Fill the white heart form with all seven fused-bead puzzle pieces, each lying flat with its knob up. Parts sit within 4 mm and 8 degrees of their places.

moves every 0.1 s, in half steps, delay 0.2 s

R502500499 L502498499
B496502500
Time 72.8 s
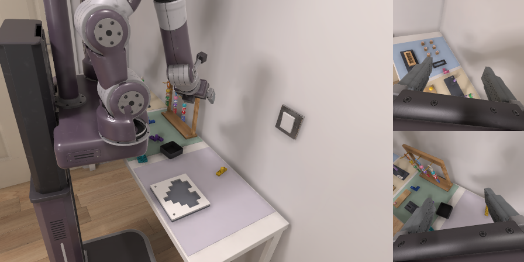C532 R513598462526562574595496469094e475498406 L411587589516551585598482492094e417499507

B485508500
R496498498 B471515500
B459521500
B451525500
B449526500
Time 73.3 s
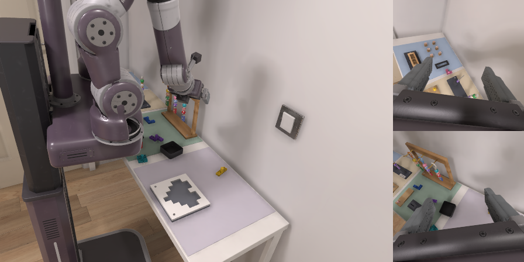C532 R503599462526563574595497469094e463498406 L401587589516551585598483492094e405499507

B452525500
B460520500
B472514500
B487507500
hold
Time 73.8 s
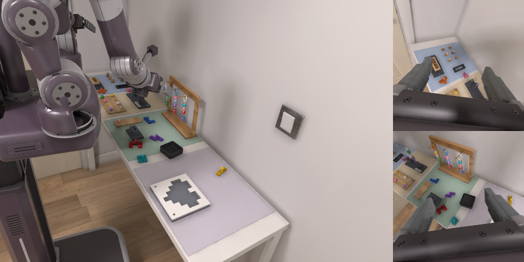C532 R475598464527562573595496469094e438498408 L372587591517551584598482492094e380499508

hold
hold
hold
hold
hold
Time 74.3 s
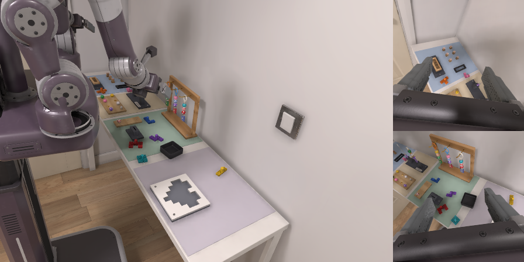C532 R476598464526563573595497469094e437498408 L374587591516551584598483492094e379499509

hold
L503498498
hold
hold
R513512498494492502460
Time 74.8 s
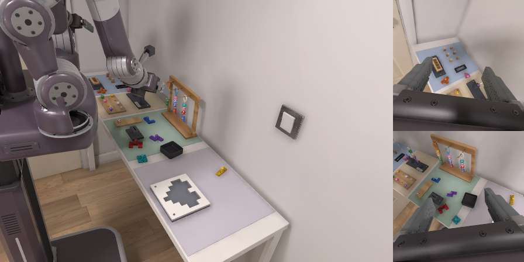C532 R475598464526563573595496469094e437498408 L373587591516551584598482492094e379499509

R529526497488484503460
R547540495482476505460
R559548495476468507500
R565556493469462504500
R569560492465456502500
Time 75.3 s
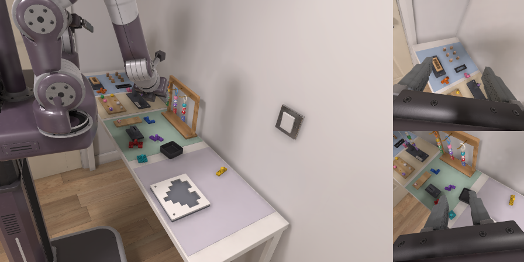C532 R484606464512572568599497486041e452500413 L373587591517551584598482492094e379499509

R568560493463454498500
R568558493461454495500
R566556495463454491500
R564554496463454488500
R561554498464452486500
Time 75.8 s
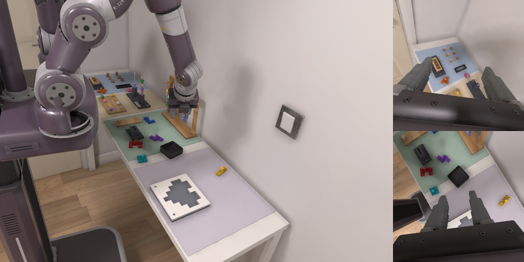C532 R502622462490591541596498528041e474511423 L373587591516551584598482492094e379499509

R561554498466452482500
R558554497468454478500
R558552497469454475500
R559552499471452474500
R559554499474452472500
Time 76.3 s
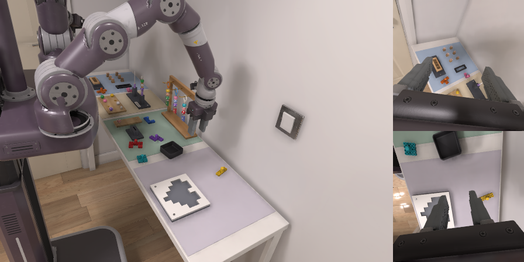C532 R519637461495600508575499566041e484525435 L373587591516551584598482492094e379499509

R559558499477452469500
R561558498478452467500
R561560498482454466500
R560560496485458467500
R548554497490464471500
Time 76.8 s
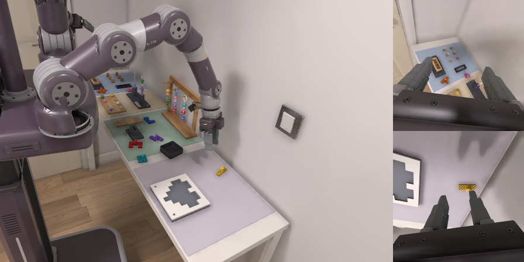C532 R536652461522597490541500591041e488541443 L373587591516551584598482492094e379499509

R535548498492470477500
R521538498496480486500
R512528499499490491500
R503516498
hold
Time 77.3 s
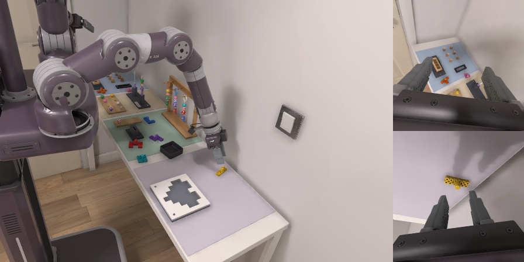C532 R545665461540591492520500598041e490553445 L373587591516551584598482492094e379499509

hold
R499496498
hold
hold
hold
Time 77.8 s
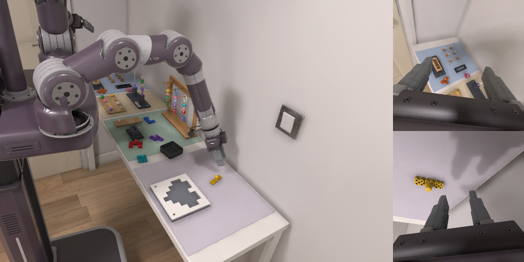C532 R545666461541591492519500598041e490554445 L373587591516551584598482492094e379499509

hold
R493500486
R486502471
R480506456
R477508448
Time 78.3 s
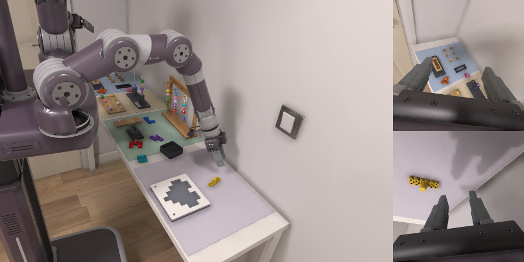C532 R544666459541591492519500598041e490554444 L373587591516551584598482492094e379499509

R477514443
R481520446
R490528456
R499530469
R504526485
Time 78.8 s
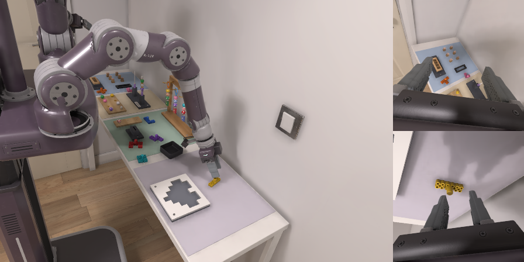C532 R539671446541591492519500598041e489555436 L373587591516551584598482492094e379499509

R507518493
R502510496500498500500
hold
R499498498
hold
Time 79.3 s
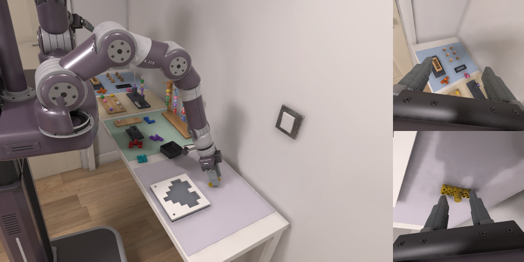C532 R540675444541591492519500598041e490559435 L373587591516551584598482492094e379499509

hold
hold
hold
R498498497
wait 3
R499498498500500500460
hold
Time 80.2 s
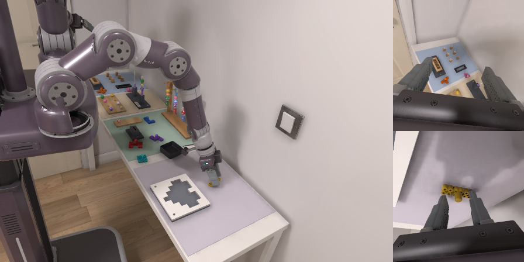C532 R540675444541591492519500598041e490559435 L373587591516551584598482492094e379499509

hold
hold
R499490498501498502500
R499474498501496504500
R496458498501484509500
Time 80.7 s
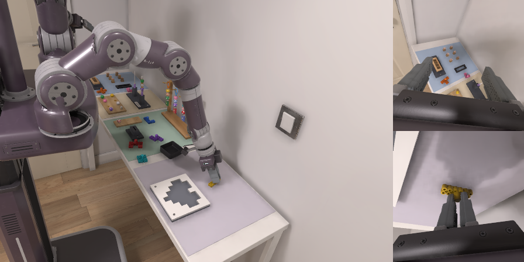C532 R540674444541591493518500598012e490559435 L373587591516551584598482492094e379499509

R488448496501466512500
R473450492501452512500
R457462485501446512500
R446476483498442508500
R441488484498442504500
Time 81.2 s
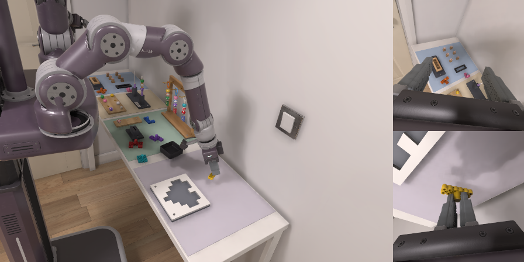C532 R536663443533594505486500599012e489545429 L373587591516551584598482492094e379499509

R440496482500442500500
R438500483503442498500
R440500482504444495500
R443500483506448494500
R445502482507452493500
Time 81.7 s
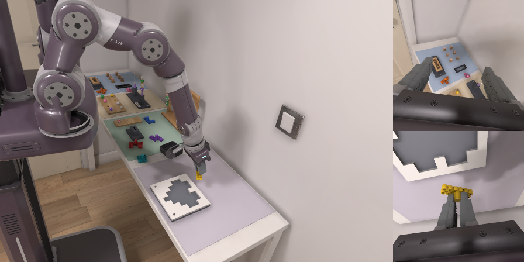C532 R521661439527594521438500579012e472547416 L373587591516551584598482492094e379499509

R442504481508454494500
R443506483507454496500
R457512485505466497500
R472518490502480499500
R485514496
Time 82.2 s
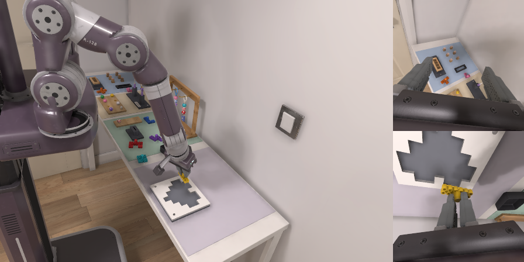C532 R507662435520591537413499549012e467547409 L373587591516551584598482492094e379499509

R493506497e508500502
R499502498e507498503
Re503500501
hold
hold
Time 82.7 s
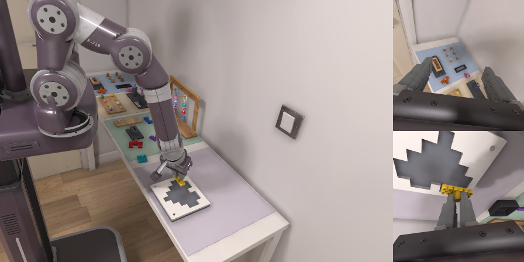C532 R505665435519591537411499546012e468548408 L373587591516551584598482492094e379499509

R495506496
R491514494
R492520496
R496524498
R499522498
R501514497
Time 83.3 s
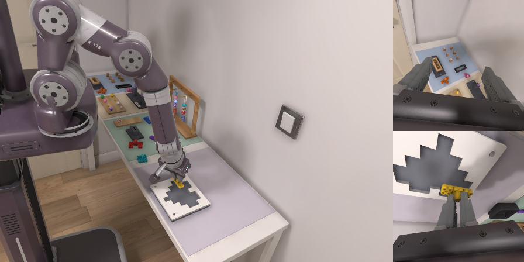C532 R504668434519591538411499546012e469551408 L373587591516551584598482492094e379499509

R499510498
R499508498e510504501
R497506499e508502502
R496504501e504502502
R494504502e504502502
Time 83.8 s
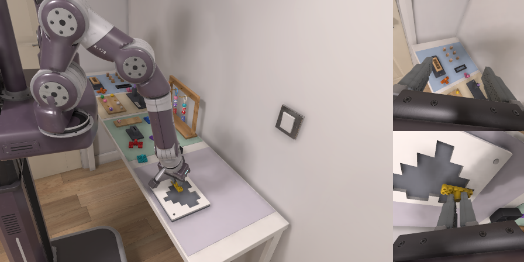C532 R503672434519591537411499546012e471553409 L373587591516551584598482492094e379499509

R497504499500498500500e506502501
Re503500501
hold
hold
R499498498500500500510
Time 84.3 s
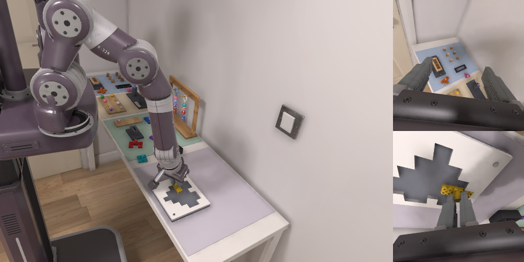C532 R503673434519591538411499545012e472554409 L373587591516551584598482492094e379499509

R499498498500500500506
hold
hold
R500490500
R498470501e506468501 Le502500499
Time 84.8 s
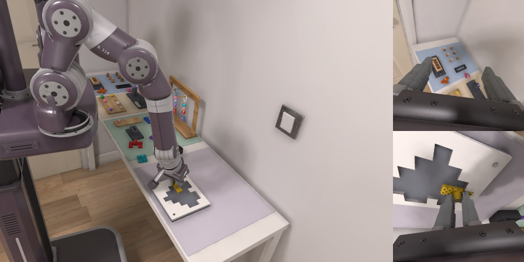C532 R503673434519591537411500545018e472554409 L373587591516551584598482492094e379499509

R495452511500498500500
R487442530500494500500
R477450559500488500500
R464470586501484502500
R457488608501480502500e486490569 Le502500499
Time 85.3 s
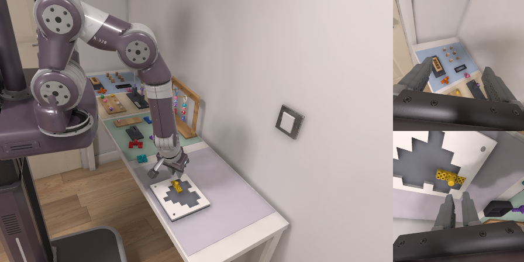C532 R500661440518591538409500542018e470543413 L373587591516551585598482492094e379499509

R454496619501478502500
R454500622500476500500
R451500621502476499500
R449498622503476501500
R448498621503476501500
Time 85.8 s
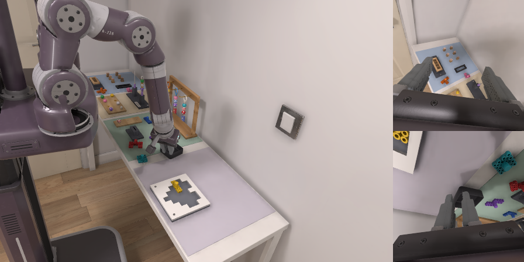C532 R489660470510591539403501524018e464542432 L373587591516551584598482492094e379499509

R452498616503478501500
R457500605503480501500
R464506591503484501500
R470516575501488502500
R479522552501492502500
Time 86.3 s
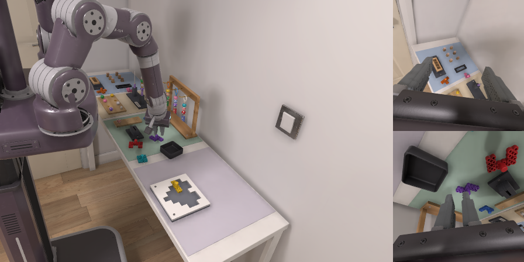C532 R478661499503591541400500506018e460545451 L373587591516551584598482492094e379499509

R490528528502494499500
R496522512
hold
R499500498
hold
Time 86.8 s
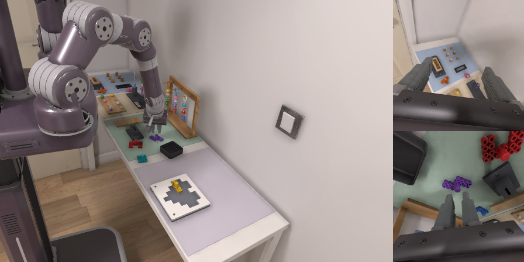C532 R475666507501591541400501502018e459551457 L373587591516551584598482492094e379499509

hold
R501512504501498502522
R502524506501496502500
R501530509500494500500
R501530509
R500524507500496500500
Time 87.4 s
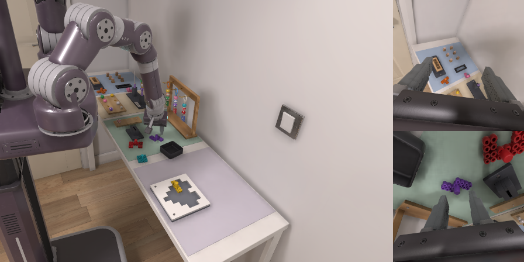C532 R475670508500591542400500500040e461555459 L373587591516551584598482492094e379499509

R499518506
hold
hold
hold
hold
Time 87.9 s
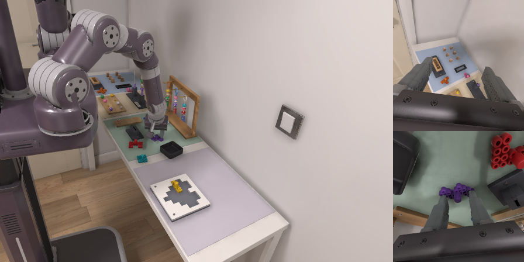C532 R475675510499591542400500497040e461559461 L373587591516551584598482492094e379499509

R499498498500500500460
hold
hold
hold
R501496497
R501482497503502501500
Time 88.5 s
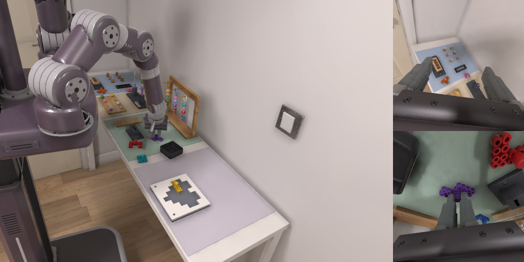C532 R475675510499591541400500497012e461559461 L373587591516551584598482492094e379499509

R501464497504506499500
R502446492507514500500
R507434481507524500500e475452454
R521438455509536499500e473456434
R533450427509544499500e471470416 Le498500501
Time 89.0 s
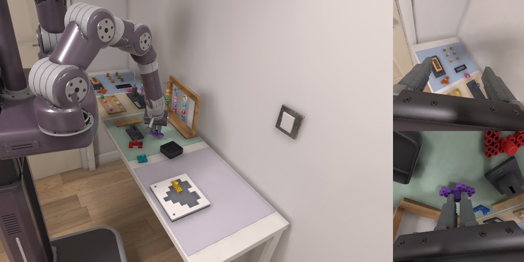C532 R476664509503589546400500507012e458551455 L373587591516551584598482492094e379499508

R543472409507548500500e472488411 Le496496508
R546490402506552498500e477500422
R547502401503554498500e487498444
R550502397502556499500e500488464 Le501500502
R553502395501560497500e514482478 Le502500499
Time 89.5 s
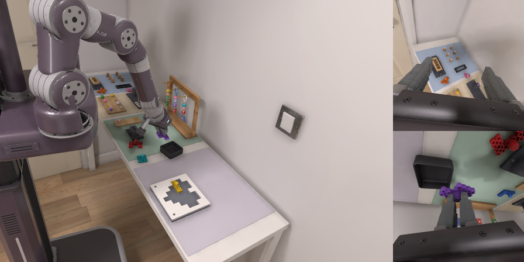C532 R486658487525585546413499549012e452546435 L373587591516551584598482492094e379499509

R555502391499562498500e526480492 Le502502496
R554500390497562499500e539478501 Le502502496
R551500389497562502500e541482497 Le502502496
R551502389497562502500
R553502388496562505500
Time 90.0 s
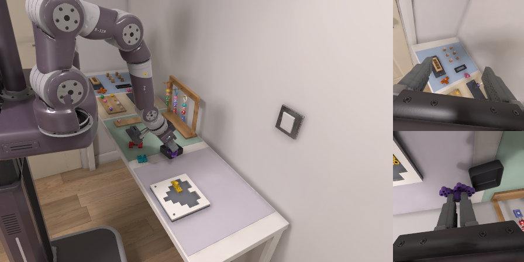C532 R499658460544586527450499587012e459541432 L373587591516551584598482492094e379499508

R552500386494562506500
R552500384496562508500
R550502388498558508500
R548504396498552508500
R540510411499544506500
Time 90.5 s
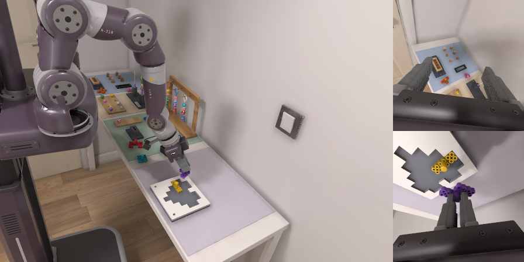C532 R513658431546589500502499600012e470539423 L373587591517551584598482492094e379500508

R530522430499534506500
R520530451499524503500
R511532473500514500500
R503526491500506500500
R501514497
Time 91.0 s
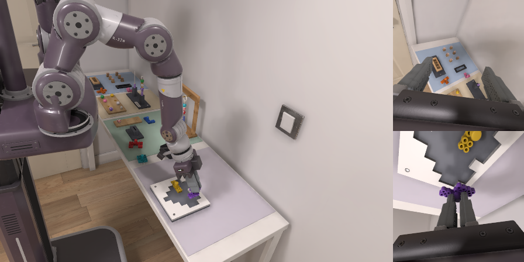C532 R520664416540591488529500596012e479544418 L373587591516551584598482492094e379500508

hold
hold
hold
R499508498
R500516500498500501500
R500518500
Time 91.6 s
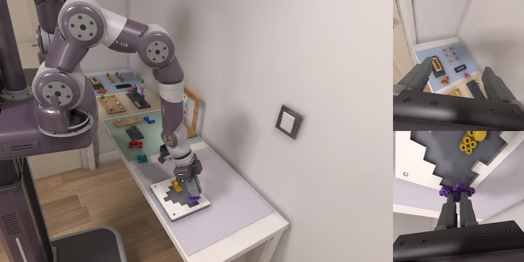C532 R520666415540591488530500596012e480547418 L373587591516551584598482492094e379500508

R500516500
R499514498
R499510498
R499506498
R499508498
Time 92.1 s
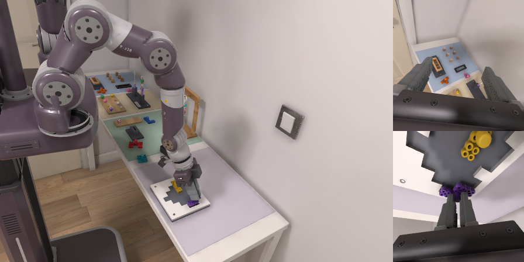C532 R520671416540591487530501595012e482550419 L373587591516551584598482492094e379500508

R501508497
R501506494
hold
R501502497
hold
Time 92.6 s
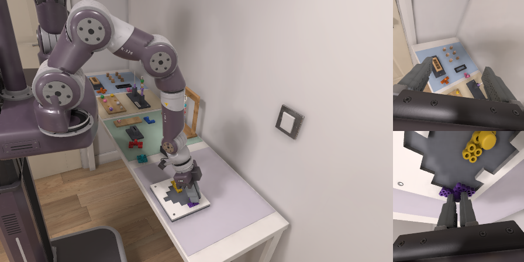C532 R520673415539591487529501596012e482552418 L373587591516551584598482492094e379500508

hold
hold
R499500498500502500510
R499500498500502500506
R499500498500500500500
hold
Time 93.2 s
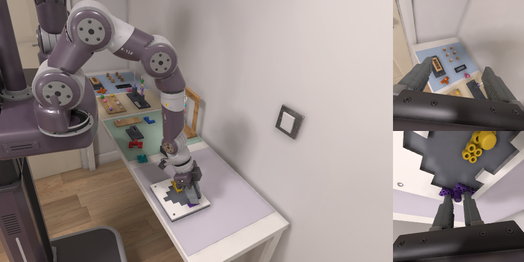C532 R520673415539591487530501595018e482552418 L373587591516551584598482492094e379500508

R499488498
R499468498
R491452508500496500500
R474442522500490500500
R454450543500482500500
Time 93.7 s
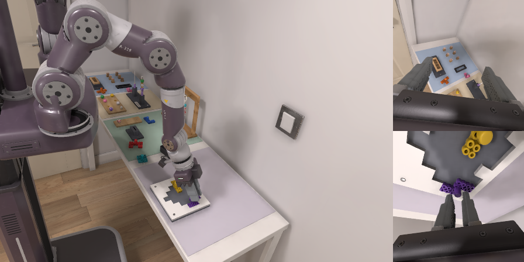C532 R519667416540591488529501596018e481547418 L373587591516551584598482492094e379500508

R431472565500474500500
R413490579501470502500e435486543
R406498586501466502500
R404500590501464502500
R402502591502464503500
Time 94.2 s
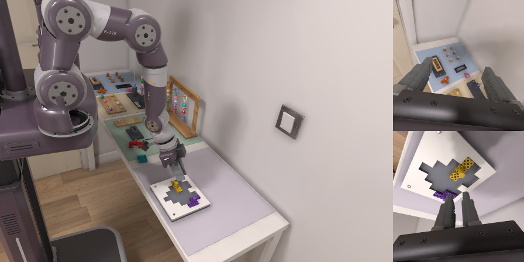C532 R502660433542591497507501600018e466539428 L373587591516551584598482492094e379500507

R401502590502462503500
R401502590501462504500
R406502586501466504500
R412502580502470503500
R424506570502474503500
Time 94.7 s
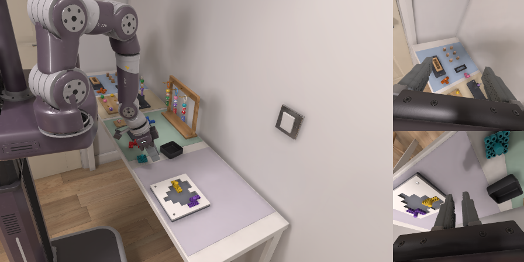C532 R476660456539592509475501597018e449539443 L373587591516551584598482492094e379500507

R441516556501480502500e472504516 Le497494509
R462526540501486502500e473526520
R482530524501492502500e489530519
R495526511501494502500
hold
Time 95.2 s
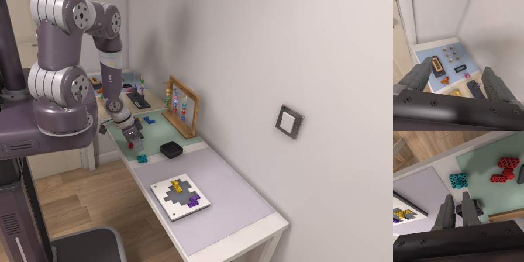C532 R463665469537592515460501592018e440543451 L373587591516551584598482492094e379499508

hold
hold
R499500498
R502506499501500502522
R509518499504498502500
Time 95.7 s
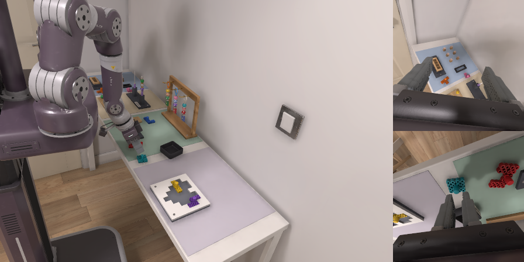C532 R463667470536592516459500591018e440545451 L373587591516551584598482492094e379499508

R514526500504494502500
R516530499505492504500
R514526500505494504500e518528495
R508520502504496502500e514520503
R504512502503498501500e508514504 Le499498506
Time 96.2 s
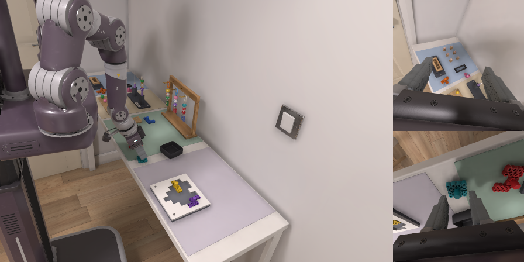C532 R466673470533592521455496589040e444551449 L373587591516551584598482492094e379499508

R503506501e503506501
Re500502500
hold
hold
hold
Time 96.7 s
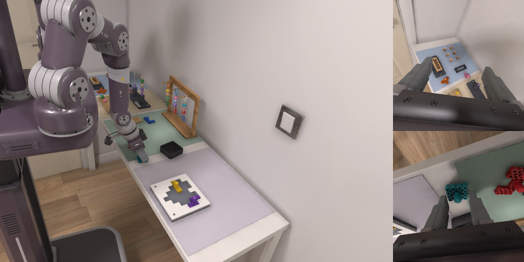C532 R467675470532592522454495589040e445553449 L373587591516551584598482492094e379499508

hold
R502498499
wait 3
R501500497500500500460
hold
hold
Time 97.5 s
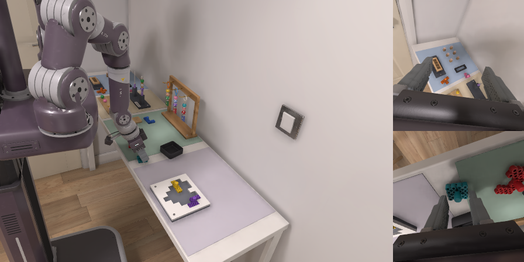C532 R467675470532592522454495589026e445553449 L373587591516551584598482492094e379499508

hold
R500490500
R500474500
R504458492500498500500
R511446483
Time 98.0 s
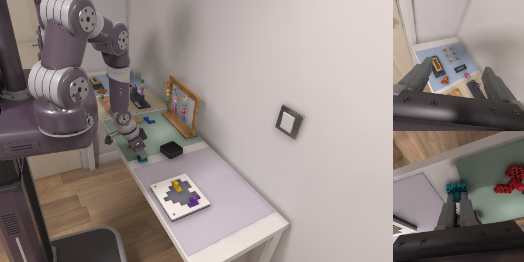C532 R467673471532592522454495589012e445551449 L373587591516551584598482492094e379499508

R526448466499496498500
R547462445499494498500
R563480425499494498500e553480446 Le502500499
R572492414496494498500e564490445
R577498406495492496500e568498436
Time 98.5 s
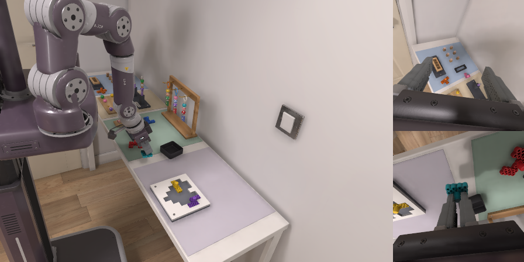C532 R476662460531592523450495587012e451540438 L373587591517551584598482492094e379499508

R578502405495492496500e563502429
R577502403498492497500e559502422
R577500403498492497500e555502423
R573498408495494496500e550502426
R569500416495494496500
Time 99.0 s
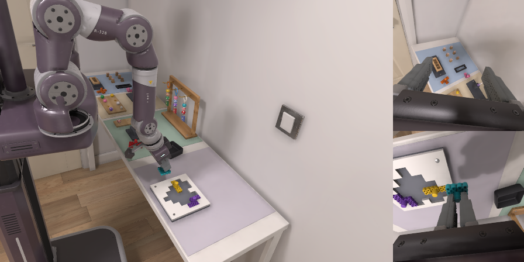C532 R495662437531592525443497582012e468540418 L373587591517551584598482491094e379499508

R560502427496496498500
R550506438497496499500
R537512454
R523520470
R513520484499500498500
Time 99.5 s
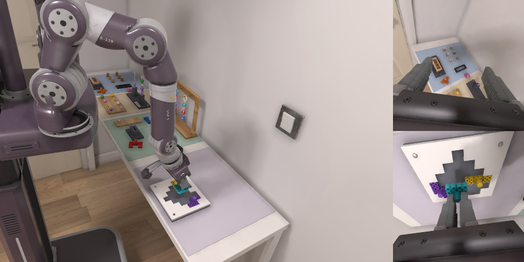C532 R509663419531592524439499579012e479542405 L373587591516551584598482492094e379499508

R503512493
hold
hold
R500500500
hold
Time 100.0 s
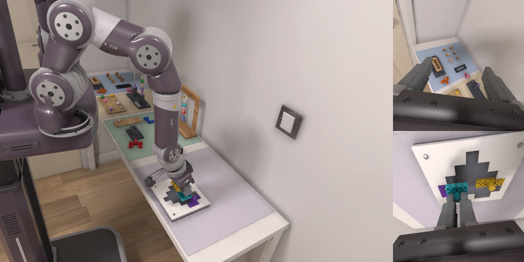C532 R511666417531592524439500579012e480544403 L373587591516551584598482492094e379499508

hold
R500506500
R498514501
R498518501
R499518498
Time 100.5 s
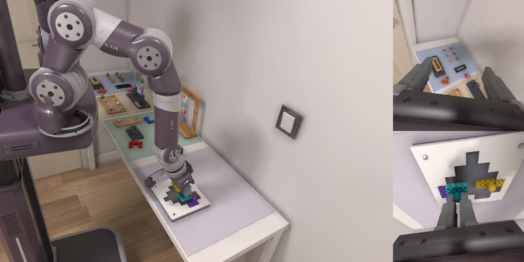C532 R511668418531592524439500579012e481546403 L373587591516551584598482492094e379499508

R499514498
R499510498
R500508500
R500508500
R501506497
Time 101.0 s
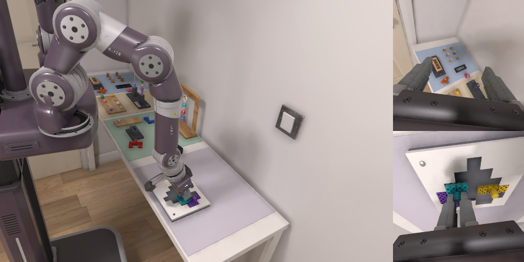C532 R511672418531592524439500579012e482550403 L373587591516551584598482492094e379499508

R501504494
R502502496
R501502497
hold
hold
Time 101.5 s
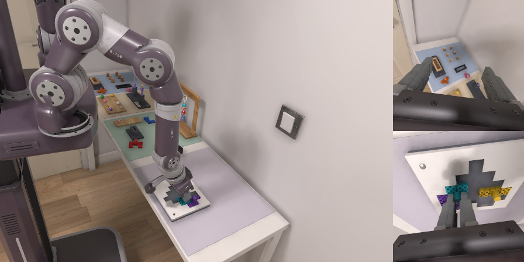C532 R511673417531592524439500579012e482551403 L373587591516551584598482492094e379499508

hold
R501502497500500500510 L500516507494492487460
R501498497500500500506 L501534516488482472460
R500480500 L502548525482474459460
R500456500499502498500 L502554528479468454481
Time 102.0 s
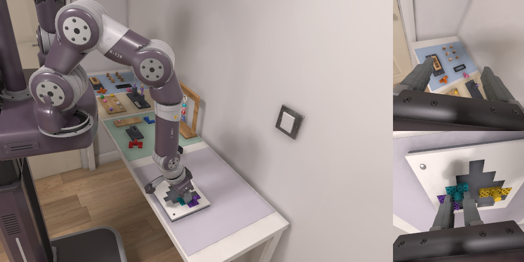C532 R511673417531592524439500579018e482551403 L373591593516553583596473498059e378501512

R499436498500512500500 L498556530478466452500
R503422493500522500500 L499554527478464452500
R516412473502534499500 L499550524478462452500
R530412447502544499500 L502546525479462454500
R546430417502552499500 L502544525478460457500
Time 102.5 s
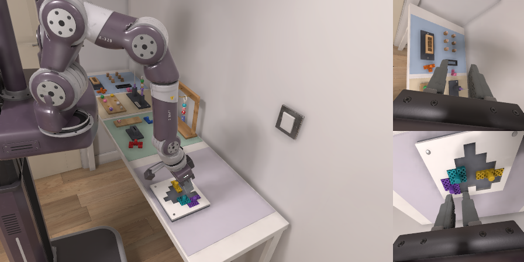C532 R512656415535592519452501588018e476535403 L373605601516562577571438534040e374508527

R558448396502556499500 L501544523478460457500
R566460386500558500500 L503544522478458457500
R568462385499560498500 L503544522478456457500
R565462388499558498500 L503546519478456459500
R559462394499552498500 L503548515479456461500
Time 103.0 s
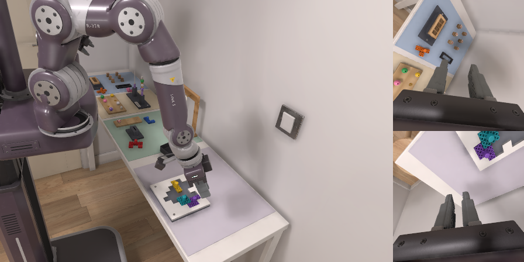C532 R527642390541591500499500600018e475526394 L374618608515570570524429566040e373515538

R553466402499542498500 L506548513479454461500
R545472415499534498500 L509548511479452461500
R537478432499524498500 L511548505480452463500
R528482448499516498500 L509550503480452466500
R515488468 L509552503480450466500
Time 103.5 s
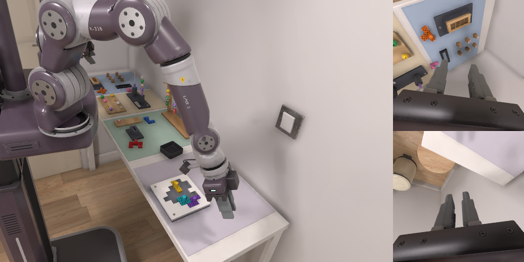C532 R539635367540591486534500594018e478525387 L376632611514578562469444577040e374523548

L511552505481448467500
R502496496 L511554502480448470500
L511558502480448470500
L511558502483446471500
L511562502481446472500
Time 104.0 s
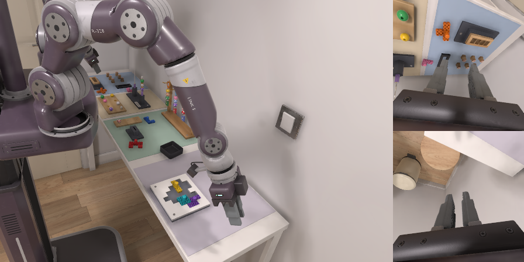C532 R542633364540591484537500593018e479525385 L379646613511585552423474559040e377533556

L509562503482448473500
L508562504486452478500
L503550505490466485500
L501536504494482492500
L500516500
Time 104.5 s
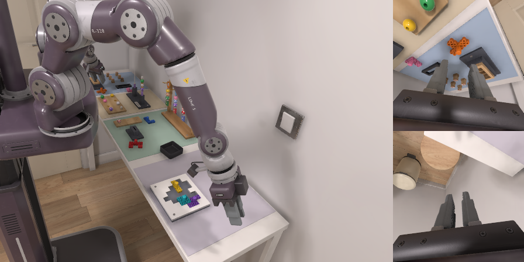C532 R542633364540590484537500593018e479525385 L382663614508589544402499522040e380547563

L499504498500498500500
hold
hold
hold
hold
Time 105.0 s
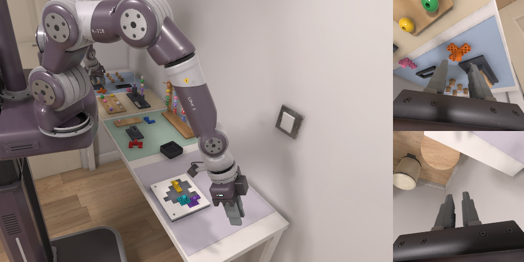C532 R542633364540590484537500593018e479525385 L382665614508590543402500519040e380549563

L499496498
hold
L498496497
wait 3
L502512503500498500500
L503524508500496500500
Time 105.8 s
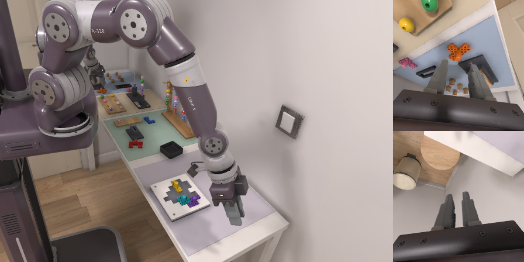C532 R542633364540590484537500593018e479525385 L382665614508590543402500519040e380549563

L503532512500496500500
L502532513502496499500
L501526509502496499500
L500518507500496500500
L499508503
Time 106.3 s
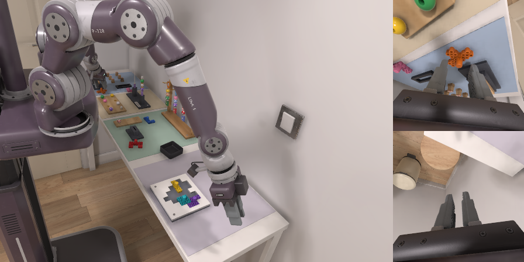C532 R542633364540590484537500593018e479525385 L383673617507590544401500515040e381557565

hold
hold
hold
L499498498500500500460
hold
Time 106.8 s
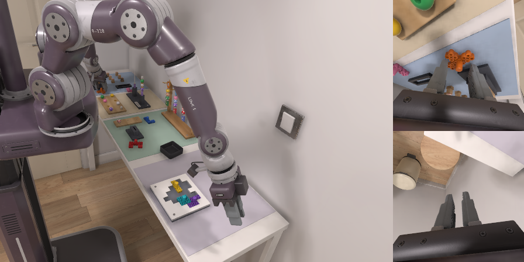C532 R542633364540590484537500593018e479525385 L383674618506590544401500514040e381558566

hold
hold
L499494498
L499478498
L501460497502504499500
L505440489500508500500
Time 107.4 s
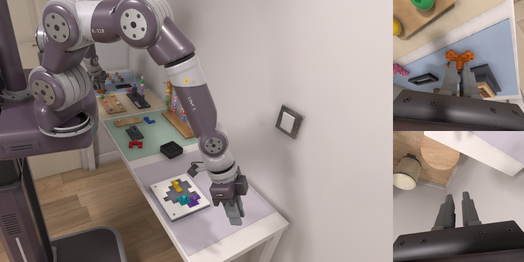C532 R542633364540590484537500593018e479525385 L383674618506590544401500514011e381557565

L512430478500512500500
L531440448500516500500
L548460417500522500500
L563480396499524498500
R499500498 L568492385499526498500
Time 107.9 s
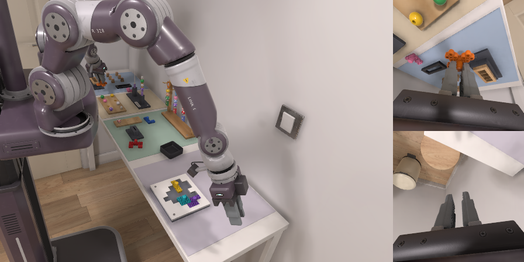C532 R542633364540590484537500593018e479525385 L387659611510589544403499524011e383541560

L570498381499528498500
L568500383499530498500
L568500383499530498500
L568500383500530500500
L570500381500530500500
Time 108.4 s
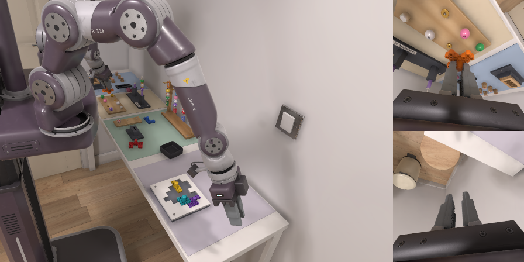C532 R542633364540590484537500593018e479525385 L405657581521589540412500547011e394536555

L570500381499532498500
L570500381499534498500
L568500383499534498500
L568500383499532498500
L567500381499532498500
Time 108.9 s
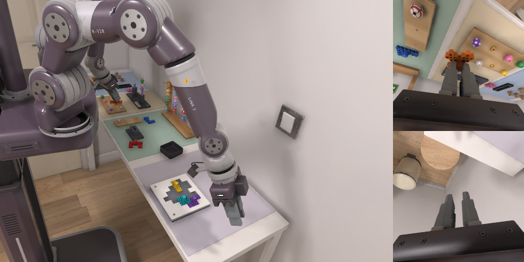C532 R542633364540590484537500593018e479525385 L423658551530590533428499569011e415540548

L567500381499534498500
L567500381499534498500
L567500381497534499500
L566498382497534499500
L566498382499534498500
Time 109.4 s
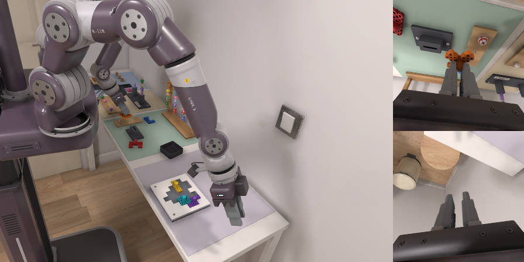C532 R542633363540590484537500593018e479525385 L442658521538590523450499587011e446543519

L568500383499534498500
L567500381499534498500
L567500384498534501500
L567500384498532501500
L567498384497532499500
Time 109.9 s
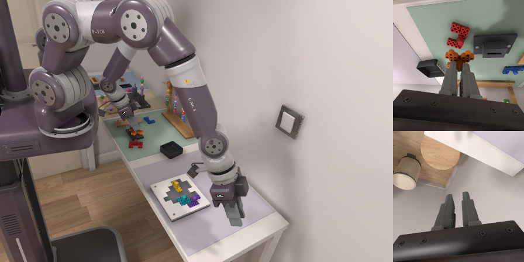C532 R542634363539591484537500593018e479525385 L460658490544589510478499598011e453539480

L567498384497532499500
L567498384498532501500
L567498384500530500500
L567498384499528498500
L566498382497528499500
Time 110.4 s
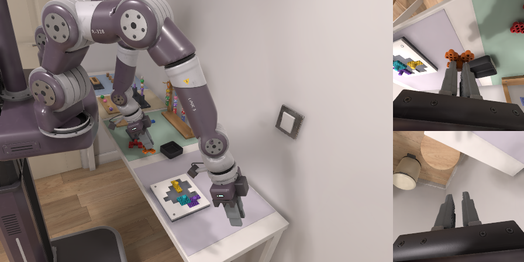C532 R542633363540591484537500593018e479525386 L478658460544590498506500600011e450537460

L565498385497528499500
L561498390499526498500
L558500399499522498500
L549510415498520501500
L537520432498516501500
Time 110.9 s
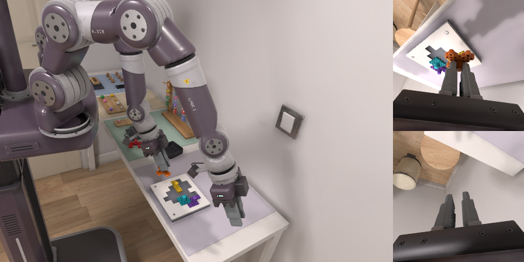C532 R542633363540590484537500593018e479525386 L495658431543590488529500596011e450542450

L522528457499510498500
L510530479499506498500
L503520493
L497508499
hold
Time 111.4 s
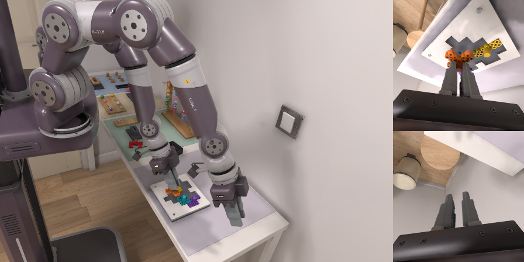C532 R542633363539591484537500593018e479525386 L502664418541590483538500592011e452551446

hold
hold
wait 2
L496500505
hold
hold
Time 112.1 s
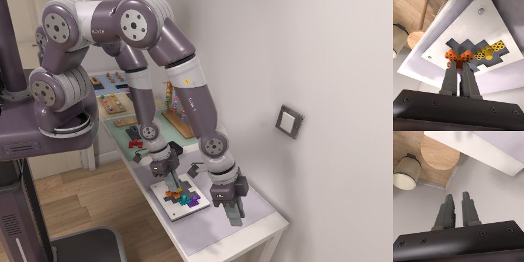C532 R542633363539591484537500593018e479525386 L502665418541590483538500592011e452551446

hold
hold
L493500500
L492504498
L492514498
L496522501498500501500
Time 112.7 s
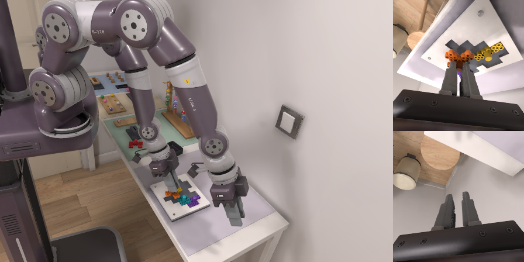C532 R542633363539591484537500593018e479525386 L501666418541590483538500592011e452551445

L497520502
L498514501
L497510502
L497508502
L497506502
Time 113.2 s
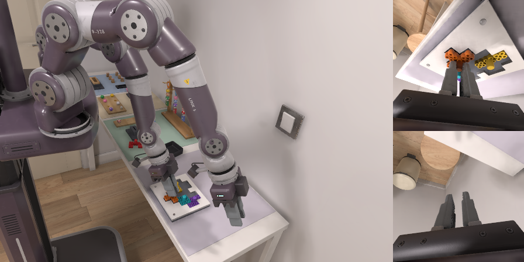C532 R542633363539591484537500593018e479525386 L501671418540590482538501592011e452556445

L498506501
hold
hold
hold
L496498501500500500510
L496498501500500500506
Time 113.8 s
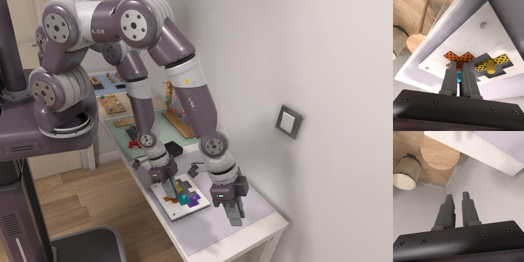C532 R542633363539591484537500593018e479525386 L501672418540590482538501592012e453557445

hold
hold
L498488504
L498468504
L492450513499504498500
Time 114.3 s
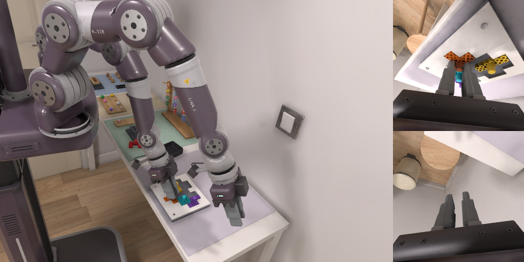C532 R542633363539591484537500593018e479525386 L501671418540590482538501592018e453557445

L479442530500512500500
L464454558500522500500
L450474584501528502500
L441490599501534502500
L434498606501538502500
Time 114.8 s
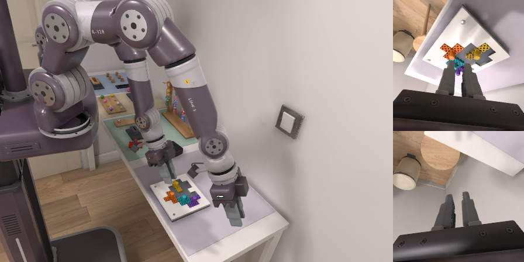C532 R542633363539591484537500593018e479525386 L495660429538590477551500586018e450544455

L430500609501542502500
L429500610501544502500
L430500611501544502500
L431500613501544502500
L429500614501542502500
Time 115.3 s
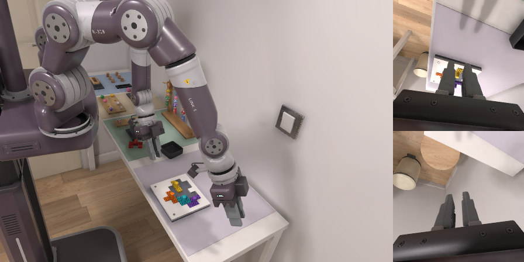C532 R542634363539591484537500593018e479525385 L478660458526590466579500562018e454539479

L428500612501542502500
L430500609503540501500
L436502602503536501500
L444506590500530500500
L452514573500524500500
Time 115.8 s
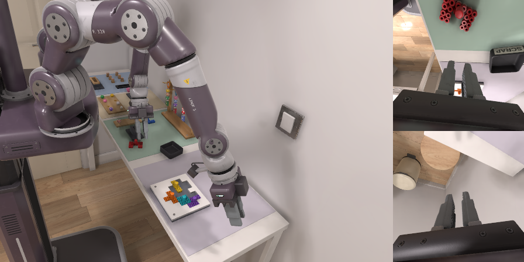C532 R542634363539591484537500593018e479525385 L461660486512591460596500529018e452538510

L465524552503518501500
L482530527503510501500
L491526508
L497514502
hold
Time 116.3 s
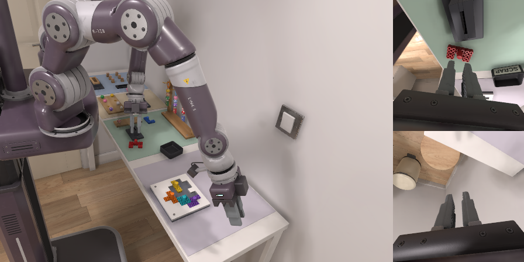C532 R542633364540591484537500593018e479525385 L454666498507591458599500516018e450544522

hold
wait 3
L499498498
hold
hold
hold
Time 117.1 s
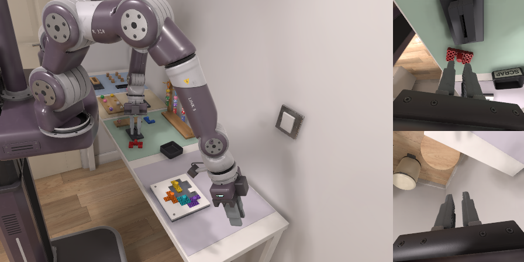C532 R542633363539591484537500593018e479525385 L454666497507591459599500516018e450544522

L499512498500502500522
L500524493
L501530490500504500500
L501528487
L501524490
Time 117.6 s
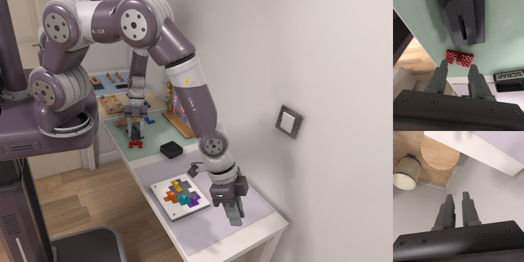C532 R542633363539591484537500593018e479525385 L454671496506591459599500515040e452549521

L498516494
L498508497500502500500
hold
hold
hold
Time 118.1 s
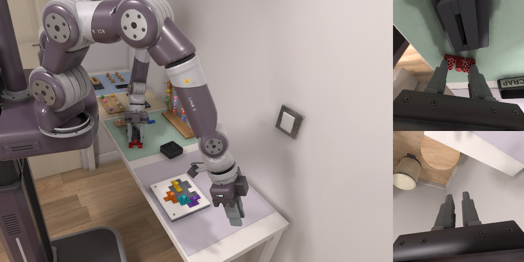C532 R542633363540591484537500593018e479525385 L455675494505591459599501513040e454553520

L498498501500500500460
hold
hold
hold
L497490499502498499500
L497472499507494500500
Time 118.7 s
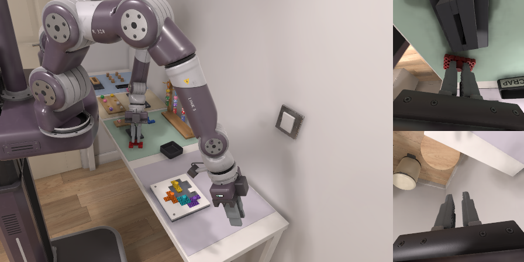C532 R542634363539591484537500593018e479525385 L455675494505591459599501513012e454553520

L504456492511486502500
L514444481514474503500
L531450463515462504500
L549468444516452506500
L560486431516446509500
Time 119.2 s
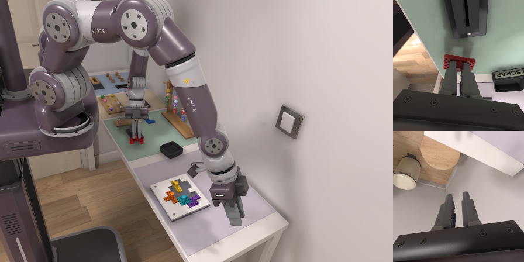C532 R542633363539591484537500593018e479525385 L457665492509594468596500527012e452540508

L562494430513444508500
L561498433510444508500
L558500435508444504500
L556500439504444502500
L554498440501444502500
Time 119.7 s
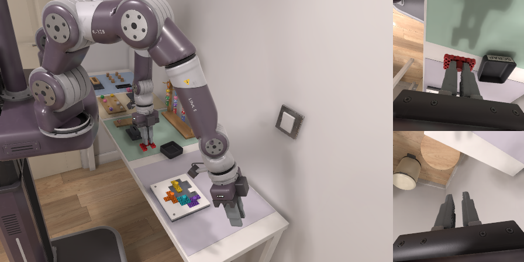C532 R542634363539591484537500593018e479525385 L473662474513598486571501570012e455537481

L554498440499444498500
L554498440497442495500
L554498440496442491500
L554496440496444486500
L551494440498444482500
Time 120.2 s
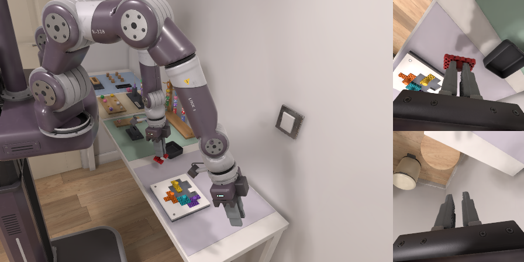C532 R542634363539591484537500593018e479525386 L488662458518598495526500597012e455541466

L552496437499444481500
L557496434502444482500e481554450
L560496431504444481500
L558498435505450482500
L552502441504458485500
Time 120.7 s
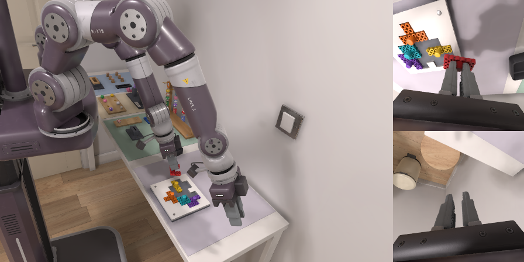C532 R542633363540591484537500593018e479525386 L503662440532594508475500597012e446555455

L538510456502470489500
L522516471501482494500
L510516486501492497500
L505510497
hold
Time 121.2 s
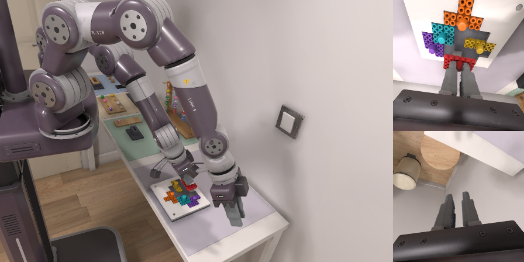C532 R542633363540591484537500593018e478525386 L513665428535591522447500585012e448569446

hold
hold
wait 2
L497506502500498500500
L497512502500496500500
L498516501
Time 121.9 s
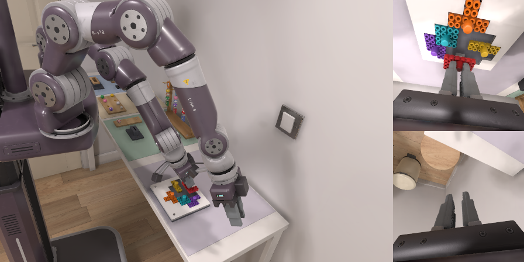C532 R542633363539591484537500593018e479525386 L514666428536591522447501585012e448570446

L497516499
L496512501
L498508501
L498506501
L498506501
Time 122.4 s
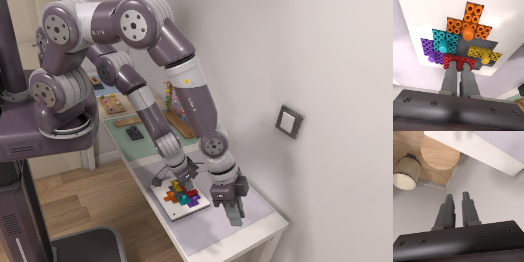C532 R542633363539591484537500593018e479525386 L514670428535591523446500584012e448574446

L496508501
L497510502
L498508501
hold
hold
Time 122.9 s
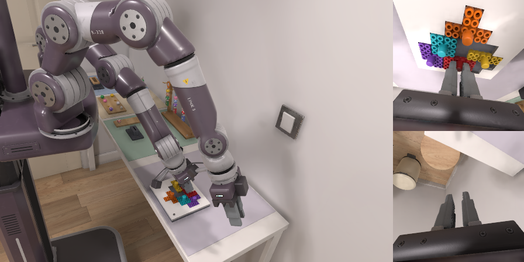C532 R542634363539591484537500593018e479525386 L514672428536591523446500584012e449576446

L498500501500500500510
L498500501500500500506
hold
hold
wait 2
L498494501
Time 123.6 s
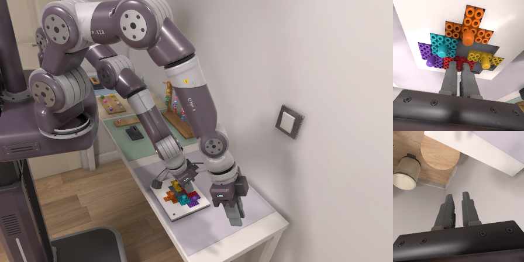C532 R542633363540591484537500593018e479525386 L514672428535591523446500584015e449577446

L496478501
L495458503497500502500
L492440513496504505500
L488432525496506505500
L472444555497508507500
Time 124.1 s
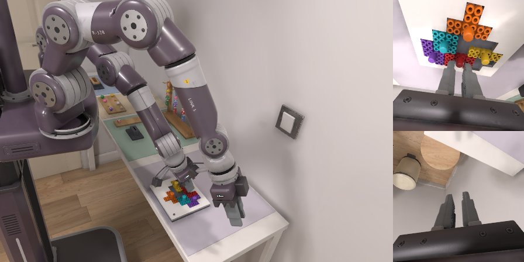C532 R542633363539591484537500593018e479525386 L514667428535591521446501584018e448568447

L458462585497510507500
L449482604497512507500
L446494610498514508500
L444500614500514507500
L443500612499514506500
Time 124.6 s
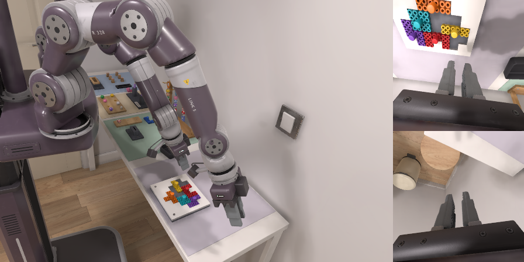C532 R542633363539591484537500593018e479525386 L505657446532594515454501589018e445549460

L441500614499514506500
L441498614501516504500
L442500615501516502500
L443500612501516502500
L443500612503516501500
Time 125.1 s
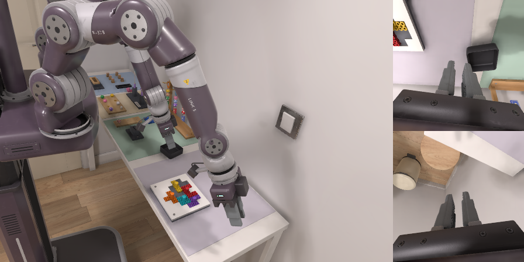C532 R542634363539591484537500593018e479525386 L491657476530595509468501595018e438541479

L443498612503516498500
L444498611502514496500
L444500611502514496500
L443500612502514496500
L443498612503514493500
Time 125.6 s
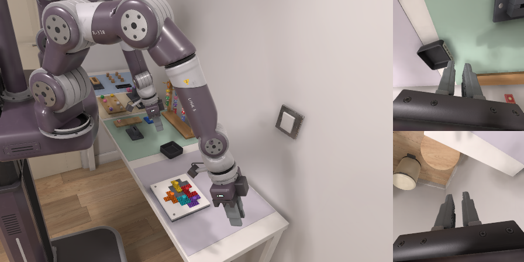C532 R542634363539591484537500593018e479525385 L477657505533594505482501598018e427540498

L445498613503514493500e474498573
Re498500501 L444500611503514493500e484494585
L449502604503512493500e483502583
L455508592503510493500e478512572
L467524573503508493500e484528559
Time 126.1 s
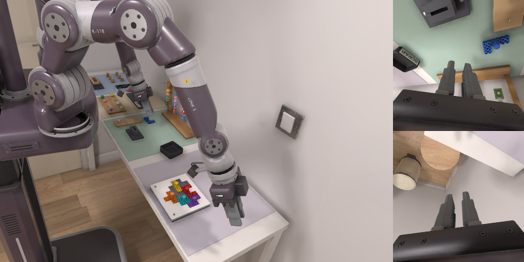C532 R542633363539591484537500593018e479525385 L463657533539592501495501600018e420540518

L478536550502506496500e491538544
L489538527
L498532511
L499518503502500499500
hold
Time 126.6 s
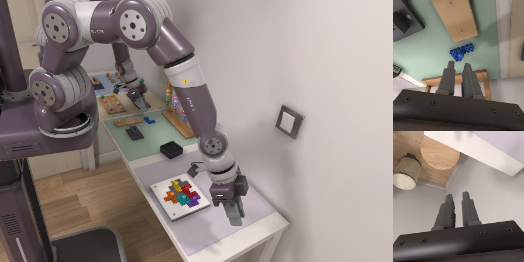C532 R542633364540590484537500593018e479525386 L457664547542591499501501600018e418548528

hold
hold
L506510501500498500522
L511522502
L513530501500498500500
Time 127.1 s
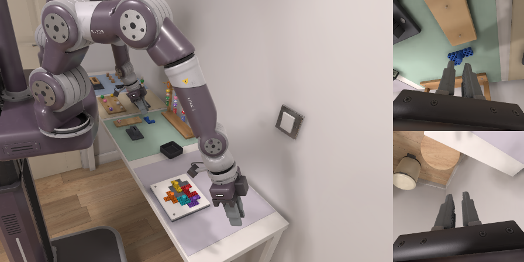C532 R542633363540590484537500593018e479526386 L457666547543590499501500600022e418550528

L511530502
L508524502500496500500
L506516501
L503506501
hold
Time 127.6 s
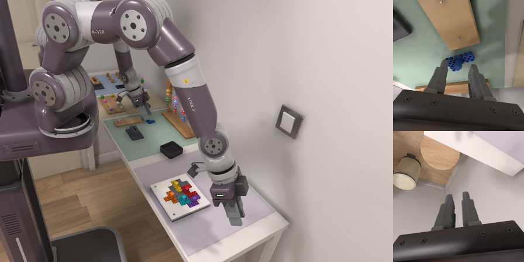C532 R542633364540591484537500593018e479525386 L461674548542591500499501600040e421556529

hold
hold
L497500499502500499460
hold
hold
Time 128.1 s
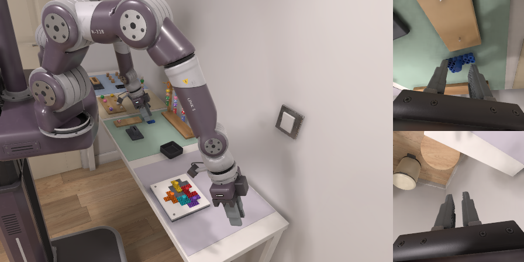C532 R542633363540591484537500593018e479526386 L461674548543591501499500600023e421557529

L499498498
L500496500
L498480501
L499460498
L501440490
L504432478
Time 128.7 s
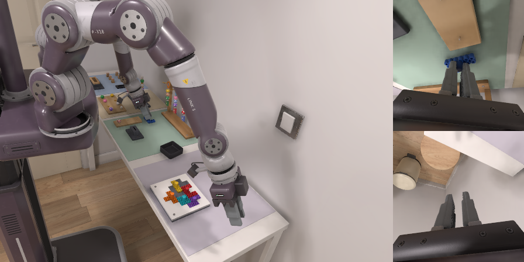C532 R542633364539591484537500593018e479526386 L461672548543590501499499600011e420553528

L517442446498502501500
L529460414
L537480389e519476427
L540492380499502498500e525490426
L539498378e526496427
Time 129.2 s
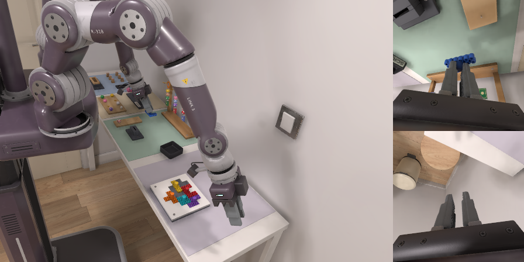C532 R542633363540590484537500593018e479526386 L466658535542591501499499600011e422541515

L538500376499504498500e528498426
L538500376e531500427
L540500375e533500427
L540500375497502499500e535500426
L541500377e538500424
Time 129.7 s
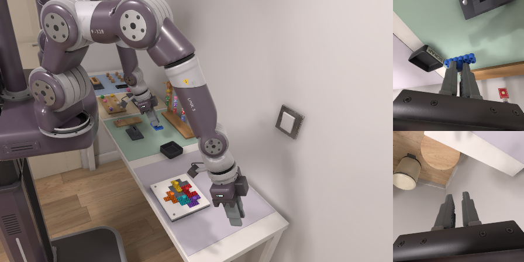C532 R542633363540591484537500593018e479526386 L477658502542591501500499600011e429541495

L539500378497504499500e543502424
L540500375
L541498374
L540498375499502498500
L540498375
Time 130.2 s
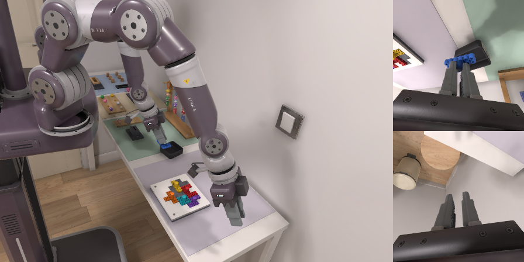C532 R542633363540591484537500593018e479525385 L488658470542591499502500600011e440541474

L540498375
L538498384
L535502393499504498500
L528510409
L523520430
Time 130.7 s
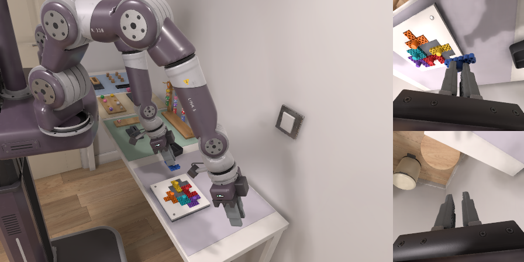C532 R542633363540590484537500593018e479525386 L499658439542591499503500600011e449543452

L513528458
L506532479
L503522493
L499510498
hold
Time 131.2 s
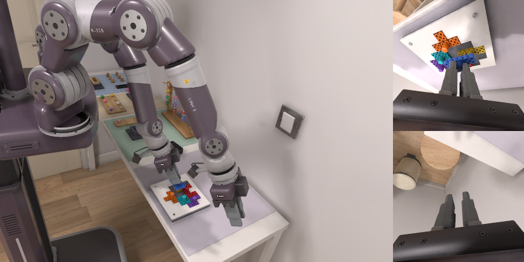C532 R542633363540591484537500593018e479525386 L503665426542591498504500600011e451551445

hold
hold
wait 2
L495498503
hold
hold
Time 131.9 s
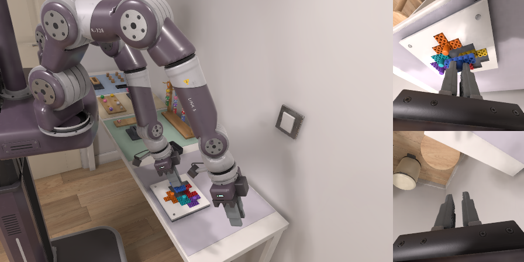C532 R542633363539591484537500593018e479525386 L503665425543590498504500600011e451551445

hold
L498508501500498500500
L497516499500494500500
L497520499
L499516498
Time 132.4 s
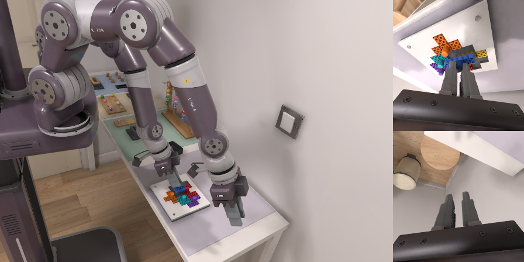C532 R542633363539591484537500593018e479525386 L503667426542591499502500600011e452553444

L498512501
L498508501
L497508502
L496508501
L496506501
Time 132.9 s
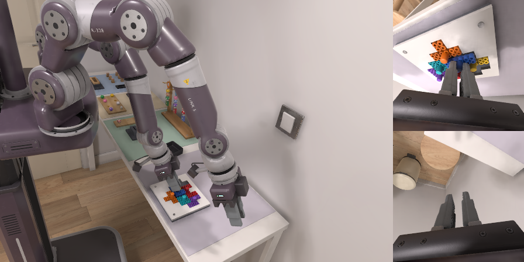C532 R542633363540591484537500593018e479525386 L503671425543590499501500600011e452557444

L497506502
hold
L498500501
hold
hold
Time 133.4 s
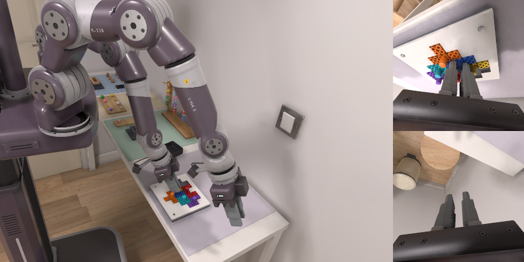C532 R542633363540591484537500593018e479525386 L503672425543590499501500600011e452558444

L497500502500500500510
L497500502500500500506
hold
hold
L497494499
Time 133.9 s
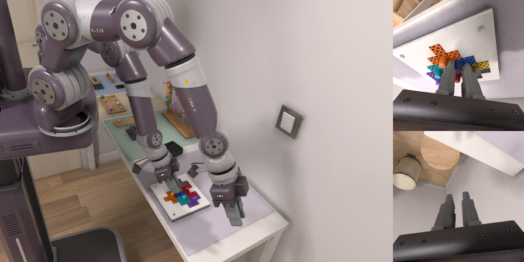C532 R542634363539591484537500593018e479525386 L503673425542591499501500600017e452558444

L497476499499500503500
L495456503
L491438516499498506500
L482430531501496509500
L465444564499496510500
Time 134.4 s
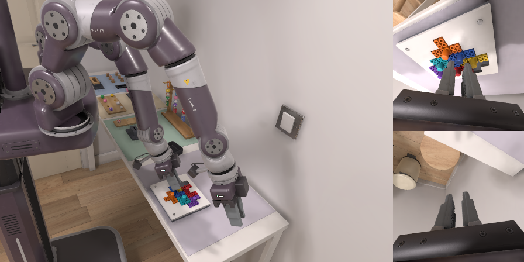C532 R542634363539591484537500593018e479525386 L503665426540591499501501600017e452550445

L449468594499494510500
L438488613499492510500
L434496618501492512500
L432500622501492512500
L432502622501492512500
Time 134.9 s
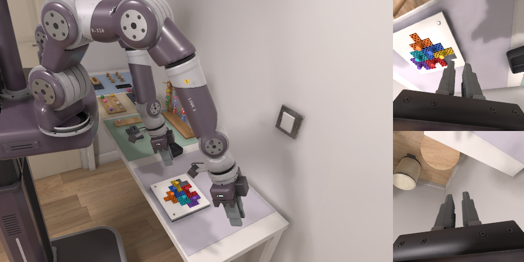C532 R542633363539591484537500593018e479525386 L491656449532595500496501600017e449537459

L432504622502490511500
L432502622502490511500
L434502621501490509500
L432502622500490507500
L433502619500490507500
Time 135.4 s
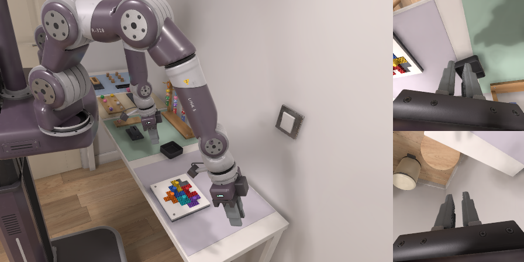C532 R542634363539591484537500593018e479525385 L475657480524597502488501599017e440534481

L431500620500490507500
L433500619502490506500
L433502619502490503500e453504567
L431502620502490503500
L431502620504490502500
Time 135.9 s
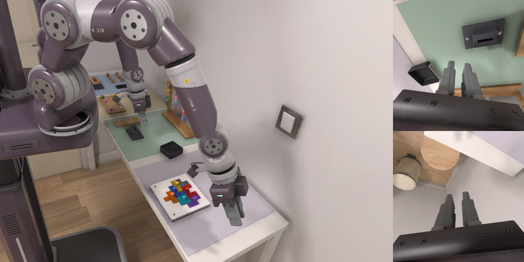C532 R542634363539591484537500593018e479525385 L459657511519598503480501598017e424535501

L434500621503490501500e460504563
L432502617503488498500e465502566
L432502617503488498500e468502571
L434500618505490497500e464504569
Re502500499 L435500620504490495500e457512562
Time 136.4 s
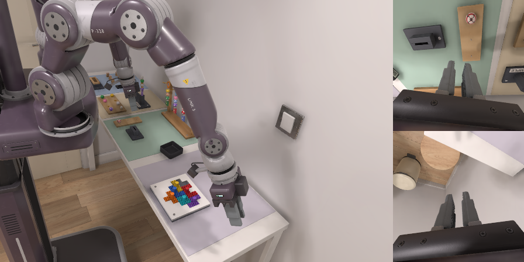C532 R542633363540591484537500593018e479525385 L442657542521598505471501596017e413537518

Re503498498 L434500618506490494500e454518557
L433498619506490494500
L434498618504490492500
L433498619506490491500
L434498621506490491500
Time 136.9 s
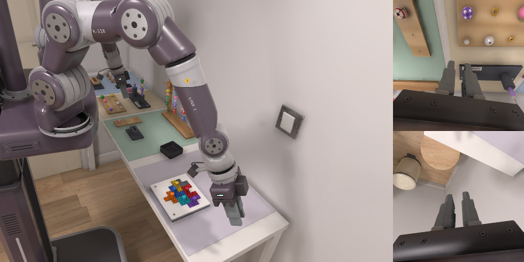C532 R542633364539591484537500593018e479525385 L426657573527596509464501593017e401541534

L434498621506490491500
L434500618506490491500
L441498621508492490500
L455498621508492490500
L494500610507492493500
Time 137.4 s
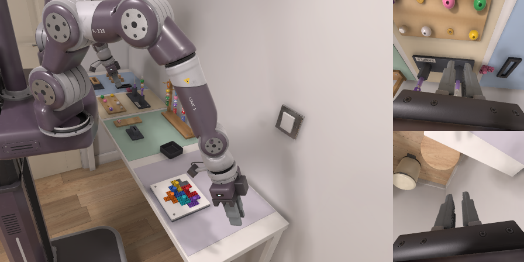C532 R542633364540591484537500593018e479525385 L410657604534593515457501590017e389552548

L530506593506492494500
L543522565506494494500
L537538541506496494500
L522542522505496497500
L508534509
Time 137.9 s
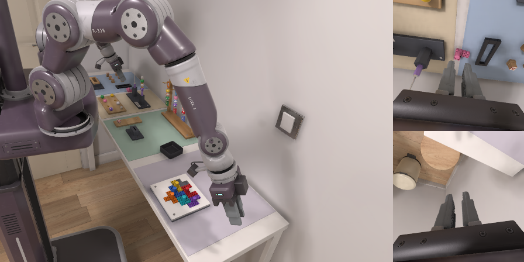C532 R542633364539591484537500593018e479525385 L415661625539590520453501588017e390567558

L501518502
hold
L501500497
hold
hold
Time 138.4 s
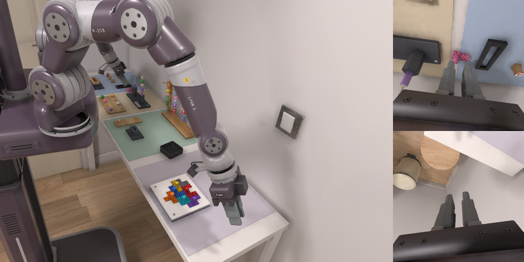C532 R542633364540590484537500593018e479525385 L416666626539589522451500587017e391572559

hold
L498496497
hold
hold
L501498497
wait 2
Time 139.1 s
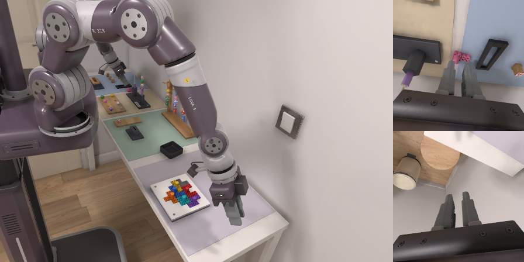C532 R542633364540590484537500593018e479525385 L416666626539589522451500587017e391572559

L499484498500502500500
L499472498501508502500
L501472497503524505500
L502482496507538507500
L503500498510546508500
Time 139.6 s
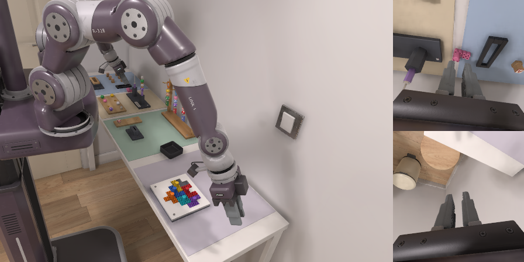C532 R542633364540590484537500593018e479525385 L416663626539590521455499589017e391569559

L505514497510546508500
L503520498507532507500
L503518498504514502500
L502510499
L499502498500500500500
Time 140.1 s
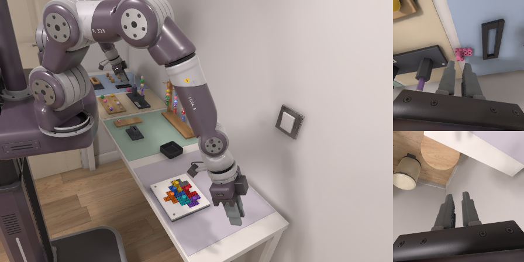C532 R542633364540590484537500593018e479525385 L418665626539591514488490599017e392575560

L499498498
hold
L502500499502500499523
L504510499
L508520502500500500500
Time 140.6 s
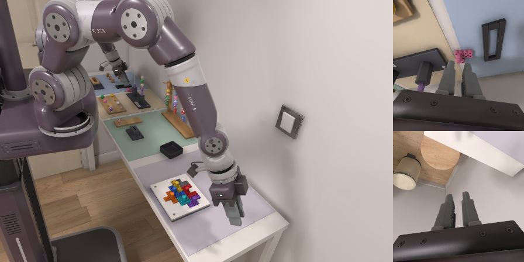C532 R542633364540590484537500593018e479525385 L418666626539591513489490599017e392576560

L511526502
L511528502
L509522503
L506516501
L503506501
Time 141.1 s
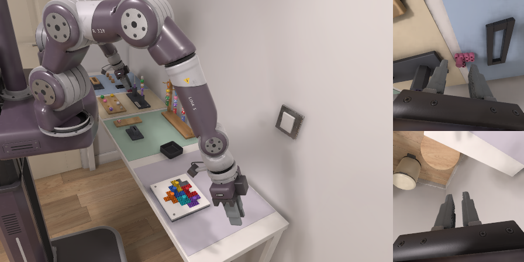C532 R542633364540590484537500593018e479525385 L421673626539591513489490599040e394583561

hold
L501498497
hold
L499498498500500500460
hold
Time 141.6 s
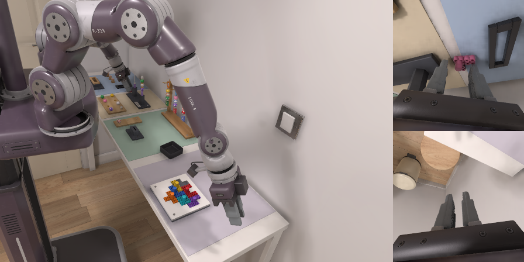C532 R542633364540590484537500593018e479525385 L422674627539591514489490599040e394584561

hold
hold
L499494498
L499478498501500502500
L498460497501500504500
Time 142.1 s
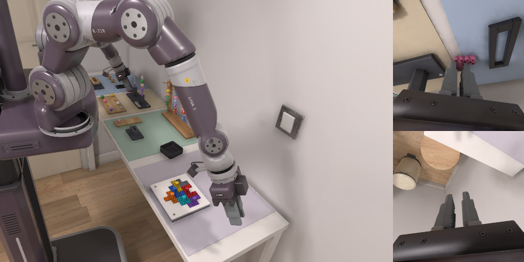C532 R542633364540590484537500593018e479525385 L422674627539591513489490599011e394584561

L493440493499500506500
L481430482497498507500
L456438459497498509500
L435458435497498509500
L444478408497498509500e480418463
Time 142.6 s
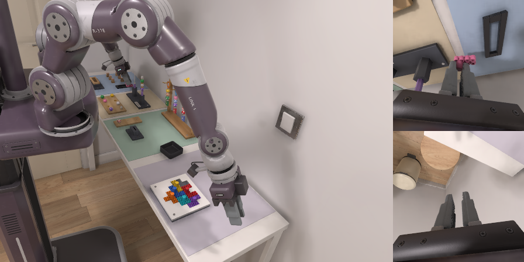C532 R542633364540590484537500593018e479525385 L419662625535593514488489599011e393567558

L468492390495498511500
L510498381495498511500
L545502379495498511500
L561500383495498511500
L565500385496498508500
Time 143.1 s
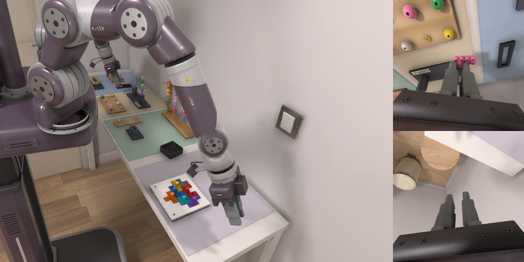C532 R541633364540590484537500593018e479525385 L413658599527596513487491599011e395548546

L565500385496498508500
L565500385494498506500
L566498386496500505500
L565498385497500502500
L563500386497498502500
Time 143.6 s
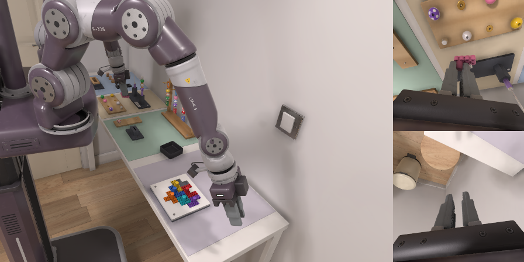C532 R542633364540590484537500593018e479525385 L430658569518598510485492599011e408539532

L565500388496498501500
L566498386
L566498386496498498500
L565498388495498496500
L565498388497498495500
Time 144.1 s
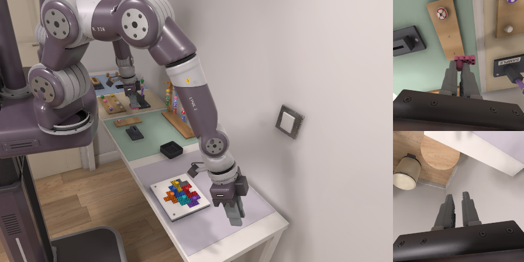C532 R542633363540591484537500593018e479525385 L447658540516598509484493598011e422536517

L565498388497500492500
L566498386497500492500
L566498386496498491500
L566498386496498491500
L567496388497500488500
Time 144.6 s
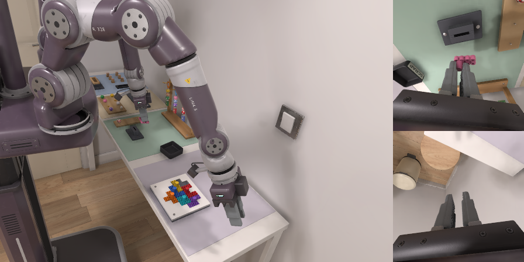C532 R542633363540590484537500593018e479525385 L465658510520598509482495598011e432536498

L565496388498500487500
L566496386498498487500
L566498386498500487500e525516426
L566498386498500487500e523518427
L565496388498500487500
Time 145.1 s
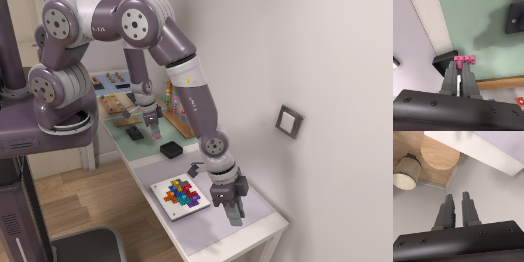C532 R542633363540590484537500593018e479525385 L482658481529595509480497598011e441539478

L565496388498498487500
L565498388499498488500
L561498393499500488500
L556500400498500489500
L547508416499500491500
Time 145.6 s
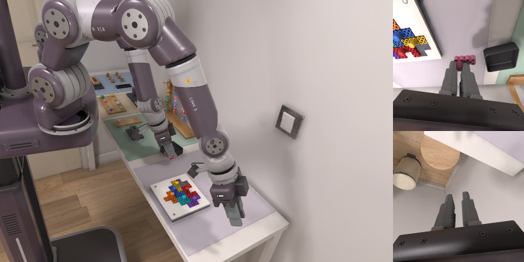C532 R542633363540590484537500593018e479525385 L499658452538592510478498598011e449543458

L536520435500500493500
L521530460
L509532482
L501522494
hold
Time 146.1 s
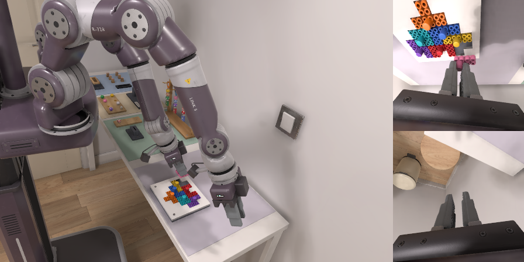C532 R542633363540591484537500593018e479525385 L509663435543590511478499598011e452553449

L498500501
hold
hold
hold
hold
hold
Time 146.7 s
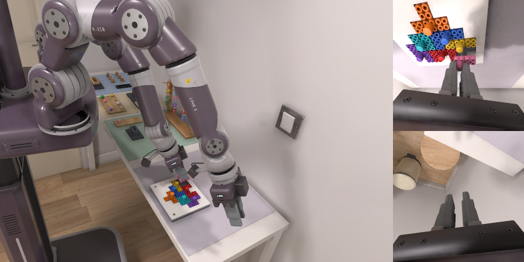C532 R542634363539591484537500593018e479525385 L509665435544589510478500598011e452555448

L495500503
hold
L497498502
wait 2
L498506501497500499500
L498514501
L498516501497500499500
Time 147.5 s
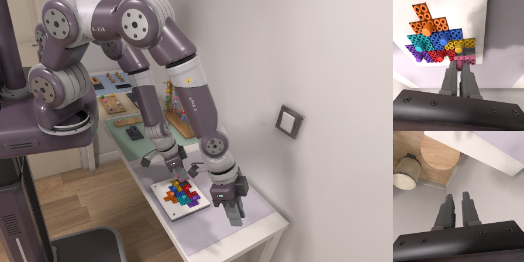C532 R542633363539591484537500593018e479525385 L509665435544589510478500598011e452555449

L498516501
L497512502
L497508502
L497506499
L497508499
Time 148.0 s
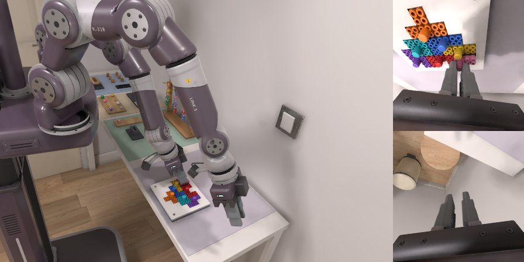C532 R542633363539591484537500593018e479525385 L509670435544590509478501598011e452559449

L498508501
L497506502
hold
hold
L498498501
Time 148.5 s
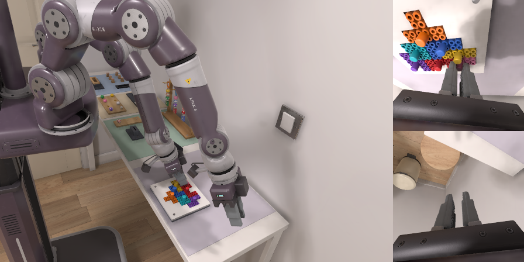C532 R542633363539591484537500593018e479525385 L509672435544590509478501598011e452561449

hold
L498498501500500500510
L497498499500500500506
hold
hold
L497496502
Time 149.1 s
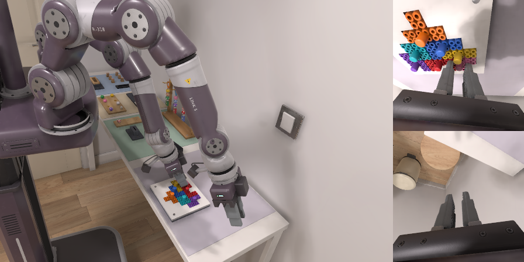C532 R542633363539591484537500593018e479525385 L509672435543590509478501598017e453561449

L497484502
L497470502
L494458502
L491454501
L490458499
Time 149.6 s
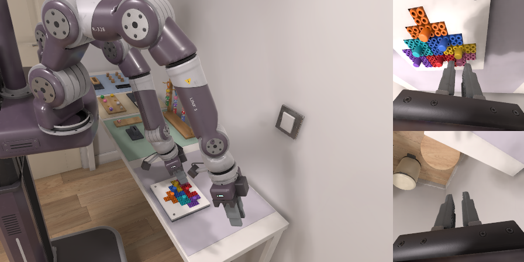C532 R542634363539591484537500593018e479525385 L509667435544590508478501598017e452556449

L490466499
L493480500
hold
L497498502
hold
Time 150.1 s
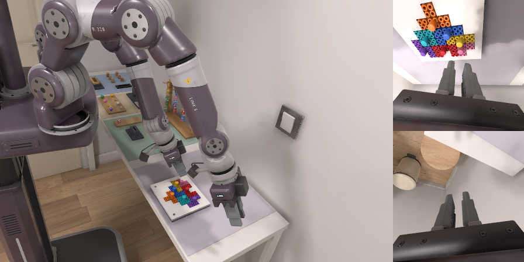C532 R542633363539591484537500593018e479525385 L507660435544590508478501598017e451549449

R497498502500500500540 L495494503500502500540
R497498502500500500540 L489474512500508500540
R497498502500500500540 L479454523500514500540
R497496502500500500540 L463440539500524500539
R497496502500500500533 L449440553501532502500
L436448569502536503500
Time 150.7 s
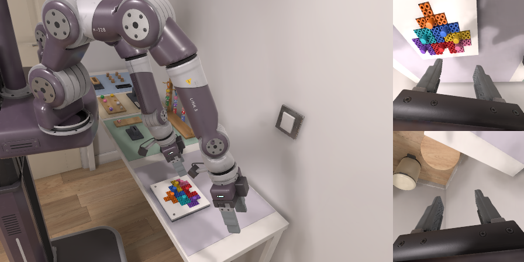C532 R542634363539591485537500593075e480525385 L505654438544590505486501599078e447540454

L425460579502538503500
L427470575501536502500
L435478565501530502500
L449484550502520503500
L462488537502514503500
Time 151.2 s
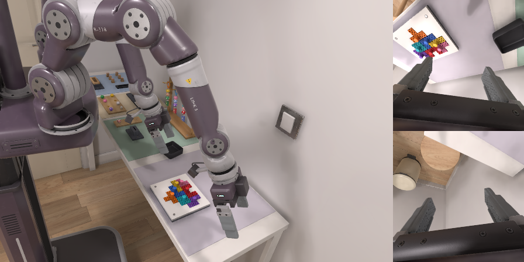C532 R542633364539591485537500593094e480524385 L489642455543590492518501598094e428530474

L480494520501508502500
L491498508
hold
hold
hold
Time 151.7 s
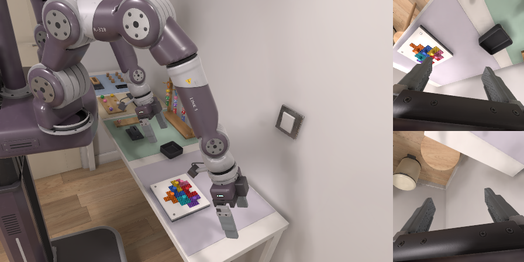C532 R542634363539591485537500593094e480525385 L482640462541591489527500596094e423529478

hold
hold
R495496503
hold
R495496503
hold
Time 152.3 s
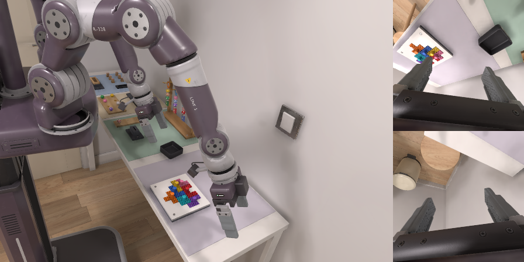C532 R542633364539591485537500593094e480524385 L482640462541591489527500596094e423529478

hold
hold
hold
hold
hold
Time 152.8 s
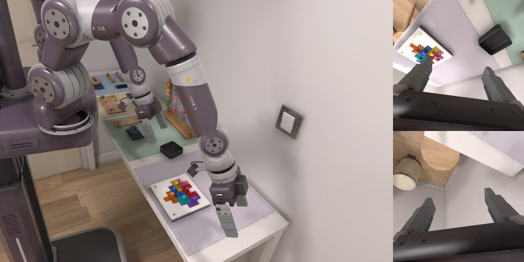C532 R542633364539591485537500593094e479524385 L482640462541591489527500596094e423529478

hold
hold
hold
hold
hold
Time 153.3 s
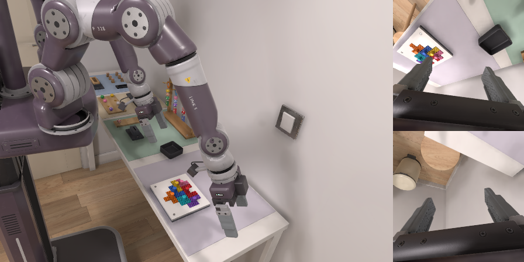C532 R541633364539591485537500593094e479524385 L482640462541591489527500596094e423529478

done
